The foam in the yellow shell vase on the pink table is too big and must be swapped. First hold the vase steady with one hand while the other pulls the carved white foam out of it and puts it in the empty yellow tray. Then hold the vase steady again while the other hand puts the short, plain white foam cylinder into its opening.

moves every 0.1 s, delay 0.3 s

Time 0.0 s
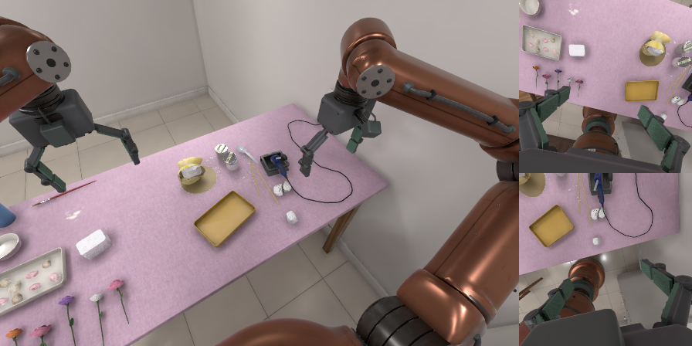C550 R540605350500600500586500552138e616569314 L410597333500600500586500552138e396547246

hold
R500502500e500504502 L500502500e495507502
R499508500e499514507 L500509501e486522506
R499516501e498526511 L499518501e478538511
R499525502e498536513 L498527502e474550514
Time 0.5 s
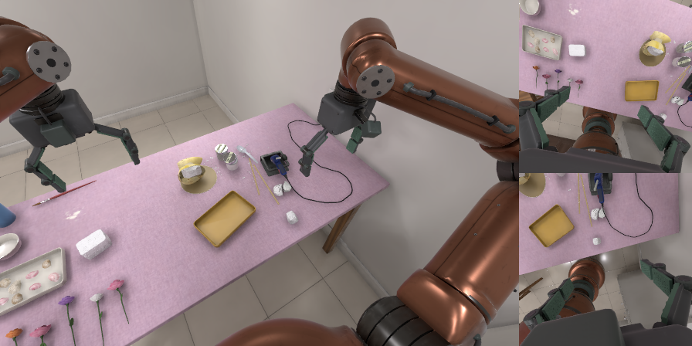C550 R540605350500600500586500552138e616569314 L410597333500600500586500552138e396547246

R499532502499500500500e498542513 L497533502499500499500e472557515
R499534501e499543512 L499534501e474557515
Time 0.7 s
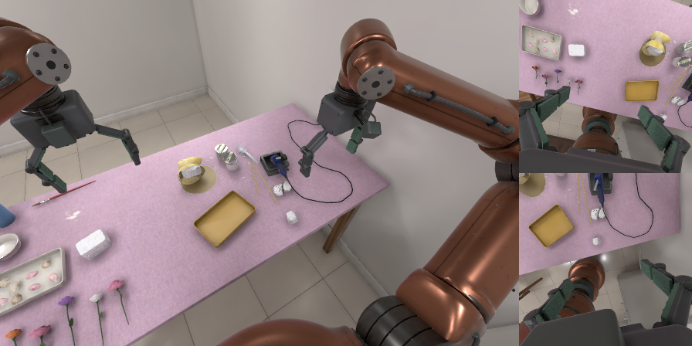C550 R540605349500600500586500552138e616569314 L410598333500600500586500552138e395548247

R500532500e499540511 L499532500e478552513
R500529500e499537510 L499529500e481547512
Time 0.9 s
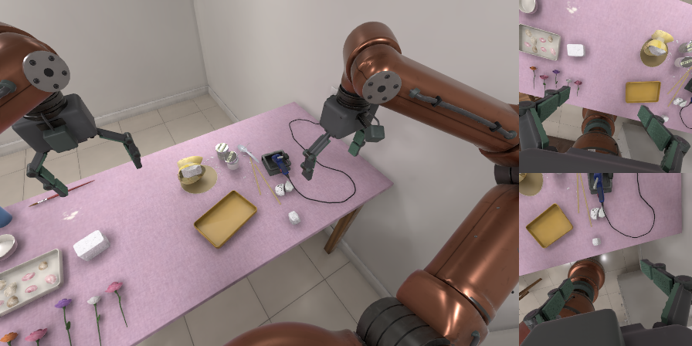C550 R542606347500600500586500552138e618570313 L412599331500600500586500552138e392551246

R500526500e498533508 L500526500e485541511
R500526500e498533508 L500525499e486540511
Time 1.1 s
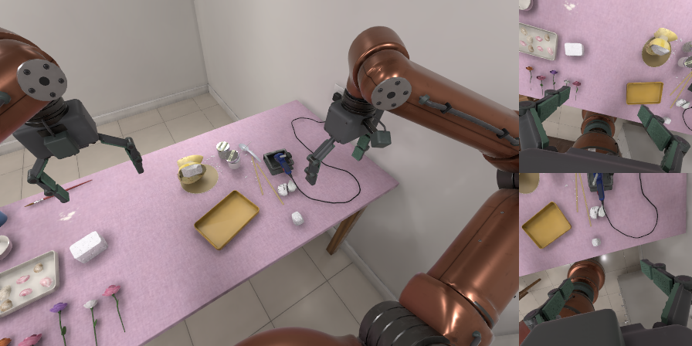C550 R543606344500600499586500552138e620572312 L413600328500600499586500552138e390556245

R500526499e498534508 L500527499e485542512
R500527499e498535508 L499528499e485544513
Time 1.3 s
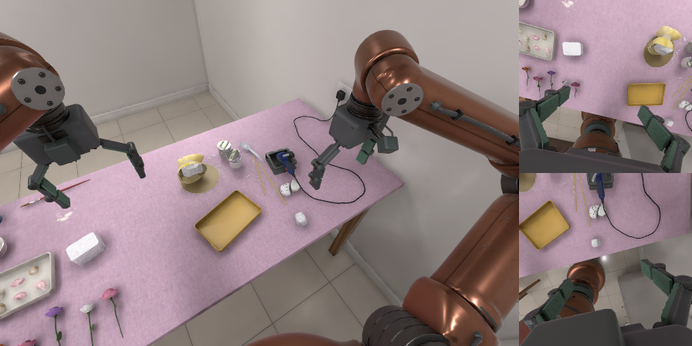C550 R545607342500600500586500552138e621575311 L415600325500600499586500552138e388560244

R500527499e498535508 L500527499e486544513
R501527499e499535506 L501527499e486545514
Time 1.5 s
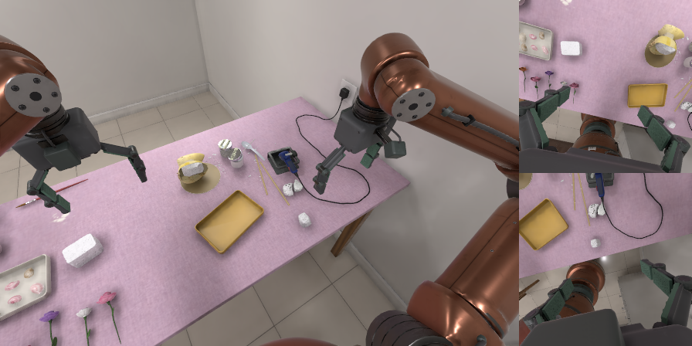C550 R547606338500600499586500552138e623575308 L417599321500600499586500552138e388561242

R502525498e499533505 L501524498e487544515
R501521498e498531505 L501520498500500501500e489540514
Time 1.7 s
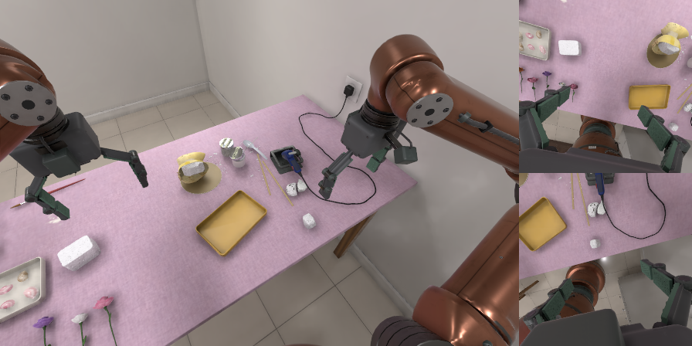C550 R550605334500600499586500552138e626575305 L419599317500600499586500552138e388563240

R501513498500500500500e498523504 L501511497e492528510
R501506498e498513502
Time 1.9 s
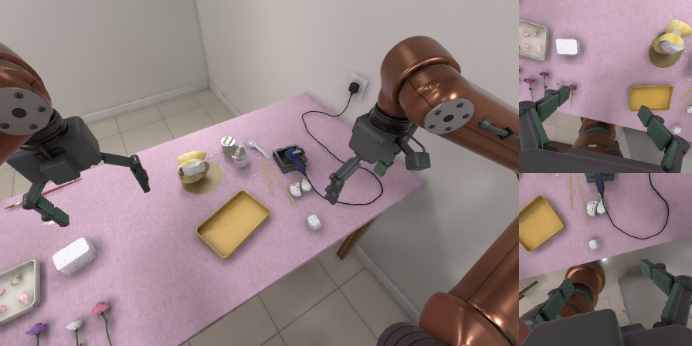C550 R552604329500600500586500552138e628576302 L422597313500600499586500552138e388564238

R501501498 L501500497500500500500
L501499498
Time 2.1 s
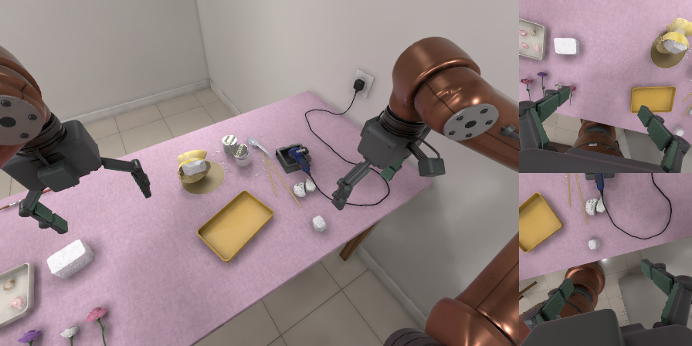C550 R555603325500600500586500552138e630576299 L424596309500600500586500552138e388566236

R500500499500500500500
hold
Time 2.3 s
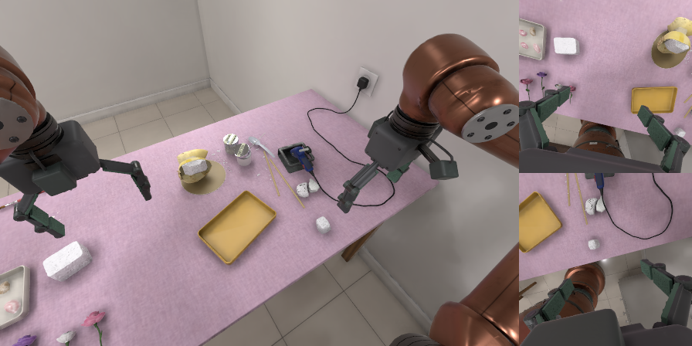C550 R556601323500600500586500552138e631576298 L426594307500600500586500552138e388567236

hold
R491502503502501501460 L501503508501500499462e502497499
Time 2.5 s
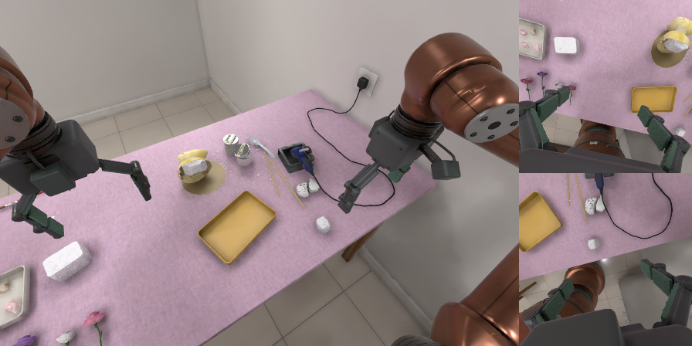C550 R556601323500600500586500552138e631577298 L426593307500600500586500552138e388567236

R480505506505501502460 L502507517503500499500e505492501
R463508512508502503460 L504513532505500498500e510487503
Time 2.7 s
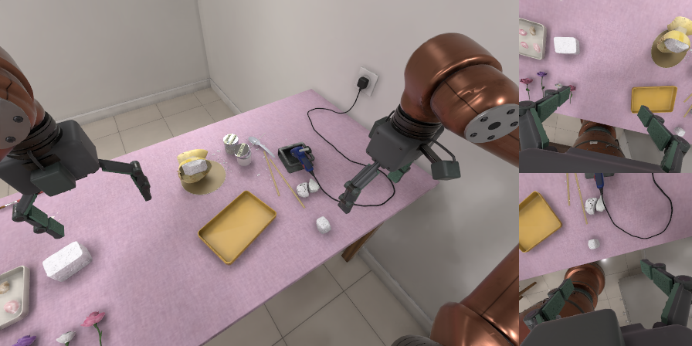C550 R556601323500600500586500552138e631577298 L426594307500600500586500552138e388567236

R450511517511502504460 L506517543507501497500e514484505
R440513520514503505460e469502537 L507520554509501496500e517493512
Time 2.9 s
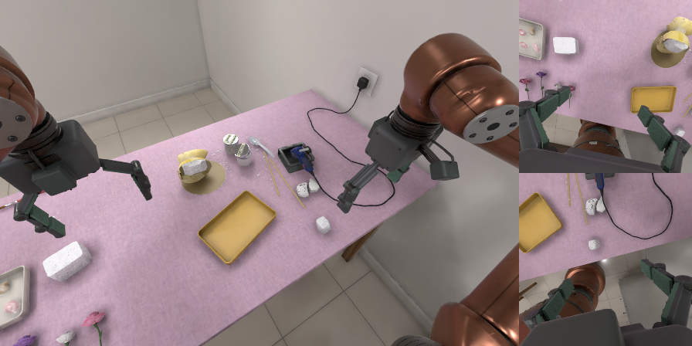C550 R556601323500600500586500552138e631577298 L426594307500600500586500552138e388567236

R434514522515503506460 L508523561510501496500
R430515523516503507464 L508525565511501496500
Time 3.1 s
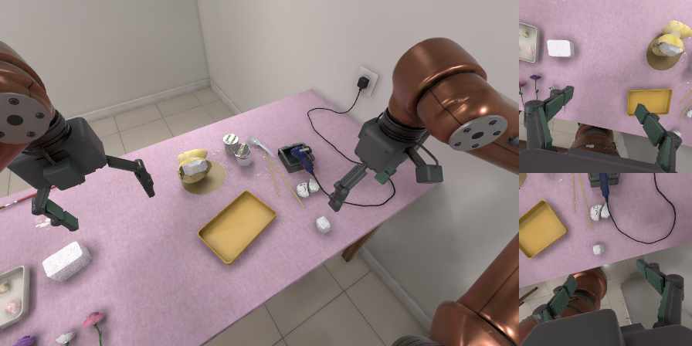C550 R549602325498600505586499550122e629576301 L427596313501600503586497551124e390565236

R429515523516503508500 L509526566511501495500
R429515523517503508500 L509526566512501495500
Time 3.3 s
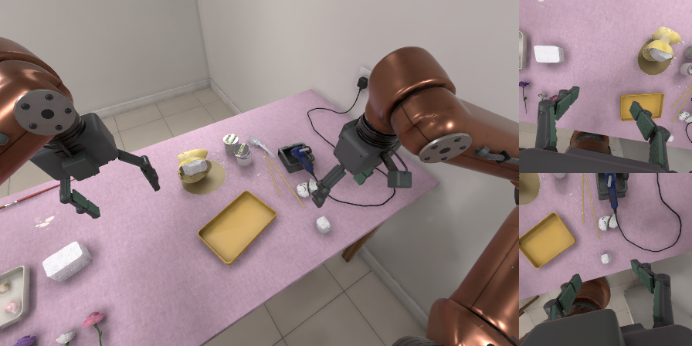C550 R539605329496599513587497549104e624576306 L428599321504600507586493551106e392563238

R429514523517503508500 L509526566512501495500
R429514523517503508500 L509526567512501496500
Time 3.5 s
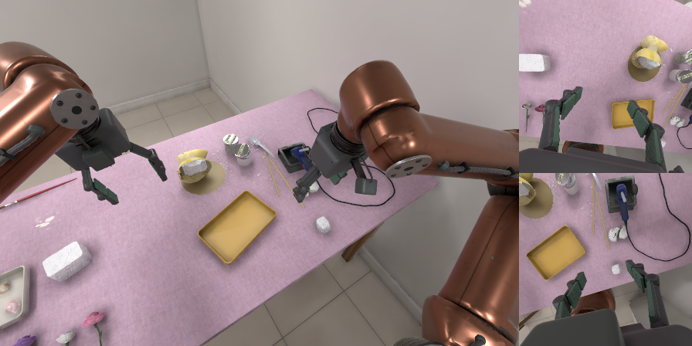C550 R528607333493597522588496547086e617577314 L429603332506599512586489550100e395565242

R429514523517503508500e442514531 L509526567511501496500
R429515523518503508500e440514528 L509525565511501496500
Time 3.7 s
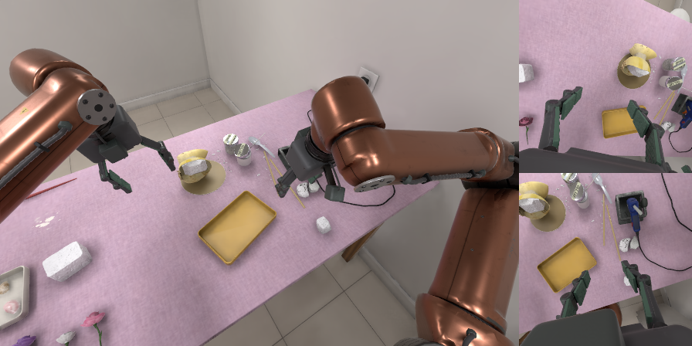C550 R517609337490595530589495545073e609579320 L431607343509598518586483548100e398568248

R429515523520503508500 L509524561511501496500
R429514523521503509500 L508525551509501496500
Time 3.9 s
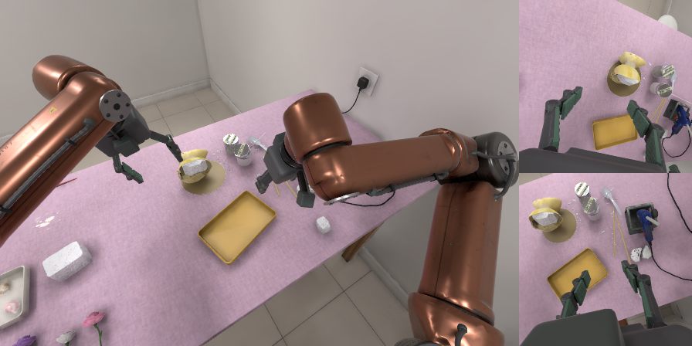C550 R505612340487591539590494543072e600581327 L432611353512596523586478547100e402572253

R430513523521503509500 L508526539507501497500
R433513522520504509500 L507525526
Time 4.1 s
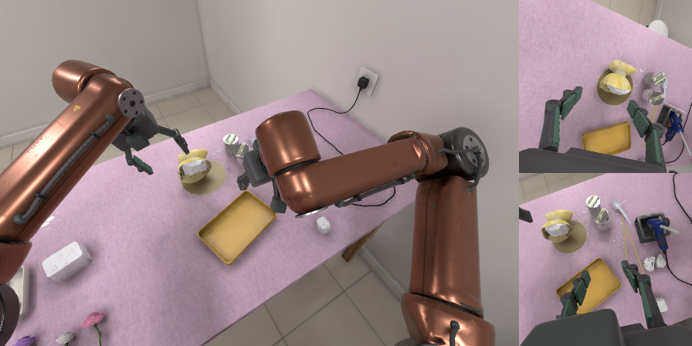C550 R497613343485588545591494541073e590583331 L433614361514595527586475545100e407576258

R438512520519503508500 L505521516
R446511518517503507500 L503514508
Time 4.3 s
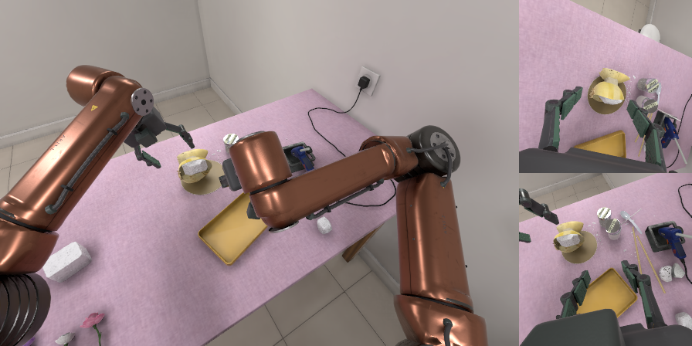C550 R483616347482580557592493538073e580585335 L435619371517593532585470543100e413579263

R455509515515502506500
R466507511512502505500e469510500 L501502501
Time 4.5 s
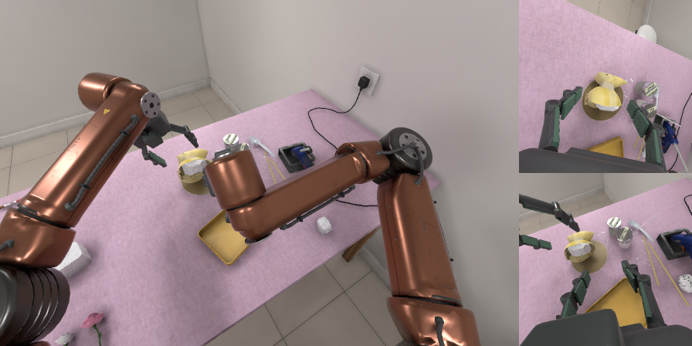C550 R472618351480573566593494535073e570589337 L436623376518592534585468542100e416582265

R476505508509501504500 L500500500
R486502505
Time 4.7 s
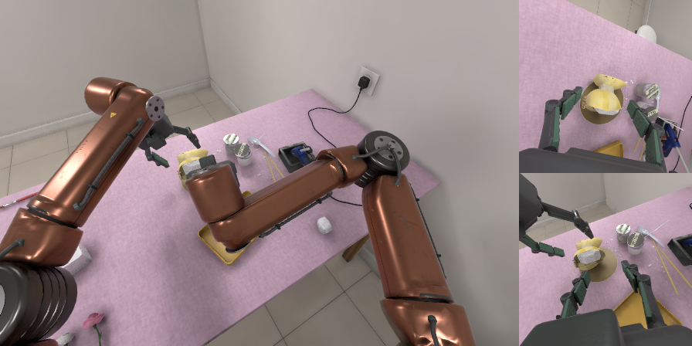C550 R465619353479567571594494533073e561592339 L437625377518592535585468542100e417584267

hold
hold
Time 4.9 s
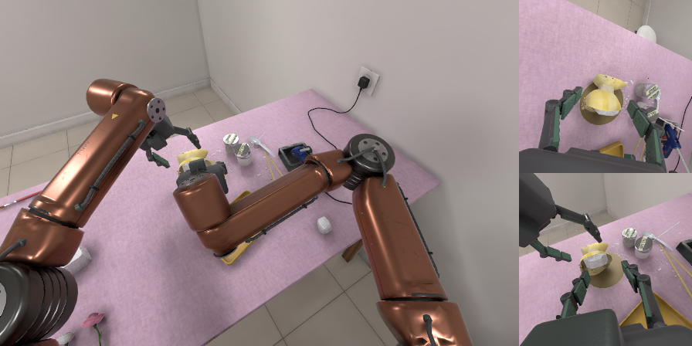C550 R458621356478561577595494531073e555595339 L437626377518592535585468542100e417585267

hold
hold
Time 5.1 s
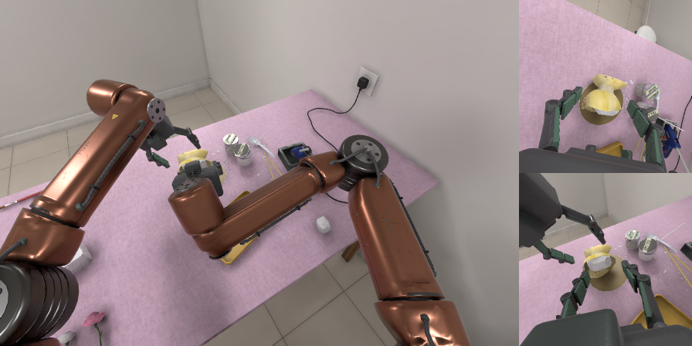C550 R456622357478558578595495531073e552596339 L436626378518592535585468542100e417585267

hold
hold
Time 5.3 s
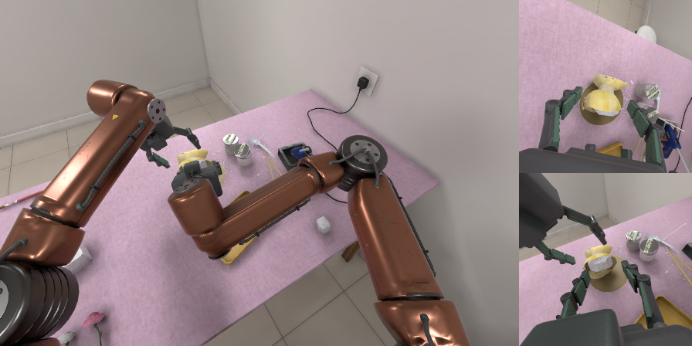C550 R455622357477558579595495531073e552596339 L436626378518592535585468542100e417585267

hold
hold
L500499499
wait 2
R498508503503499501500 L502507502
R496517506505498503500 L504515505
R495525510507497504500 L506525509
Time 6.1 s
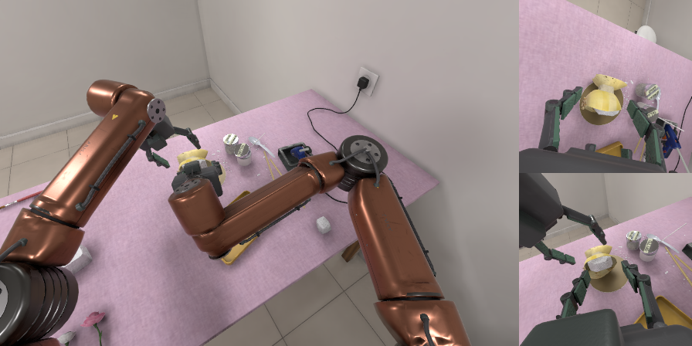C550 R455622357477558578595495531073e552596339 L436626378518592535585468542100e417585267

R494528511508496505500 L507531511
R495524509508496504500 L507531511
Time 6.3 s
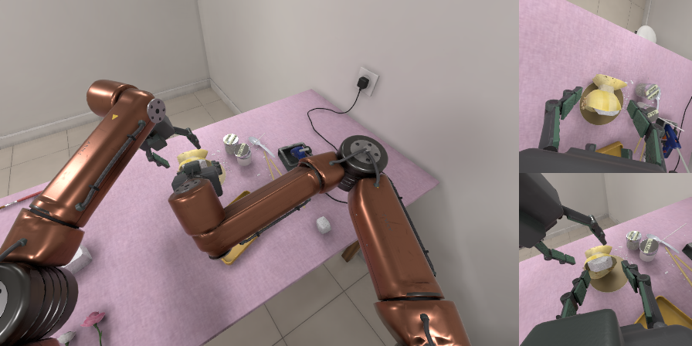C550 R455622358477557579595495531072e552596340 L436626378518592535585468542100e417585267

R496519507507497503500 L506528510
R498512504504498502500 L505523509
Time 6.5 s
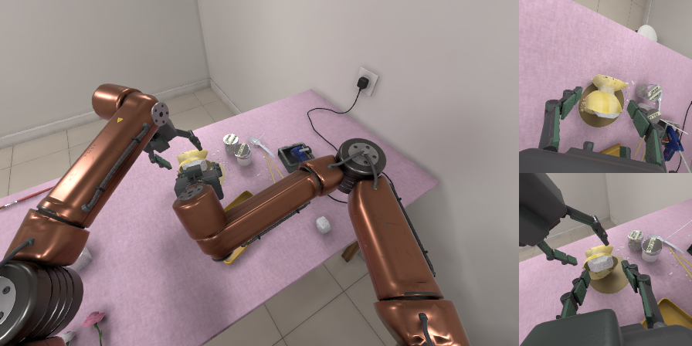C550 R454625359476555580595495532072e553600340 L437629379518592535585468542100e418587268

L503518507
L502511504
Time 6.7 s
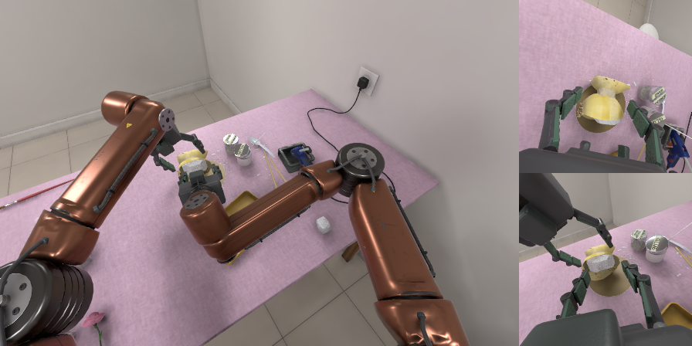C550 R453630360473551582594496534073e554603340 L438634380518592535585468542100e420590269

R500500499
hold
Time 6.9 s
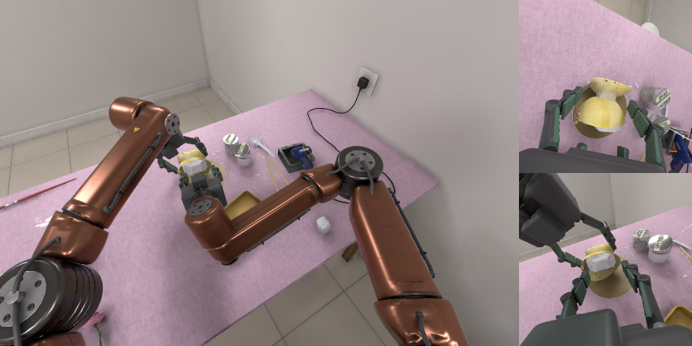C550 R453633362470547583593497535073e555606340 L439640382518592535585468542100e422592271

hold
L501500500500500500465
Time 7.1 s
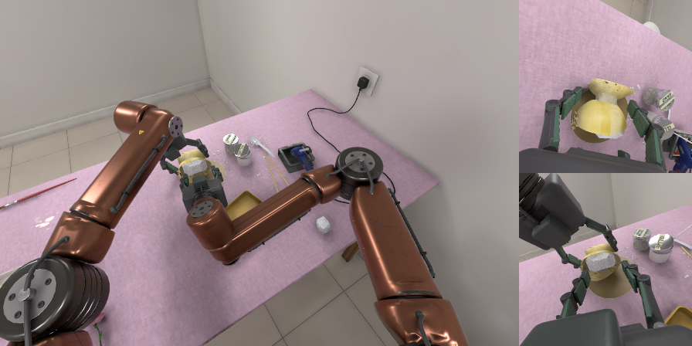C550 R453634362470546583593497536073e555606340 L440642383518592535585468542100e423594271

hold
hold
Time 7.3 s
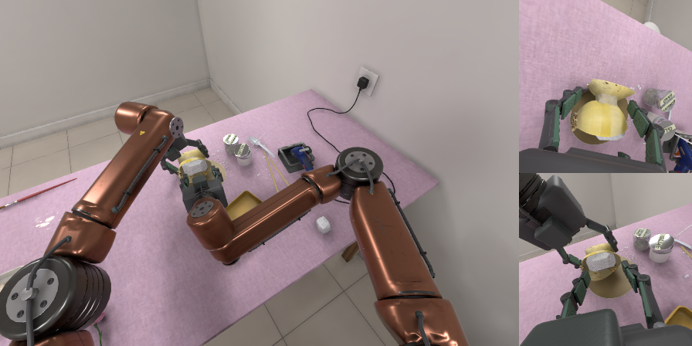C550 R453634362470546583593497536073e555606340 L440642384518592535585468542100e423594272

hold
hold
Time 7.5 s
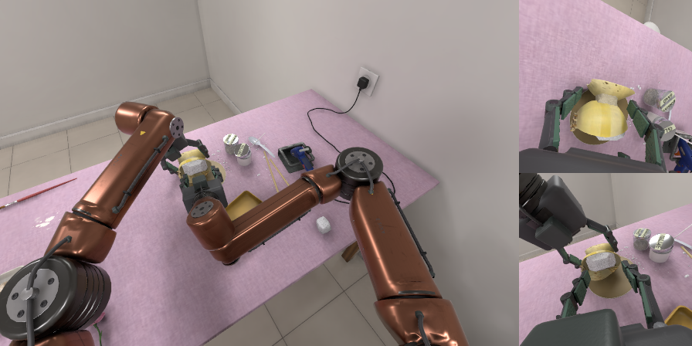C550 R453634362470546583593497536073e555606340 L440643384518592535585468542098e423594272

L500499499
hold
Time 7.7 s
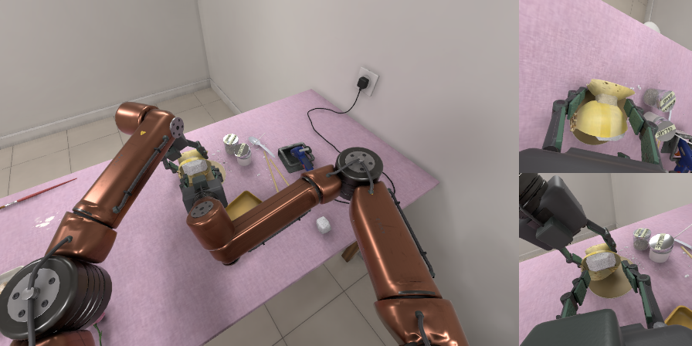C550 R453634362470546583593497536073e555606340 L440643384518592535585468542083e423594272

hold
hold
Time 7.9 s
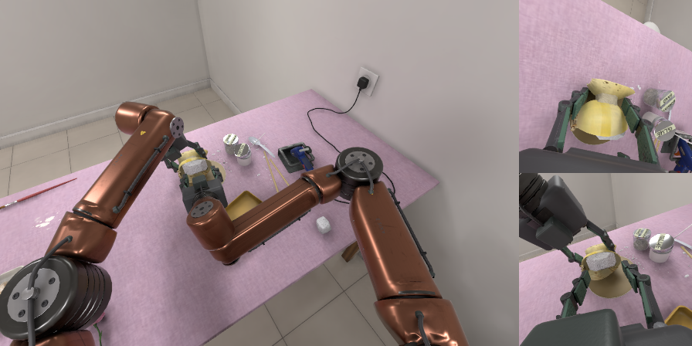C550 R453634362470546583593497536073e555606340 L440643384518592535585468542076e423594272

hold
hold
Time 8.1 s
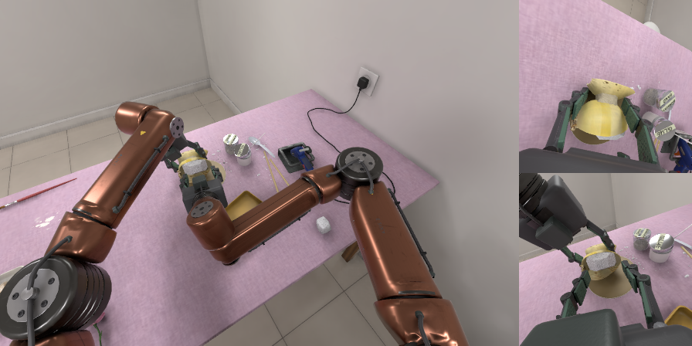C550 R453634362470546583593497536073e555606340 L440643384518592535585468542075e423594272

hold
R500499499
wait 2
R498501506e501498500
R495503512e501499500
R493505516e500500500
R493506516e499502500
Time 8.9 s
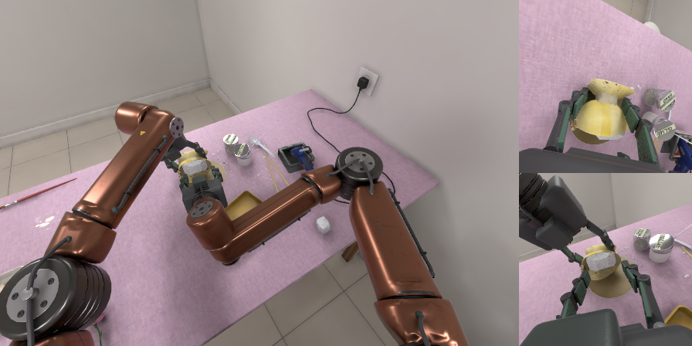C550 R452634362470546583593497536073e555606340 L440643384518592535585468542075e423594272

R493506514501499501500e500503500
R494505513
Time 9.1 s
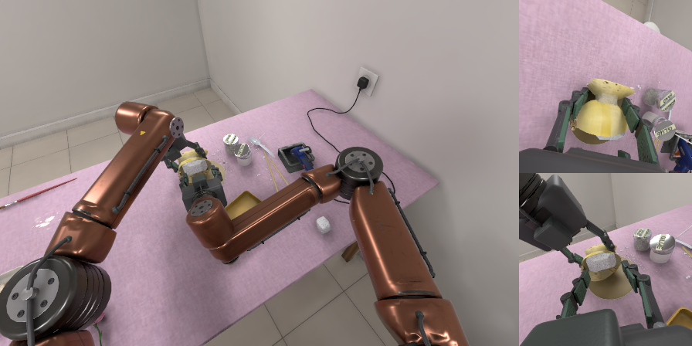C550 R452634363470546583593497536072e555606340 L440643384518592535585468542075e423594272

R495504511501500500500
R497502509
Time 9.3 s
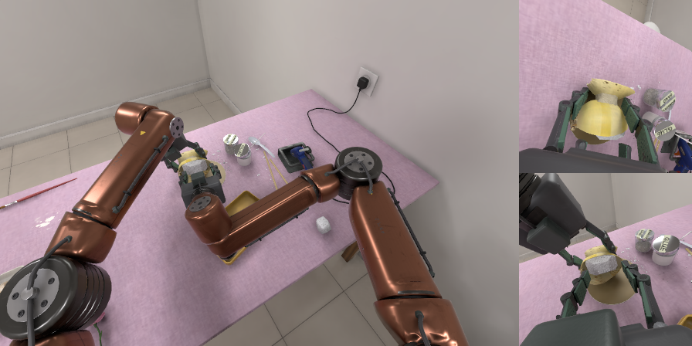C550 R451635366470546583593497536073e555606340 L440643384518592535585468542075e423594272

R498502506500502499500
R500502507500503499500
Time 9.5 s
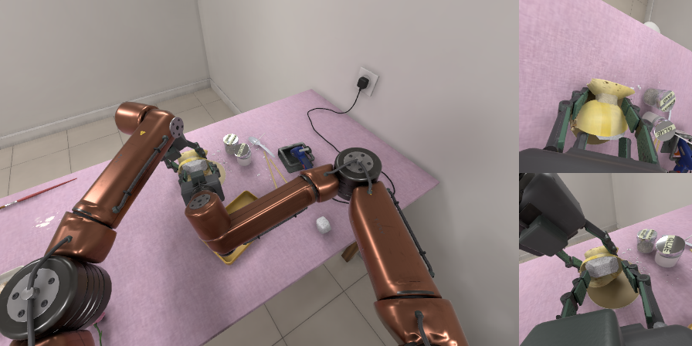C550 R449636368469546583593497536073e555607340 L440643384518592535585468542075e423594272

R501502507500505499500
R501501506501504499500
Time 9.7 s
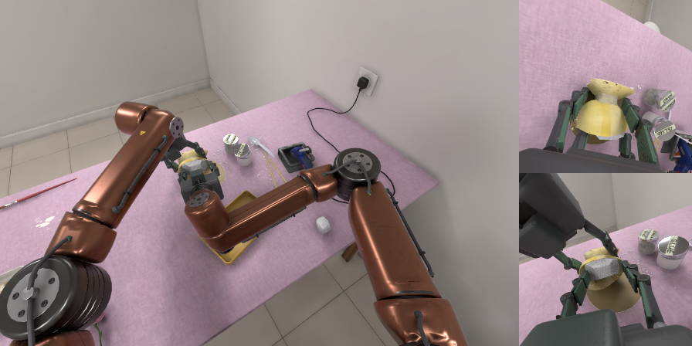C550 R449637370469545584593497536073e554607340 L440643384518592535585468542075e423594272

R501500502501503499500
R501499502501501500500
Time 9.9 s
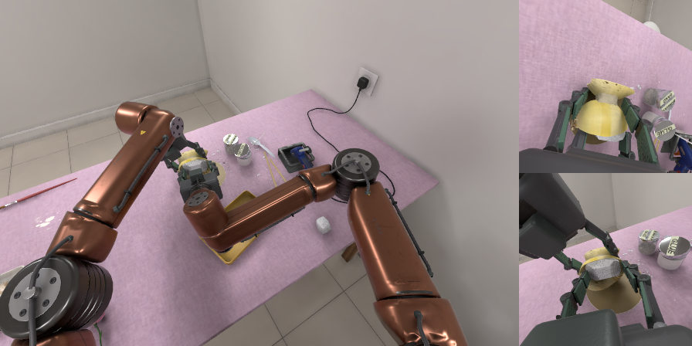C550 R448637370470546584593497536073e553607340 L440643384518592535585468542075e424594272

R503499500499496501500
R504499498498490503500
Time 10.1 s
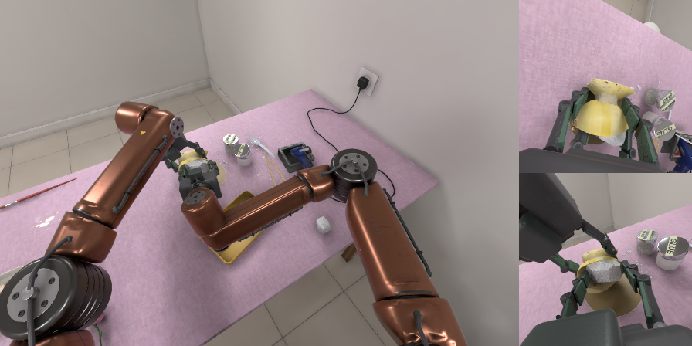C550 R449638372473546585594496533073e552607340 L440643384518592535585468542075e423594272

R505498497498486505500
R505497496498484506500
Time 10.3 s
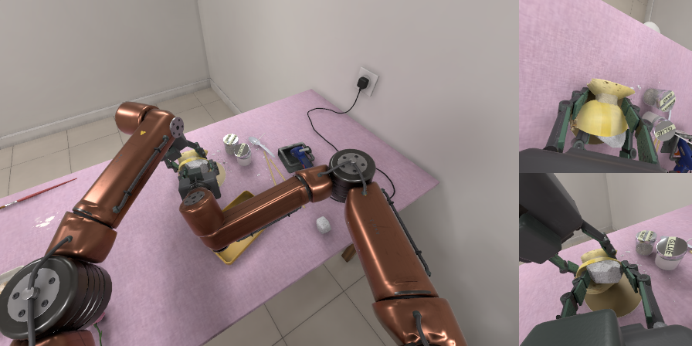C550 R449638372474545585595495531073e552608340 L440643384518592535585468542075e423594272

R503498497498488504500
R502498498
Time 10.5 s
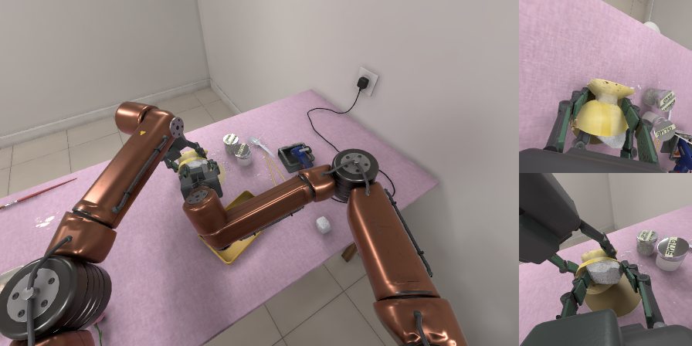C550 R449638372472546584594496534073e555608340 L440643384518592535585468542075e423594272

hold
R500499499500499500473
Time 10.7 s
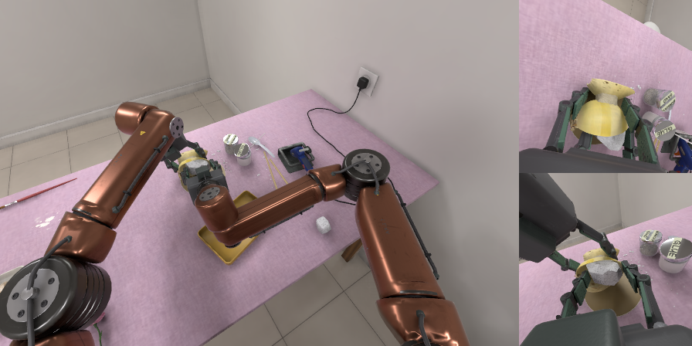C550 R450637372462546580590500543073e562608340 L440643384518592535585468542075e423594272

hold
hold
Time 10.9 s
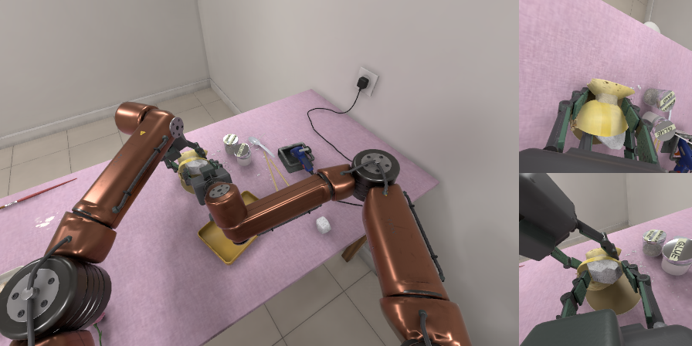C550 R450637371457546578588502548073e566608340 L440643384518592535585468542075e423594272

hold
hold
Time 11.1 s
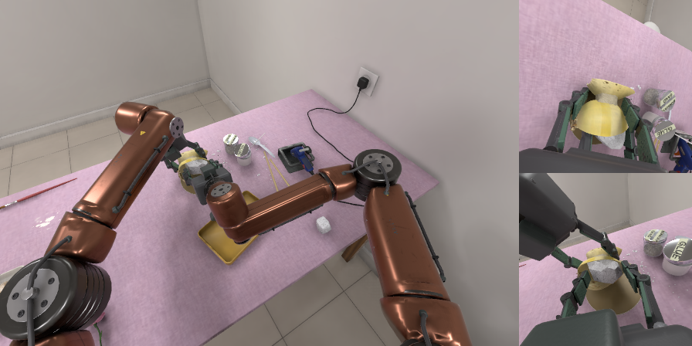C550 R450637371456546577587502549071e566608340 L440643384518592535585468542075e423594272

hold
hold
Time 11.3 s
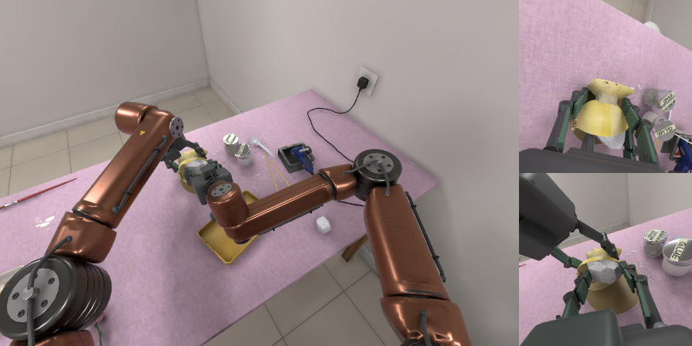C550 R451637371456546577587502549065e566608340 L440643384518592535585468542075e423594272

hold
hold
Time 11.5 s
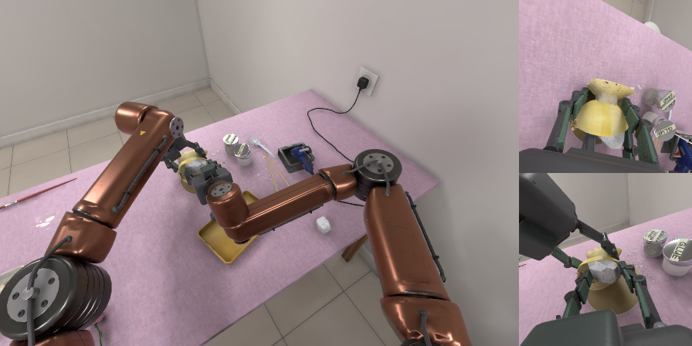C550 R451637371456546577587502549061e566608340 L440643384518592535585468542075e423594272

hold
hold
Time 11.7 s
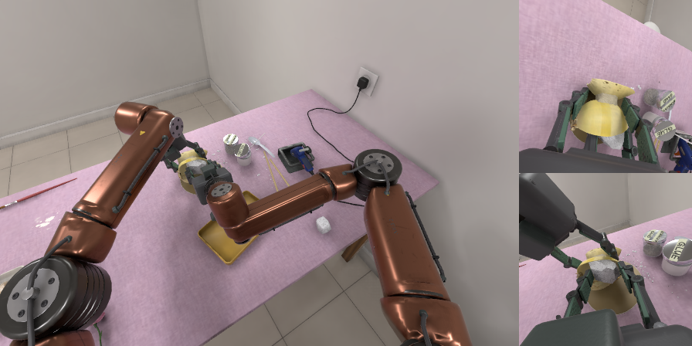C550 R451637371456546577587502549056e566608340 L439643384518592535585468542075e423594272

hold
hold
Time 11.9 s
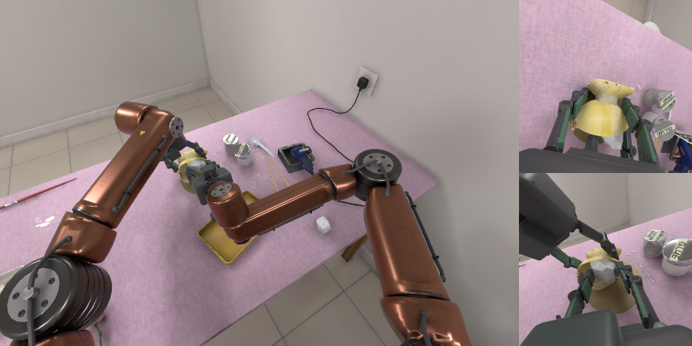C550 R451637371456546577587502548052e566608340 L440643384518592535585468542075e423594272

R502498494e501496500
R505495488e503494500
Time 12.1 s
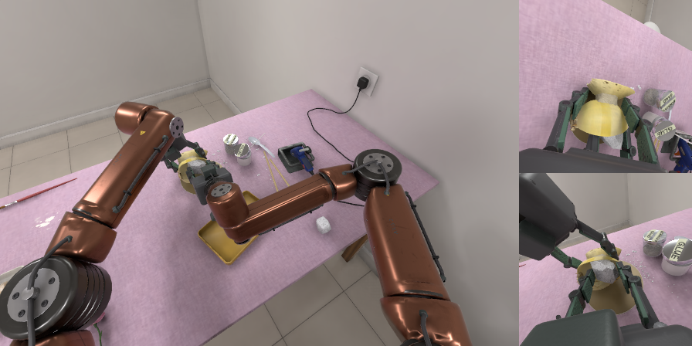C550 R451637371456546577588502548050e566608340 L440643384518592535585468542075e423594272

R509492481e503493499
R512489476e505493499
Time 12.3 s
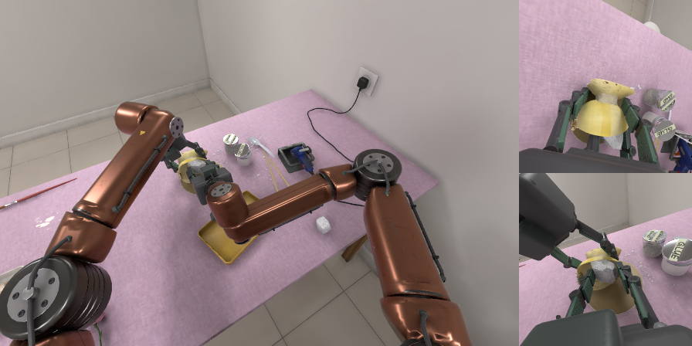C550 R451637371456546577588502548050e566608340 L440643384518592535585468542075e423594272

R514486470e505492499
R516483467e504490499
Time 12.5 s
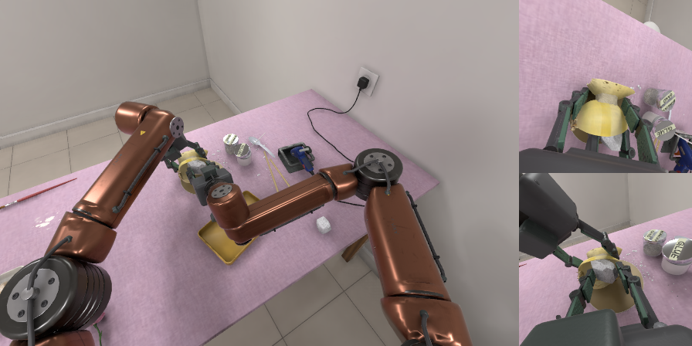C550 R451636370456546577587502549049e567607340 L440642383518592535585468542075e423594272

R514481469e502489499
R512480475e501488499
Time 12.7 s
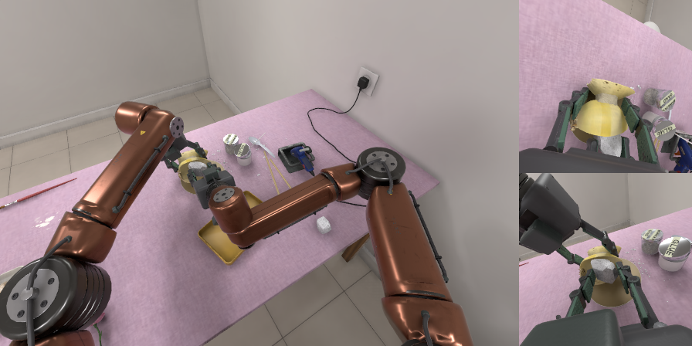C550 R453635367456546577587502549049e568606340 L440642383518592535585468542075e423594271

R508485484
R504491492
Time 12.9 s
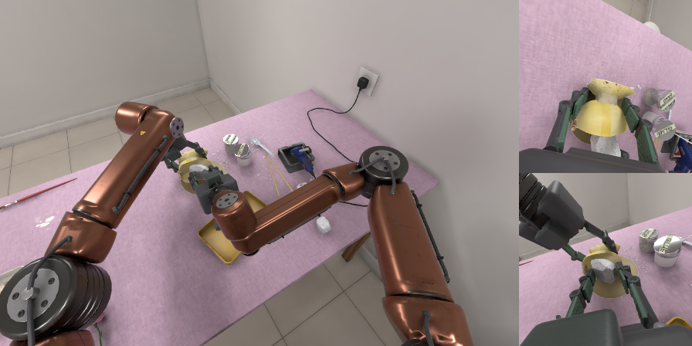C550 R455633361456546577587502549049e568604340 L440643384518592535585468542075e423594272

hold
hold
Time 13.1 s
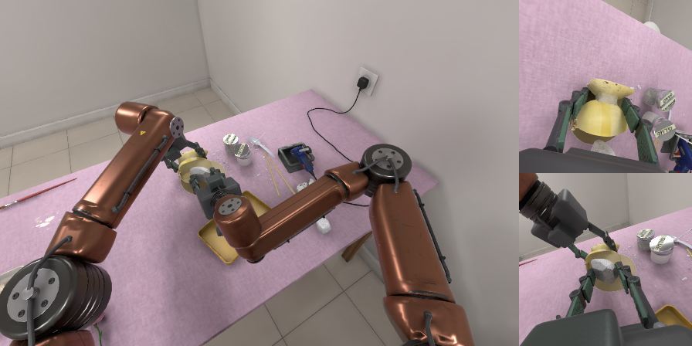C550 R457630357456546577587502549049e569603340 L440643384518592535585468542075e423594272

hold
R501500500500495499500
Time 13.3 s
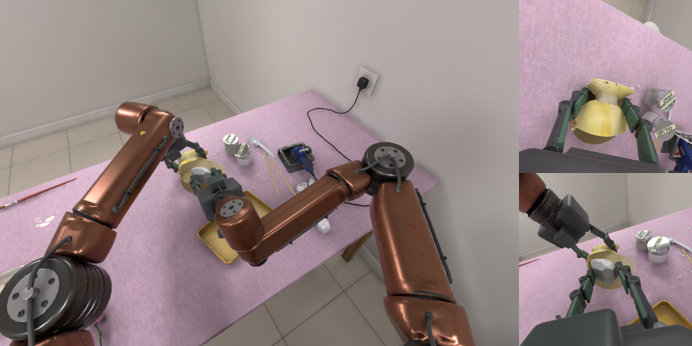C550 R459628355456546577587502549049e569601340 L440643384518592535585468542075e423594272

R502500501499490498500
R504501503498484497500
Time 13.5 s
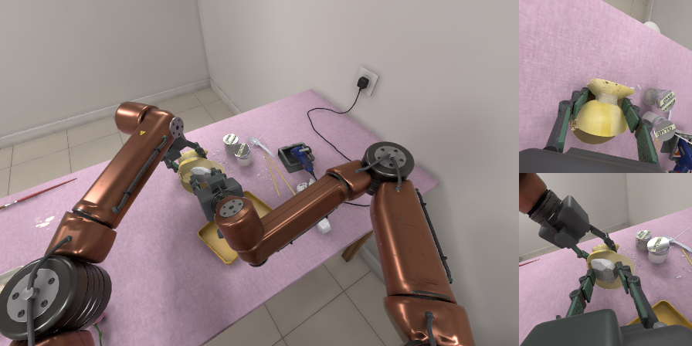C550 R459627355456546577587502549049e569601340 L440643384518592535585468542075e423594272

R505502504498480496500
R507502503498477496500
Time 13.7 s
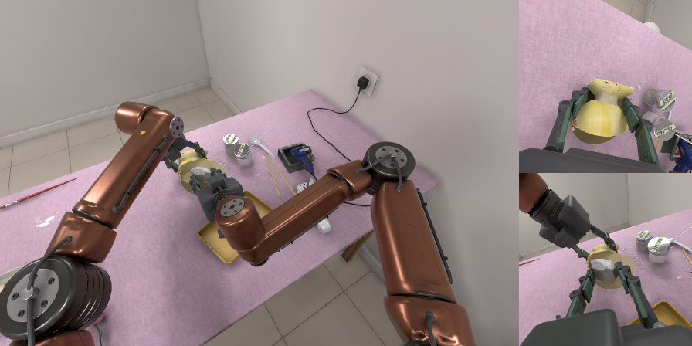C550 R459627355455546576586501551049e570601340 L440643384518592535585468542075e423594272

R510502501498476496500
R516502496498475496500e557481477
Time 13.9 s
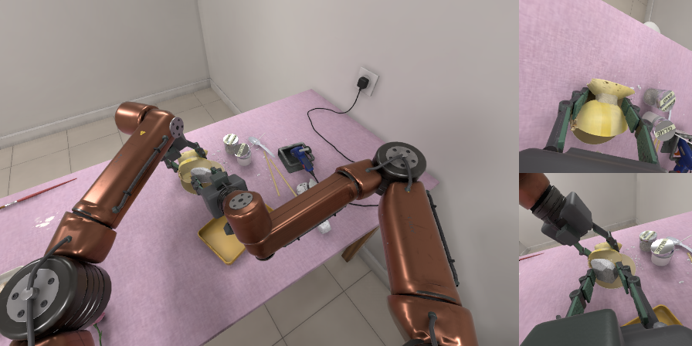C550 R459628355451547573583501556049e575600339 L440643384518592535585468542075e423594272

R521502492498475495500e556479474
R526503487498475495500e555477470 Le499497499
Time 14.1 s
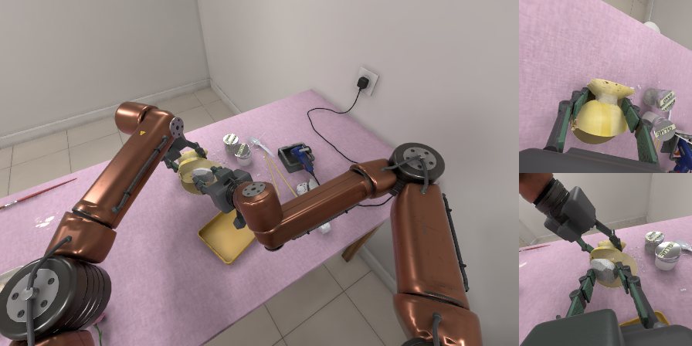C550 R460628356442550564573499568049e583599337 L440643384518592535585468542075e423594272

R529503484497475495500
R532503481497476496500
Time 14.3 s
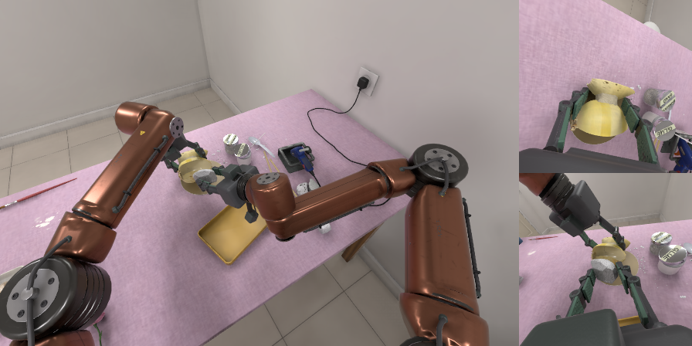C550 R463629356435552555563498577049e592597334 L440643384518592535585468542075e423594272

R533502479497476496500
R535503476498476496500
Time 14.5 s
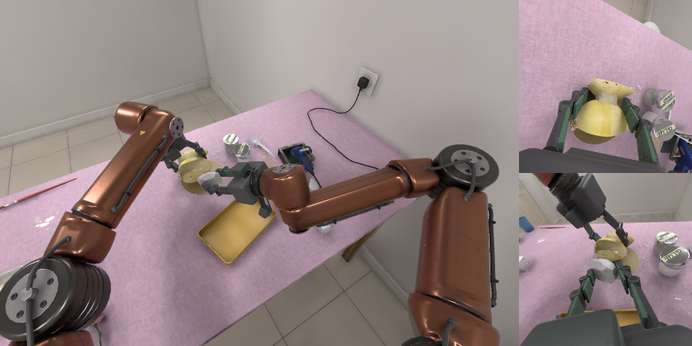C550 R467629353429555545552497586049e601593329 L440642383518592535585468542075e423594271

R535503473498476495500
R536503472498477495500
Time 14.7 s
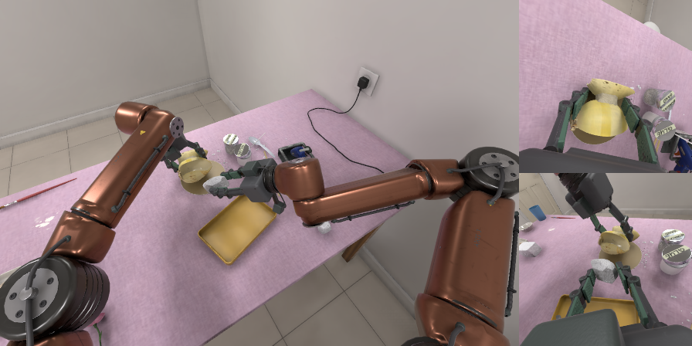C550 R472630351425557534540498592049e609590324 L440642383518592535585468542075e423593271

R534503471498478495500
R529503474498480496500
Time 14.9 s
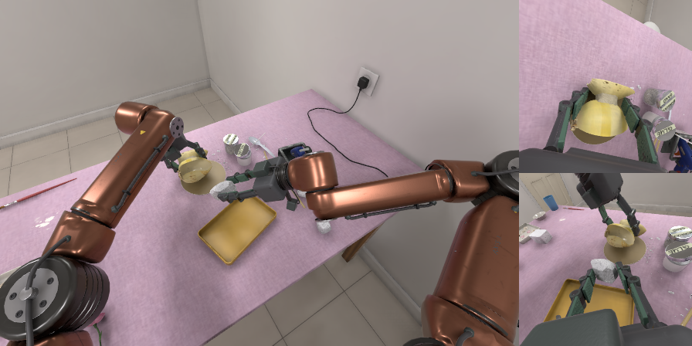C550 R478631347423559523527498596049e616586318 L440642383518592535585468542075e423593271

R523503478498483496500
R514501485
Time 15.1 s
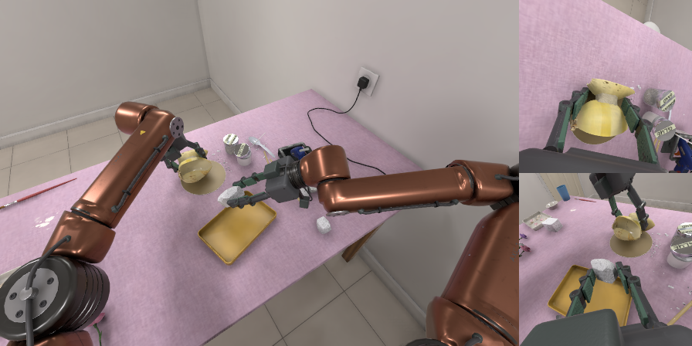C550 R484631343422561513515498599049e621584313 L440642383518592535585468542075e423593271

hold
hold
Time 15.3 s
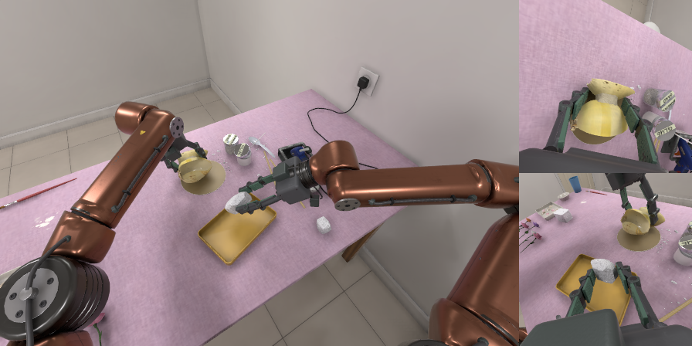C550 R488632340422563506507499600049e624582309 L440642383518592535585468542075e423593271

R501500499500499500500
hold
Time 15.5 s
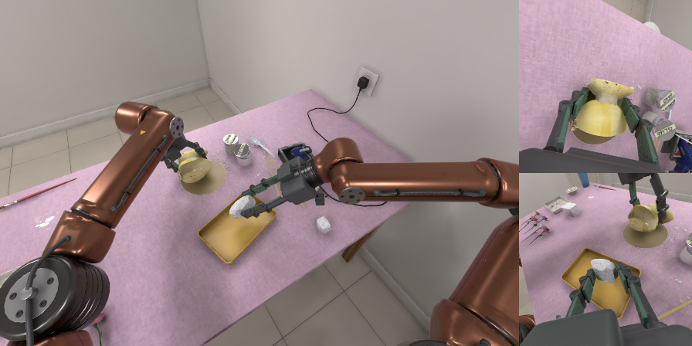C550 R491632336423564499498500600049e626581307 L440642383518592535585468542075e423593271

hold
hold
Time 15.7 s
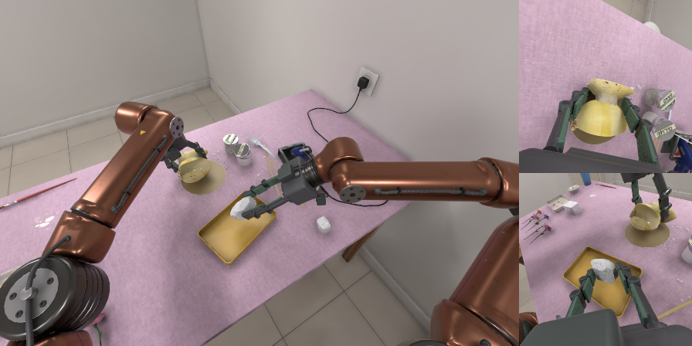C550 R491632336424564498497500600049e626581307 L440642383518592535585468542075e423593271

hold
R501506499
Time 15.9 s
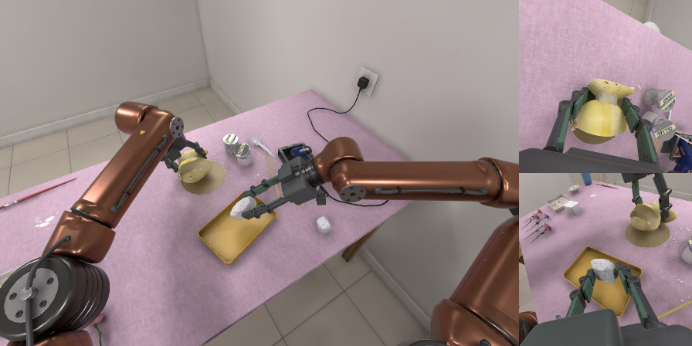C550 R491632336423564498497500600049e626581307 L440642383518592535585468542075e423593271

R501512498
R502517498
R502517498
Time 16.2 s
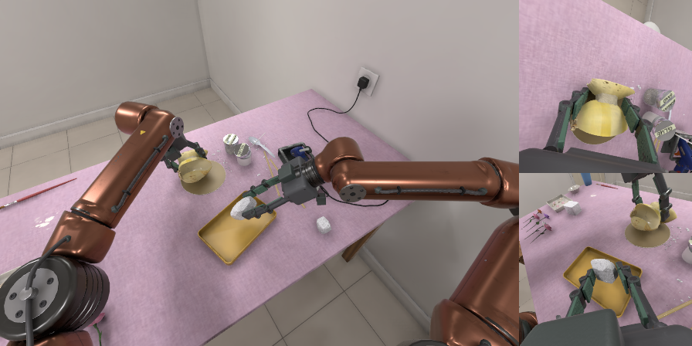C550 R491632336423564498497500600049e626581307 L440642383518592535585468542075e423593271

R502515498
R501512498
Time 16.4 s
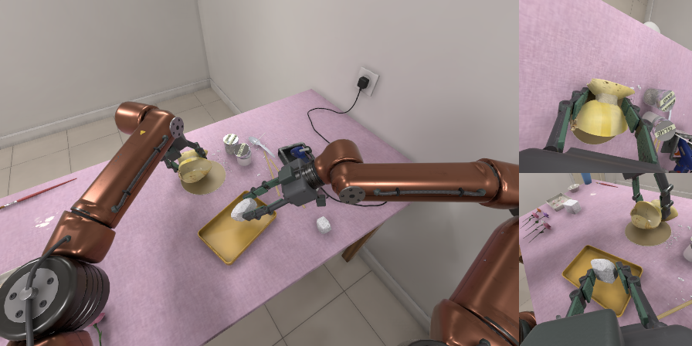C550 R491634336423564498497500600049e626581307 L440642383518592535585468542075e423593271

hold
R500504499500500500536
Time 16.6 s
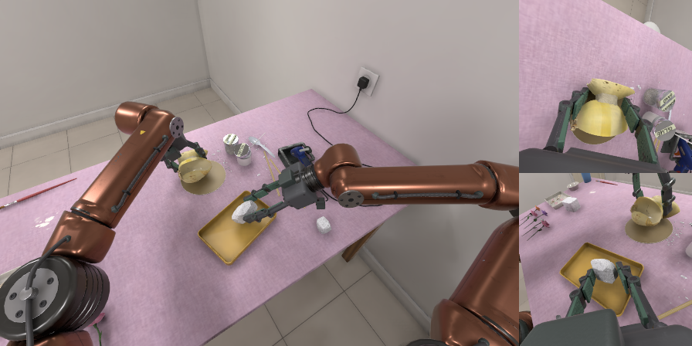C550 R492637335423564498497500600049e626582307 L440642383518592535585468542075e423593271

hold
hold
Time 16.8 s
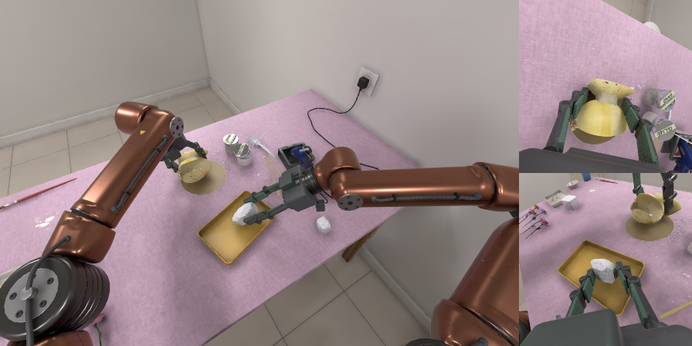C550 R492639335423564498497500600049e626582307 L440642383518592535585468542075e423593271

hold
hold
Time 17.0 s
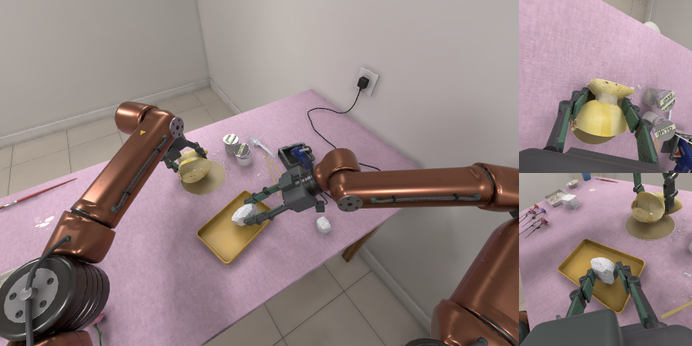C550 R492640335423564498497500600049e626582307 L440642383518592535585468542075e423593271

hold
hold
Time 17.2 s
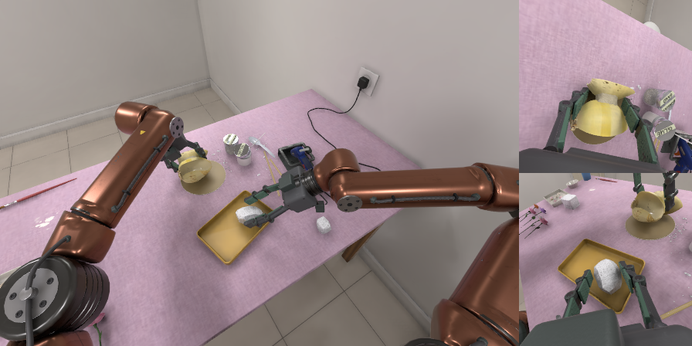C550 R492640335423564498497500600066e626582307 L440642383518592535585468542075e423593271

hold
R500499499
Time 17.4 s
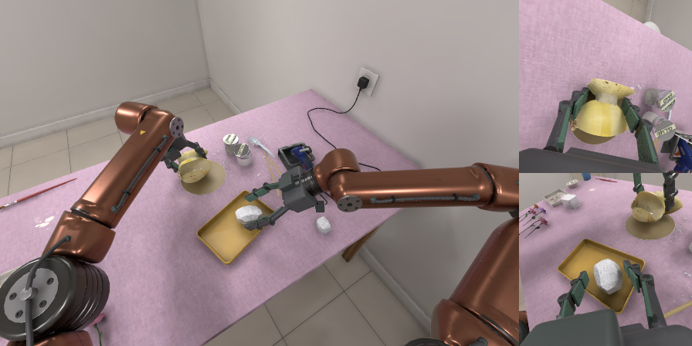C550 R492640335423564498497500600084e626582307 L440642383518592535585468542075e423593271

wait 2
R502488500501499497500
R505476500501498495475
R513464499503495490500
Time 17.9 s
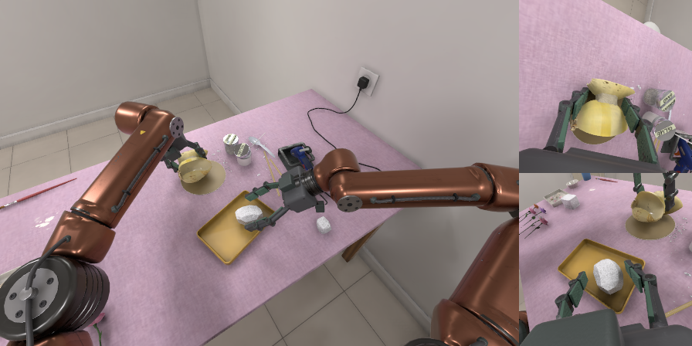C550 R492640335423564498497500600085e626582307 L440642383518592535585468542075e423593271

R523460496504493486500
R533468495505491482500
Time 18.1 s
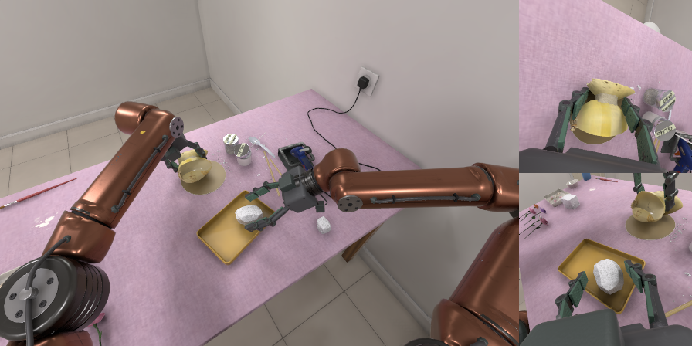C550 R492639335424565498497500600085e626582307 L440642383518592535585468542075e423593271

R541480493505489479500
R546490492505489478500
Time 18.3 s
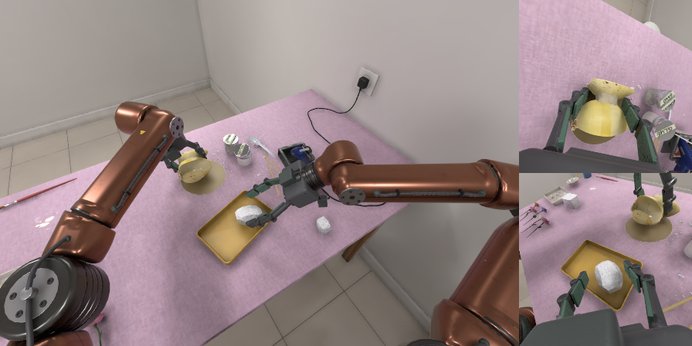C550 R494634335426568497495499600077e626581306 L440642383518592535585468542075e423593271

R548494492505488477500
R549496492505489477500
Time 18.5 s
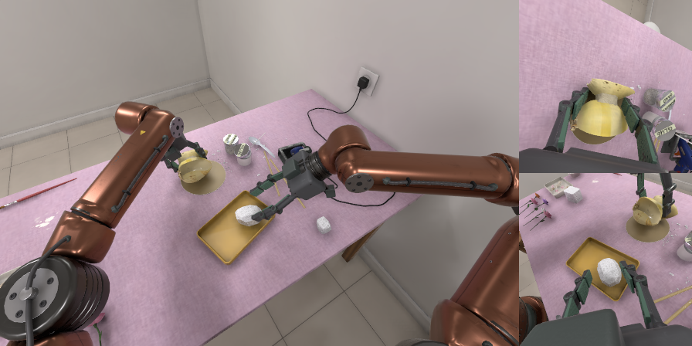C550 R498628335433574496490497599060e626580305 L440642383518592535585468542075e423593271

R549496492506488477500
R549496492506489476500
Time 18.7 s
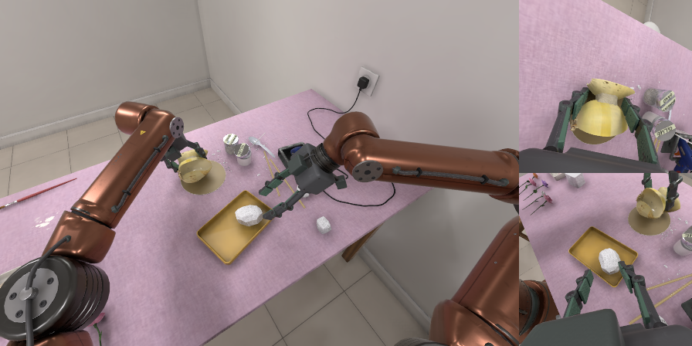C550 R505626334442582495484495599060e626579305 L440642383518592535585468542075e423593271

R549495492506489476500
R549496492506489476500
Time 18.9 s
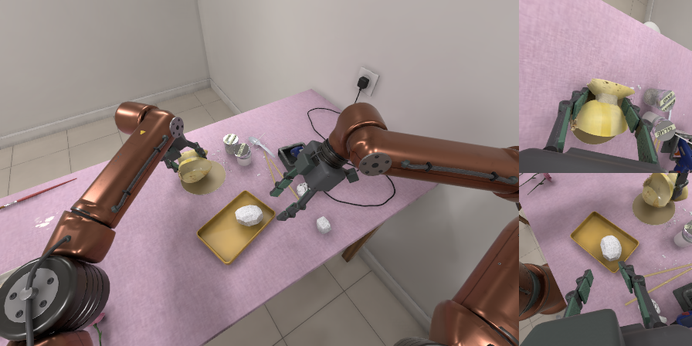C550 R513625332453588494477495597060e627579304 L440642383518592535585468542075e423593271

R548496493505489477500
R543500494505490479500
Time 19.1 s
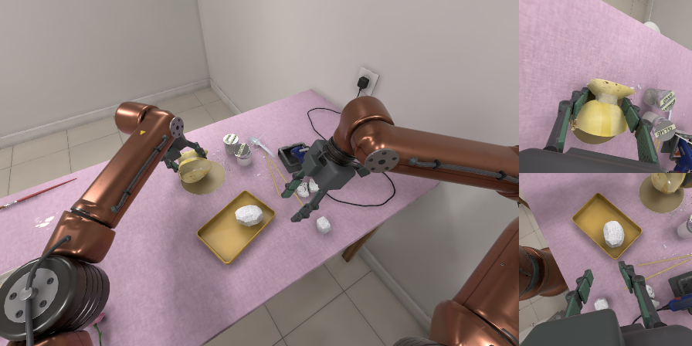C550 R521625331465593495470494595060e627578304 L440642383518592535585468542075e423593271

R536505495504491482500
R524513496
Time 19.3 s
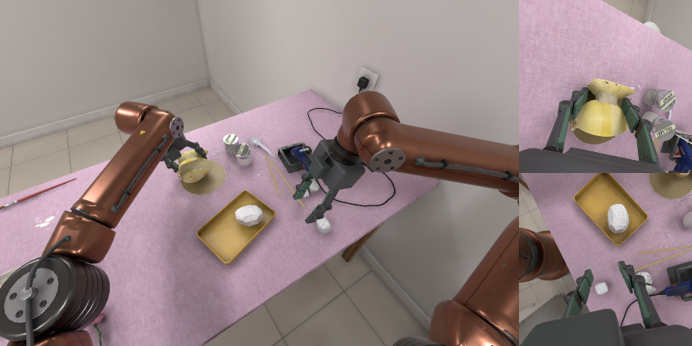C550 R527624330474597496466495594060e627578304 L440642383518592535585468542075e423593271

R514517498501497493500
R506514499
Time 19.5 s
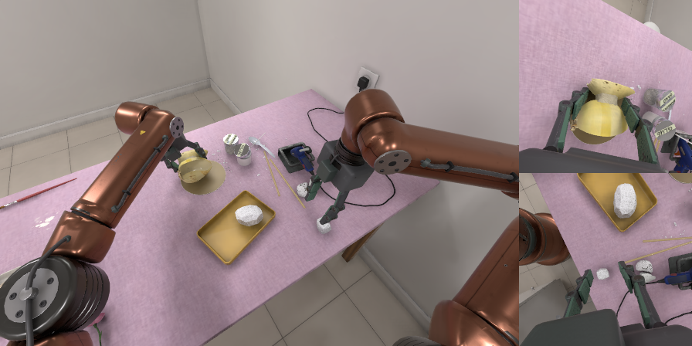C550 R536623329489599498459497591060e627578304 L440642383518592535585468542075e423593271

hold
R500502499
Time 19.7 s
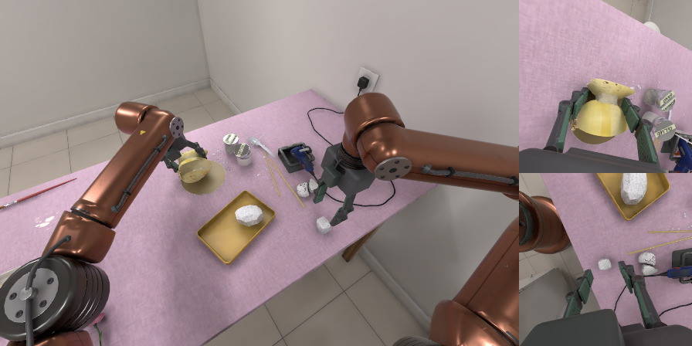C550 R541625328497600500455499589060e627578304 L440642383518592535585468542075e423593271

hold
hold
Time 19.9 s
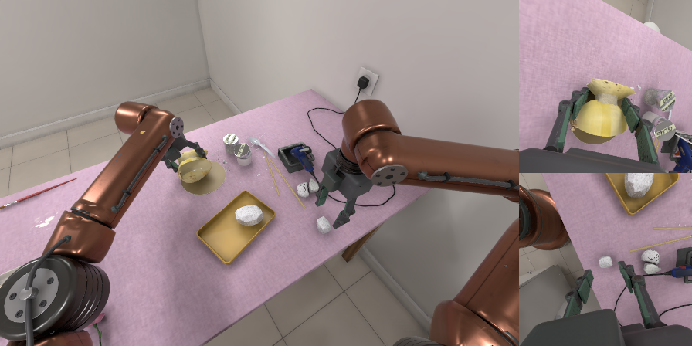C550 R542628328499600500454500589060e627578304 L440642383518592535585468542075e423593271

R500510500
R500520501500501500500
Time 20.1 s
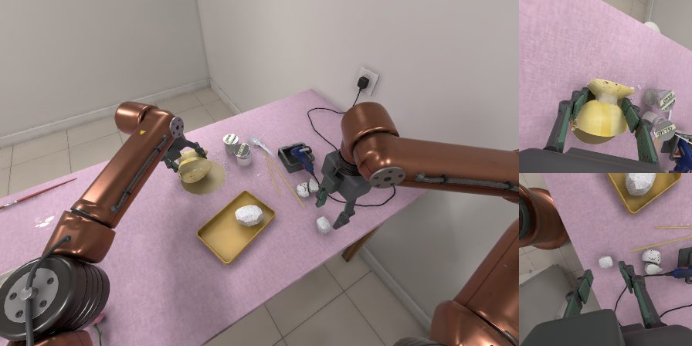C550 R542629328500600500454500589060e627578304 L440642383518592535585468542075e423593271

R500529501500502500500
R500531500
R500528500
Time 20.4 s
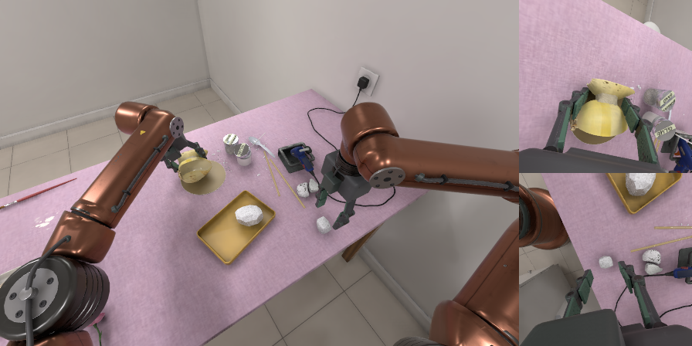C550 R542629328500600500454500589060e627578304 L440642383518592535585468542075e423593271

R500522499
R500514499
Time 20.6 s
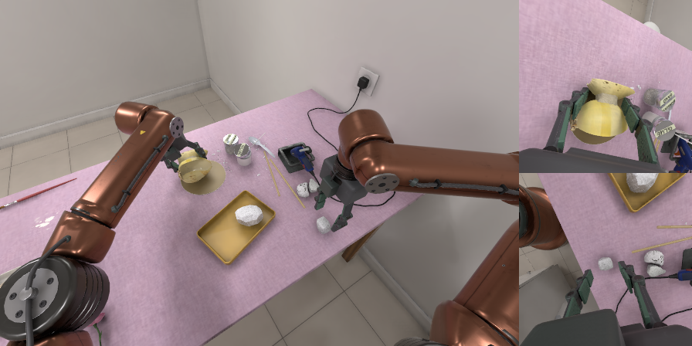C550 R542634328500600500454500589060e627579303 L440642383518592535585468542075e423593271

hold
hold
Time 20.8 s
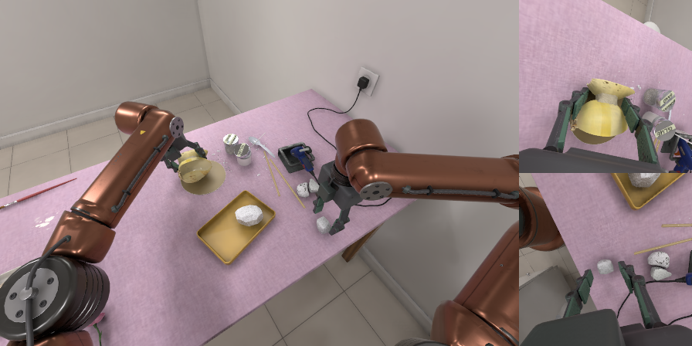C550 R542639329500600500455500589060e628579303 L440642383518592535585468542075e423593271

R500500500500500500472
hold
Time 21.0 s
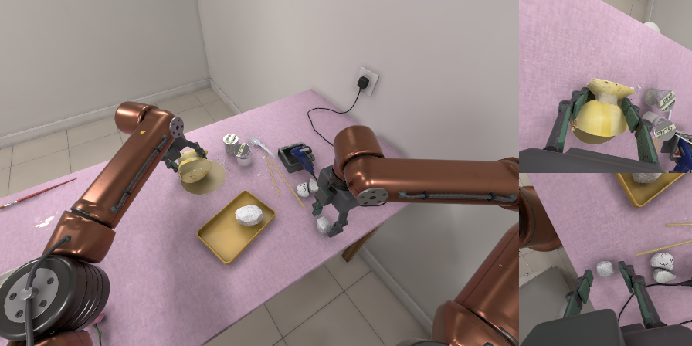C550 R542642329500600500455500589060e628579303 L440642383518592535585468542075e423593271

hold
hold
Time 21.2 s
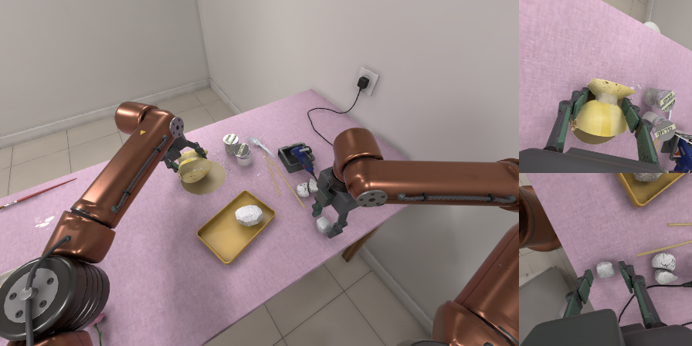C550 R542642328500600500455500589060e628579303 L440642383518592535585468542075e423593271

hold
hold
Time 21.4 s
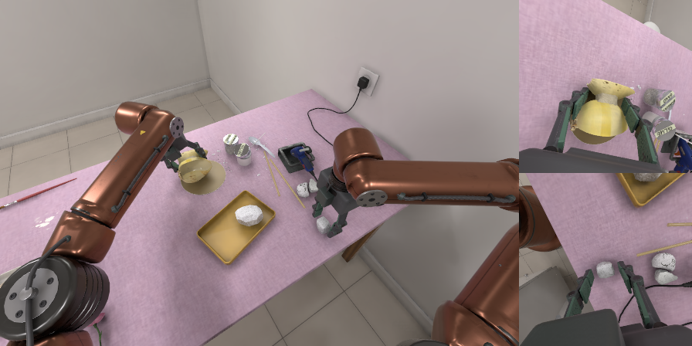C550 R542642329500600500455500589057e628579303 L440642383518592535585468542075e423593271

hold
hold
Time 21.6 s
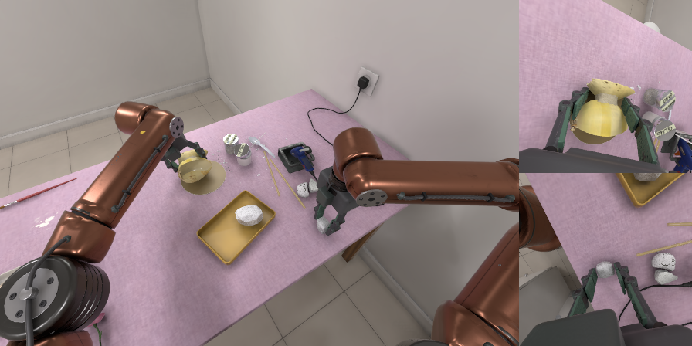C550 R542642329500600500455500589037e628579303 L440642383518592535585468542075e423593271

hold
R499488499
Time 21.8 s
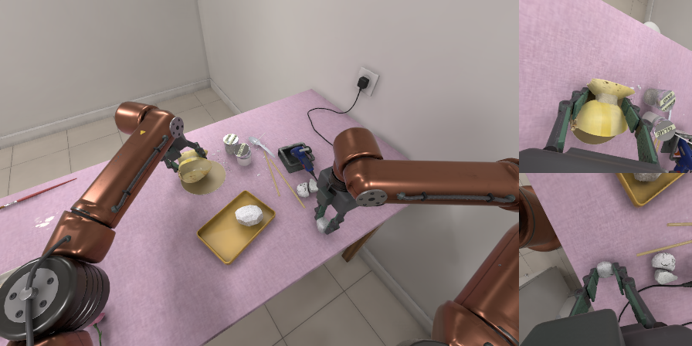C550 R542642329500600500455500589035e628579303 L440642383518592535585468542075e423593271

R499475499
R498458500501503500500
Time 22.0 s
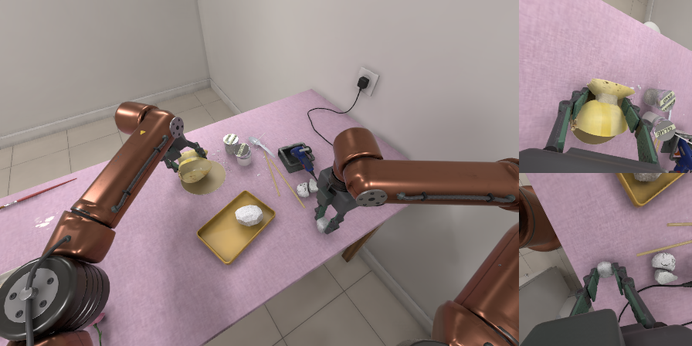C550 R542642329500600500455500589033e628579303 L440642383518592535585468542075e423593271

R496449501500506500500
R490456503500512501500
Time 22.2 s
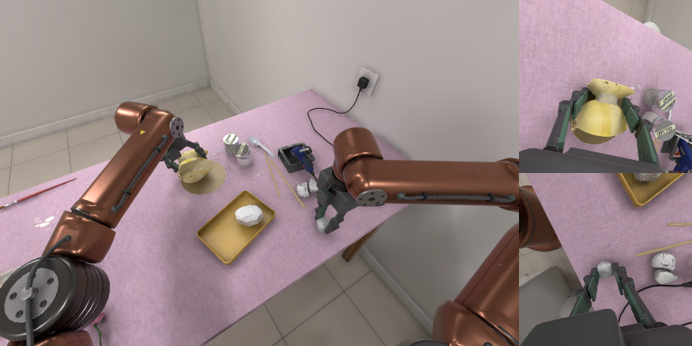C550 R542642329500600500455500589033e628579303 L440642383518592535585468542075e423593271

R485470504500517502500
R481486505500522502500
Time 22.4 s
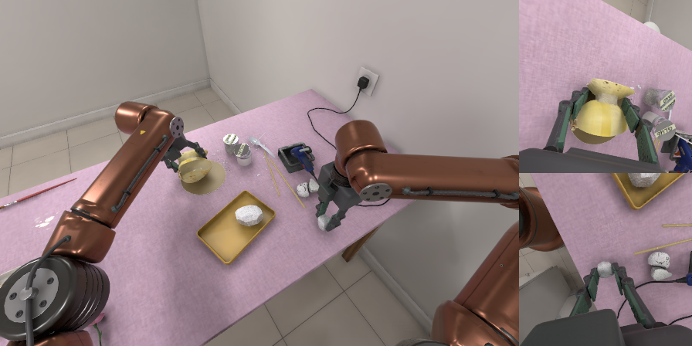C550 R542636329500600500456500590033e628579303 L440642383518592535585468542075e423593271

R480494505499524502500
R479498506499525502500
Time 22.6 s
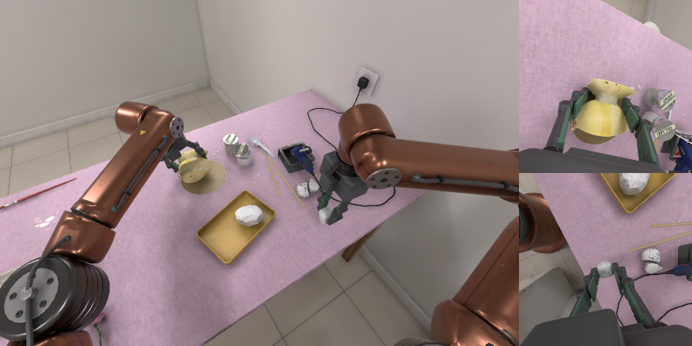C550 R541630329500600500459499591033e626578305 L440642383518592535585468542075e423593271

R479499506500524503500
R479500506500524503500
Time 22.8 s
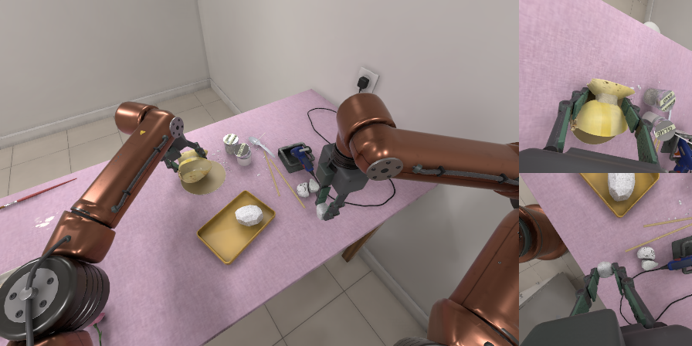C550 R538625330498600501471499596033e624578307 L440642383518592535585468542075e423593271

R479500506500524503500
R479500506500525503500
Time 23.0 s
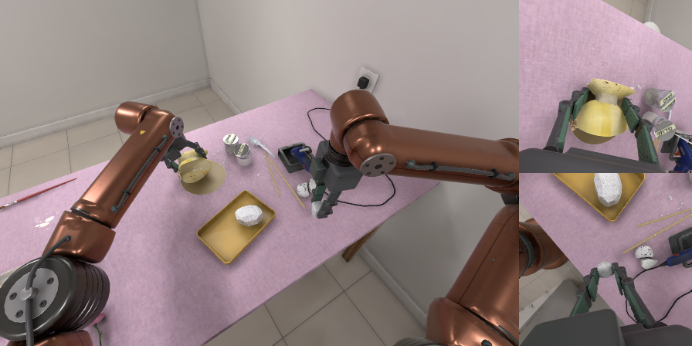C550 R535624331497600500485499599033e621578310 L440642383518592535585468542075e423593271

R478499506501525504500
R477499508502524505500e489498508
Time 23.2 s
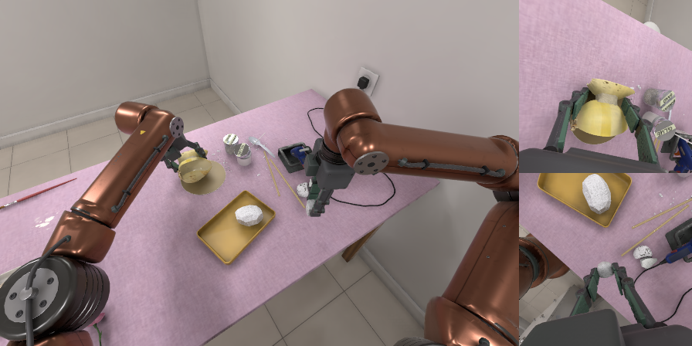C550 R531624332496600501498499600033e619578312 L440642383518592535585468542075e423593271

R475499508503523507500e491497506
R475499510504523507500
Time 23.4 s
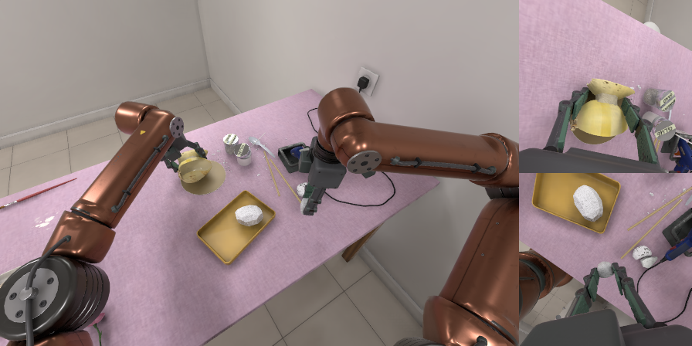C550 R529624333495600501509500600033e617579314 L440642383518592535585468542075e423593271

R474499510505523508500
R474500510506523508500
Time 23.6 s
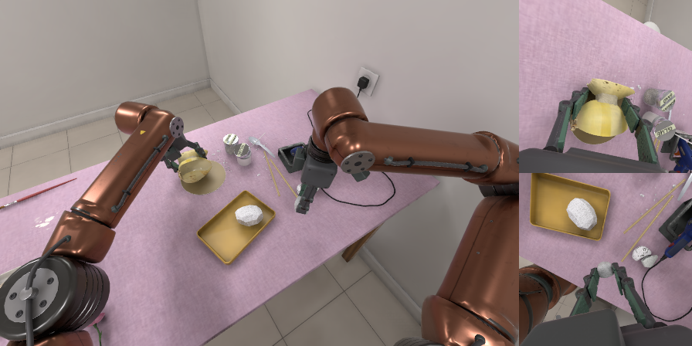C550 R524624334493600503526499597033e615579316 L440642383518592535585468542075e423593271

R474500510506523509500
R474500510506523509500
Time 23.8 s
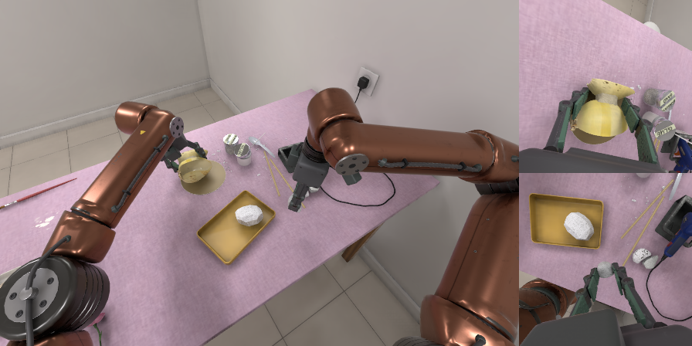C550 R520624336489599506538499592033e613578317 L440642383518592535585468542075e423593271

R473499510506522509500
R470499512507521510500
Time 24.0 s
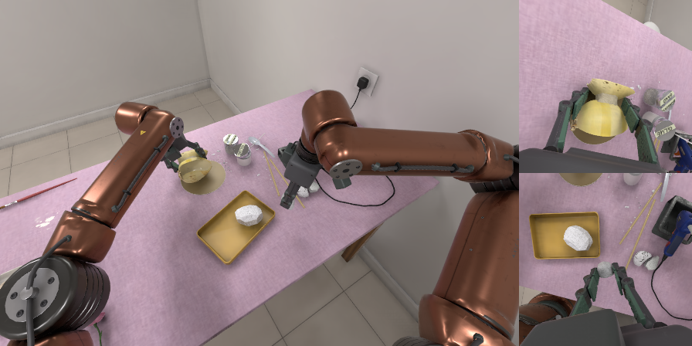C550 R516624338486599510550498587033e612578318 L440643384518592535585468542075e423593272

R465499513509520511500
R460499515513517512500
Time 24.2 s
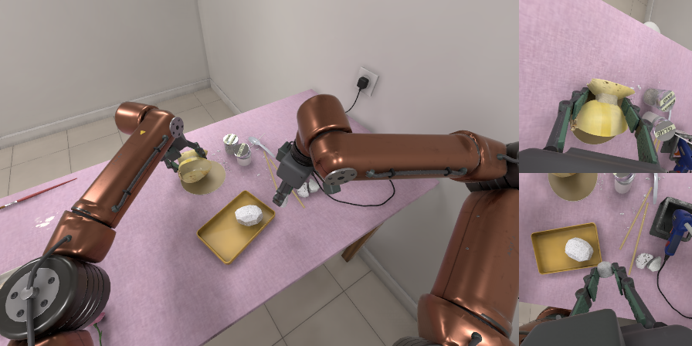C550 R512625339483597516561498579033e610579320 L440643384518592535585468542075e423593272

R455499516516514512500e472504517
R452499516518512513500
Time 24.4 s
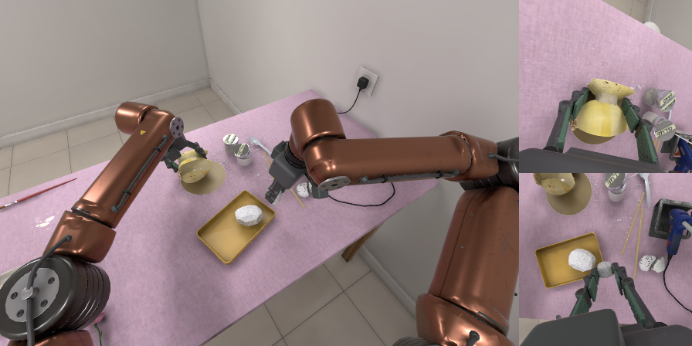C550 R507624341481596521570498571033e607579321 L440643384518592535585468542075e423593272

R449498516518511513500
R448498516519510513500
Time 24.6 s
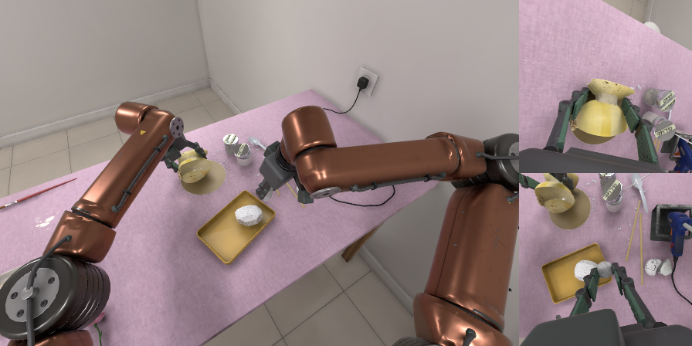C550 R501624344478593529578499563033e604580324 L440643384518592535585468542075e423593272

R448498516520509513500
R447498514521507513500
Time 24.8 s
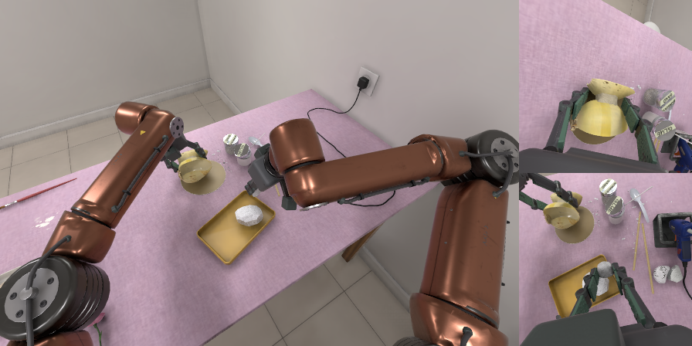C550 R494624346475588539582498557033e599580327 L440642383518592535585468542075e423593271

R446498513522505513500
R446498511522504513500e446522516
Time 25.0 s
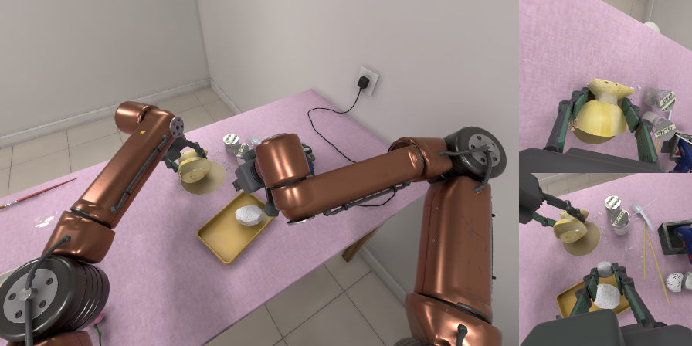C550 R488624348472584547585499553033e592582330 L440642383518592535585468542075e423593271

R447500510522503512500e447523513
R455505512518502510500
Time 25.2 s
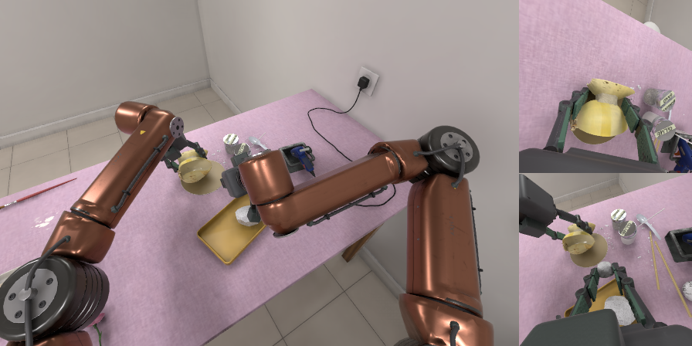C550 R477623352469574560588499548033e584585334 L440642383518592535585468542075e423593271

R464513514513501507500
R477517515508500504500
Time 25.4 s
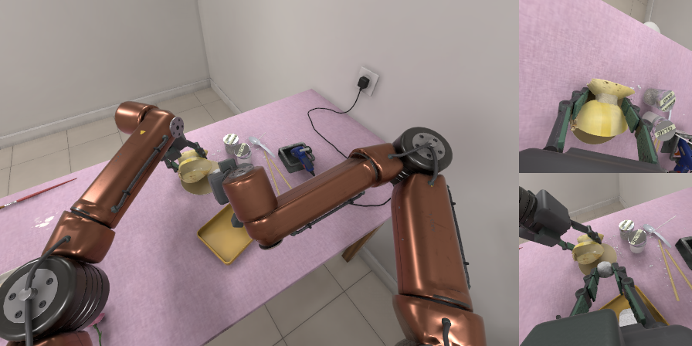C550 R468623354466564569589500545033e576588337 L440642383518592535585468542075e423593271

R486517514
R494511509
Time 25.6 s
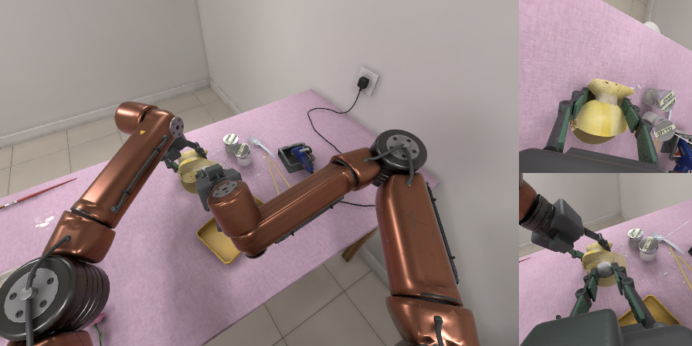C550 R462624355464556574590500544033e567592339 L440642383518592535585468542075e423593271

hold
R499502501
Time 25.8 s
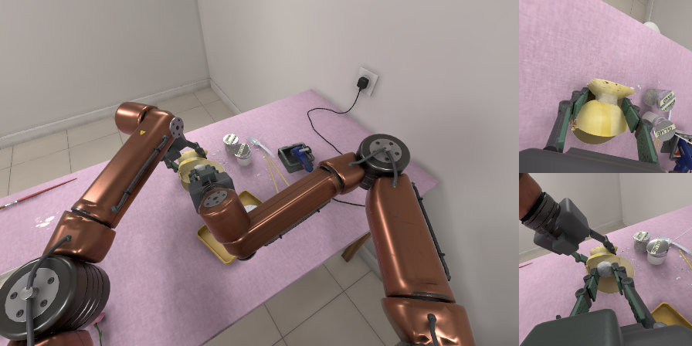C550 R455627358462549579590501543033e563596340 L440643384518592535585468542075e423593272

hold
hold
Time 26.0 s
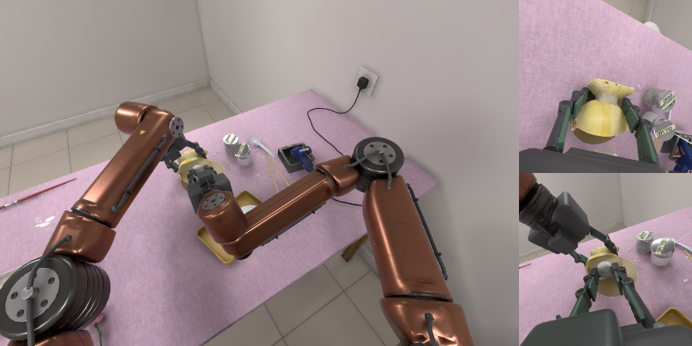C550 R454629360462547579590500543033e562598340 L440643384518592535585468542075e423593272

hold
R497501505
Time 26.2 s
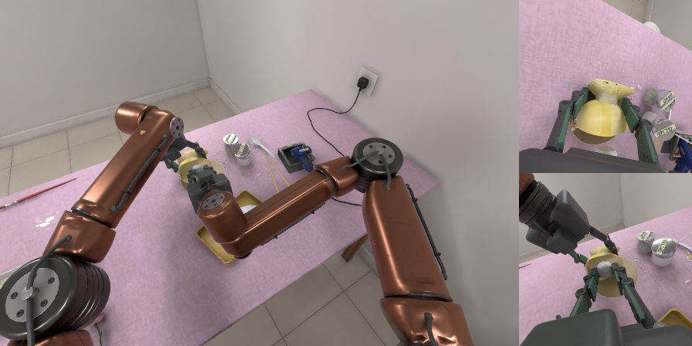C550 R454630361462547579590500543033e562599340 L440643384518592535585468542075e423593272

R494504511
R492506516
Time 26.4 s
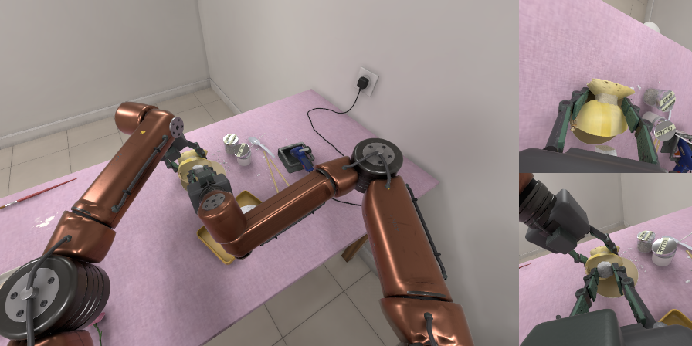C550 R453630361461547579590500544033e562599340 L440643384518592535585468542075e423593272

R491507518e497503501
R492507517e496501500
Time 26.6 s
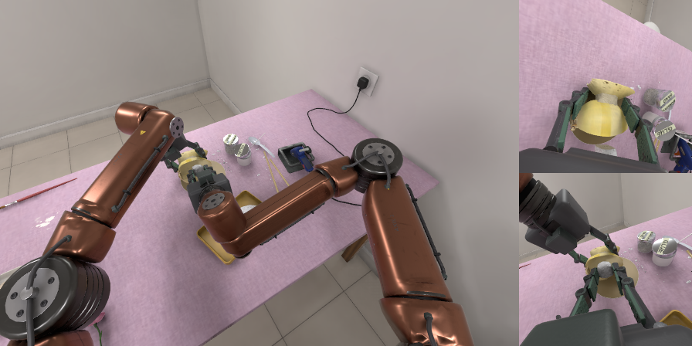C550 R453630362461547579590500544033e562599340 L440643384518592535585468542075e423593272

R493506516
R494507513
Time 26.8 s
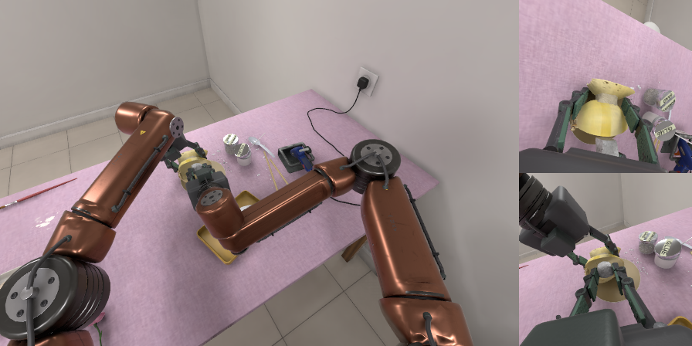C550 R452631364462547579590500544033e562600340 L440643384518592535585468542075e423593272

R495508511
R495509509
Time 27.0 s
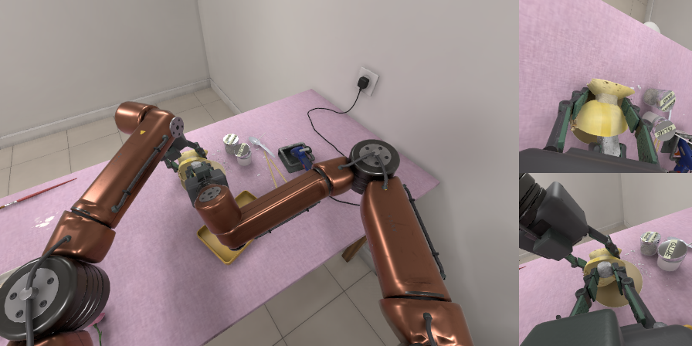C550 R451632366462547579590500543033e561600340 L440642383518592535585468542075e423593271

R496508508
R496507507
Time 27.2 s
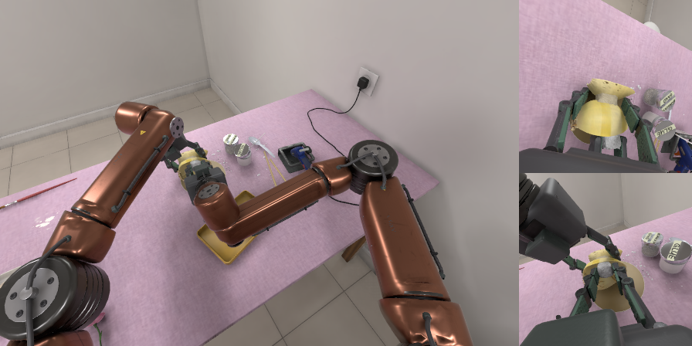C550 R449634369462547579590500543033e561600340 L440643384518592535585468542075e423593272

R496505507
R497504506
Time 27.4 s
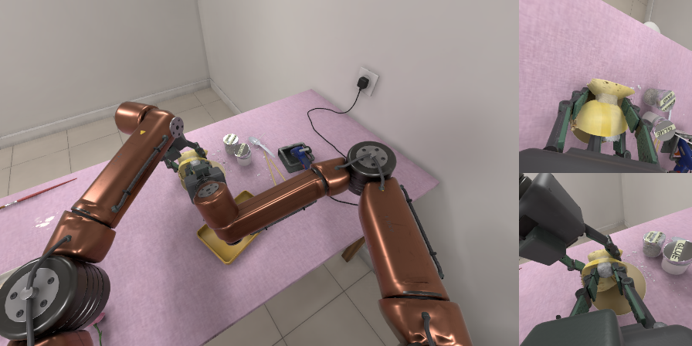C550 R448635371462547579590500543033e560601340 L440643383518592535585468542075e423593271

R498502505
R499501503
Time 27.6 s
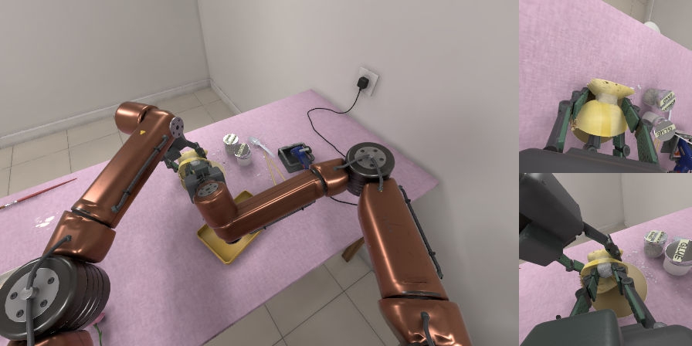C550 R448636372462547579590500543033e560602340 L440643384518592535585468542075e423593271

R499500501500500500517
hold
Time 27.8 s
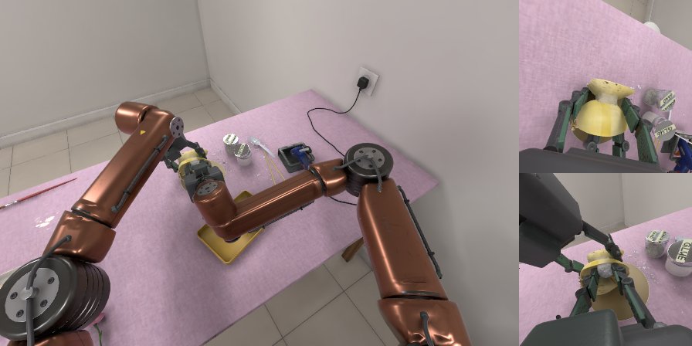C550 R447637373461547579590500544033e559603340 L440643383518592535585468542075e423593271

R500499500
hold
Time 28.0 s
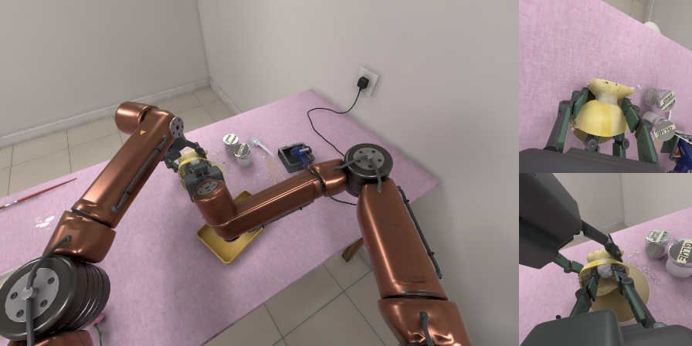C550 R447637374461547579590500544033e559603340 L440643384518592535585468542075e423593271

hold
hold
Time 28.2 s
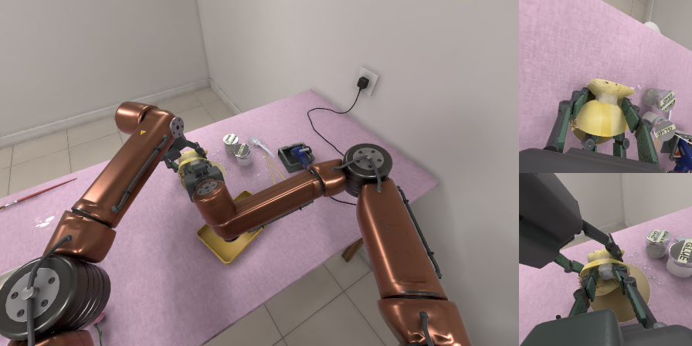C550 R447637374461547579590500544042e559603340 L440643384518592535585468542075e424593272

hold
hold
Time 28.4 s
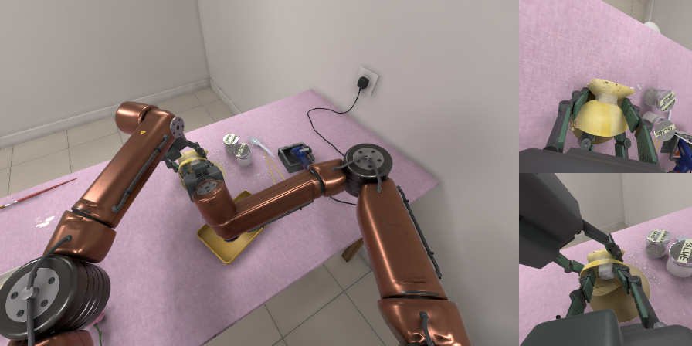C550 R447637374461547579590500544048e559603340 L440643384518592535585468542075e423593271

R502498498
R503496496
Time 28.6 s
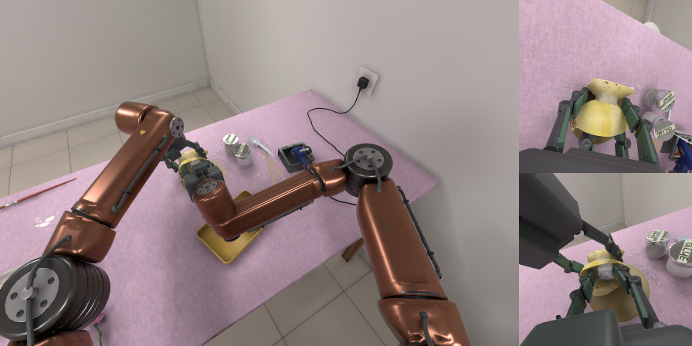C550 R447637374461547579590500544048e559603340 L440643384518592535585468542075e423593271

R505494493
R506493491500500500514 L499499500501500501525
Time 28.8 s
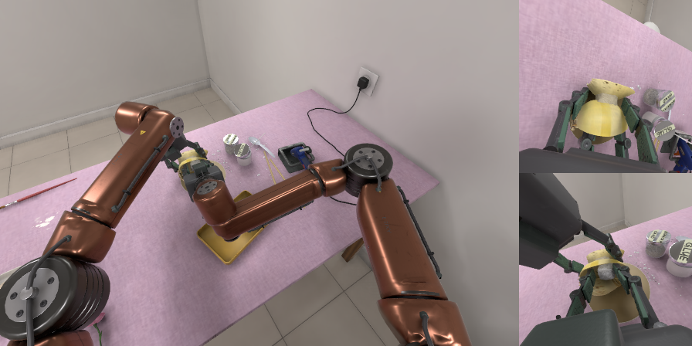C550 R447637374461547579590500544048e559603340 L440643384518592535585468542075e423593271

R508491487
R509488483500500499518e503490499
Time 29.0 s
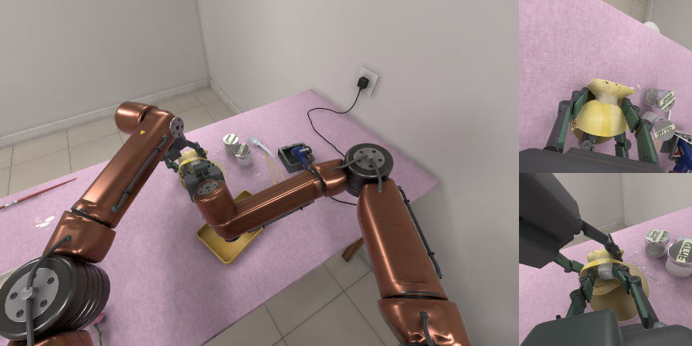C550 R447637373461547579590500544048e560603340 L440642384518592535585468542075e423593271

R511485478497500498500e504486499 L500500499
R513482474494500496500e503480498
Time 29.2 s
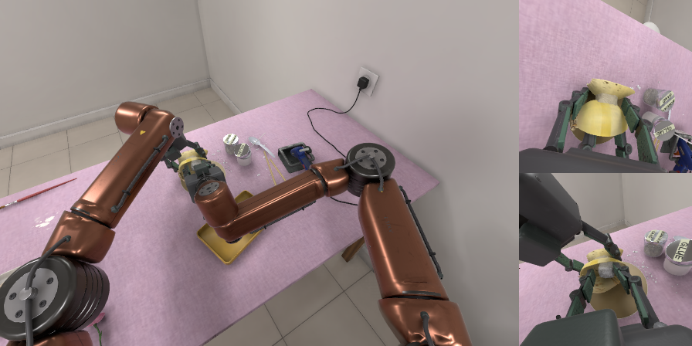C550 R448636372461548579590501544051e560603340 L440642384518592535585468542077e423593271

R516478474489501495500e507474497
R519474477486501493500 L500497499
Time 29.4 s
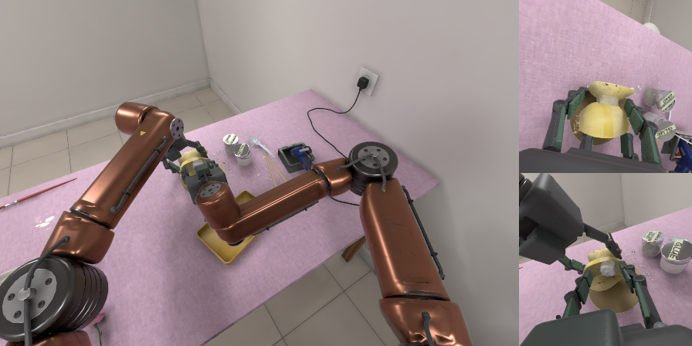C550 R450634369461548579590500544067e561602340 L440643384517592535585468542091e423593271

R520473480484500492500 L499489496
R520475482485500492500 L497480492
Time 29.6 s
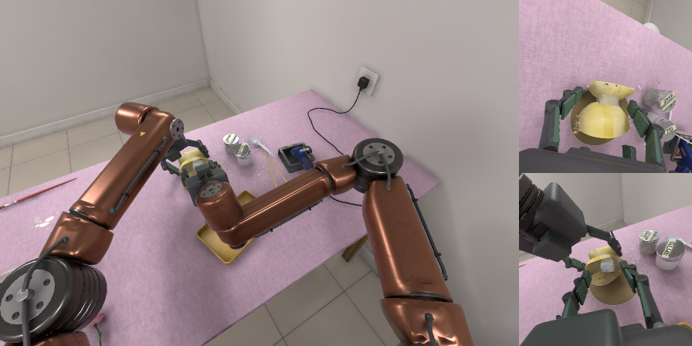C550 R452632366462550578590500544068e562599340 L440642383517592535585468542100e422593271

R516479485487500493500 L494467487
R513483488489500495500 L491457482
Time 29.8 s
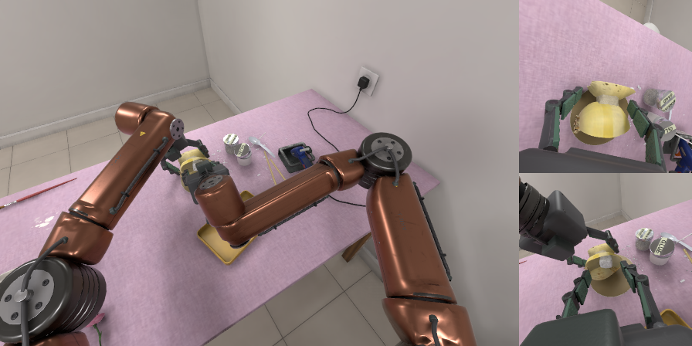C550 R455627361465558573590500543068e563594339 L440642383517592536585468542100e422593271

R508489492 L486453475
L483456469e468475478
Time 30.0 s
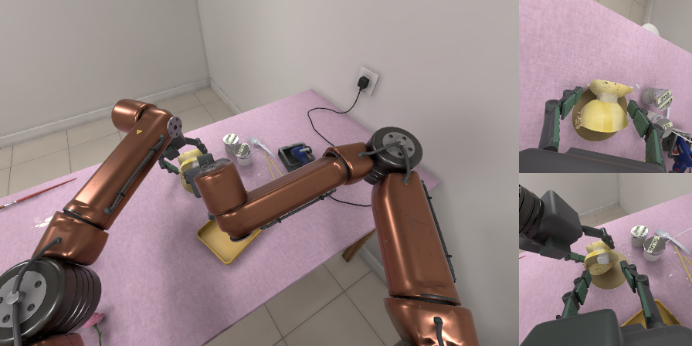C550 R458623358467566568590500544068e565589338 L439639382517592536585468542100e421592270

L481464466
L481471467
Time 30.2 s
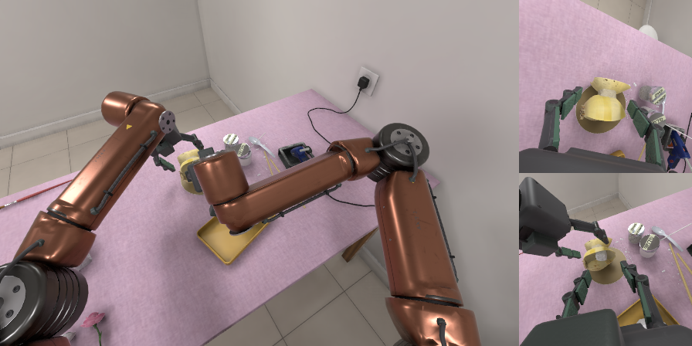C550 R460620357469571564590500544068e566586337 L438632379517592536585468542100e418589268

L484478471
L488483477
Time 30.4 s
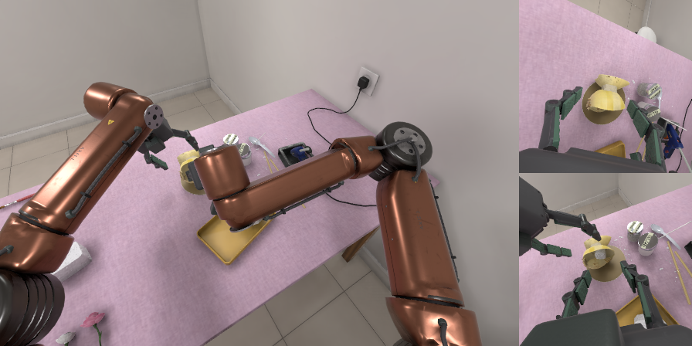C550 R461620356469572562590500544068e567585337 L435625374517592536585468542100e413585265

L492490485
hold
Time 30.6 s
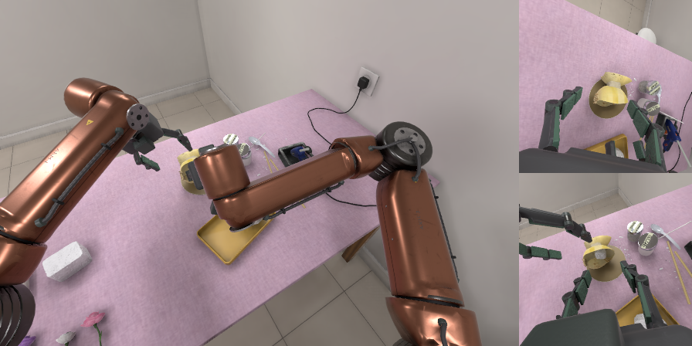C550 R461620356469572562590500544068e567585337 L432620369517592536585468542100e407582260

hold
hold
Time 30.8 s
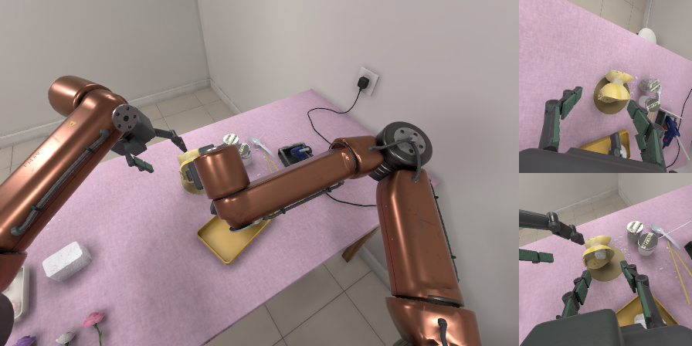C550 R461620356470572562590500544068e567585337 L430618365517592536585468541100e403581257

hold
hold
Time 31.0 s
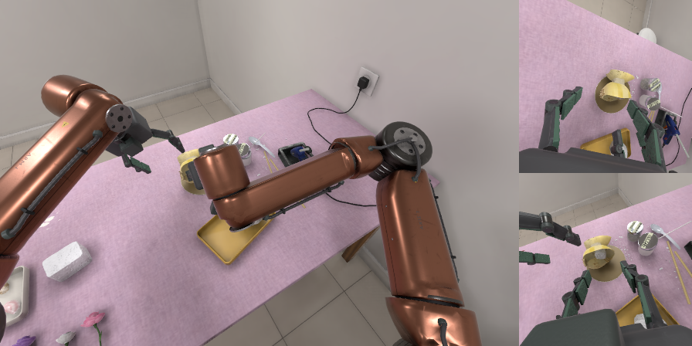C550 R461620356470572562590500544068e567585337 L429617364517592536585468542100e401580256

hold
hold
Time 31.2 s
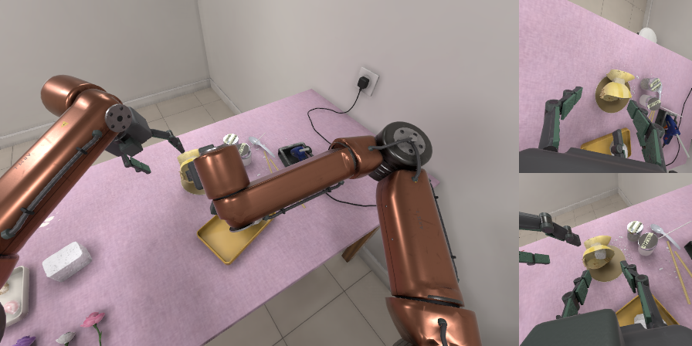C550 R461620356470572562590500544068e567585337 L429617364517592536585468542100e401580256

hold
hold
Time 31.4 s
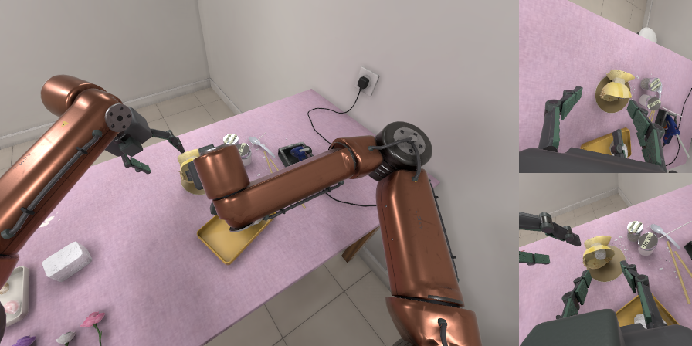C550 R461620356470572562590500544068e567585337 L429617364517592536585468542100e401580256

hold
hold
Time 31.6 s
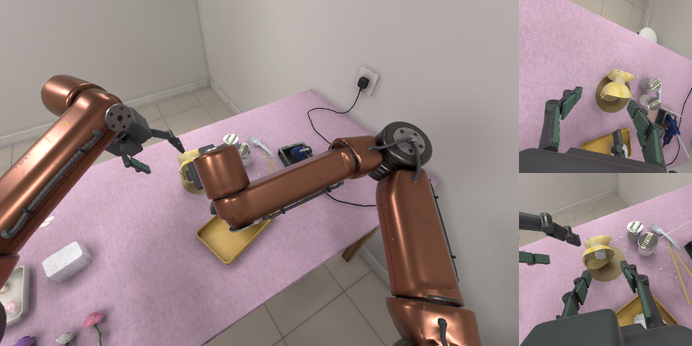C550 R461620356470572562590500544068e567585337 L429617364517592536585468542100e401580256

hold
hold
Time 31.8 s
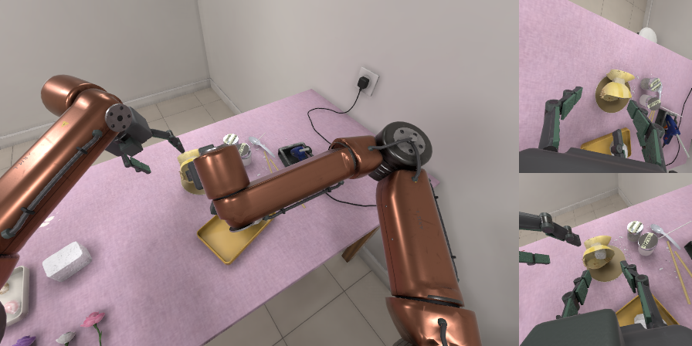C550 R461620356470572562590500544068e567585337 L429617364517592536585468542100e401580256

done
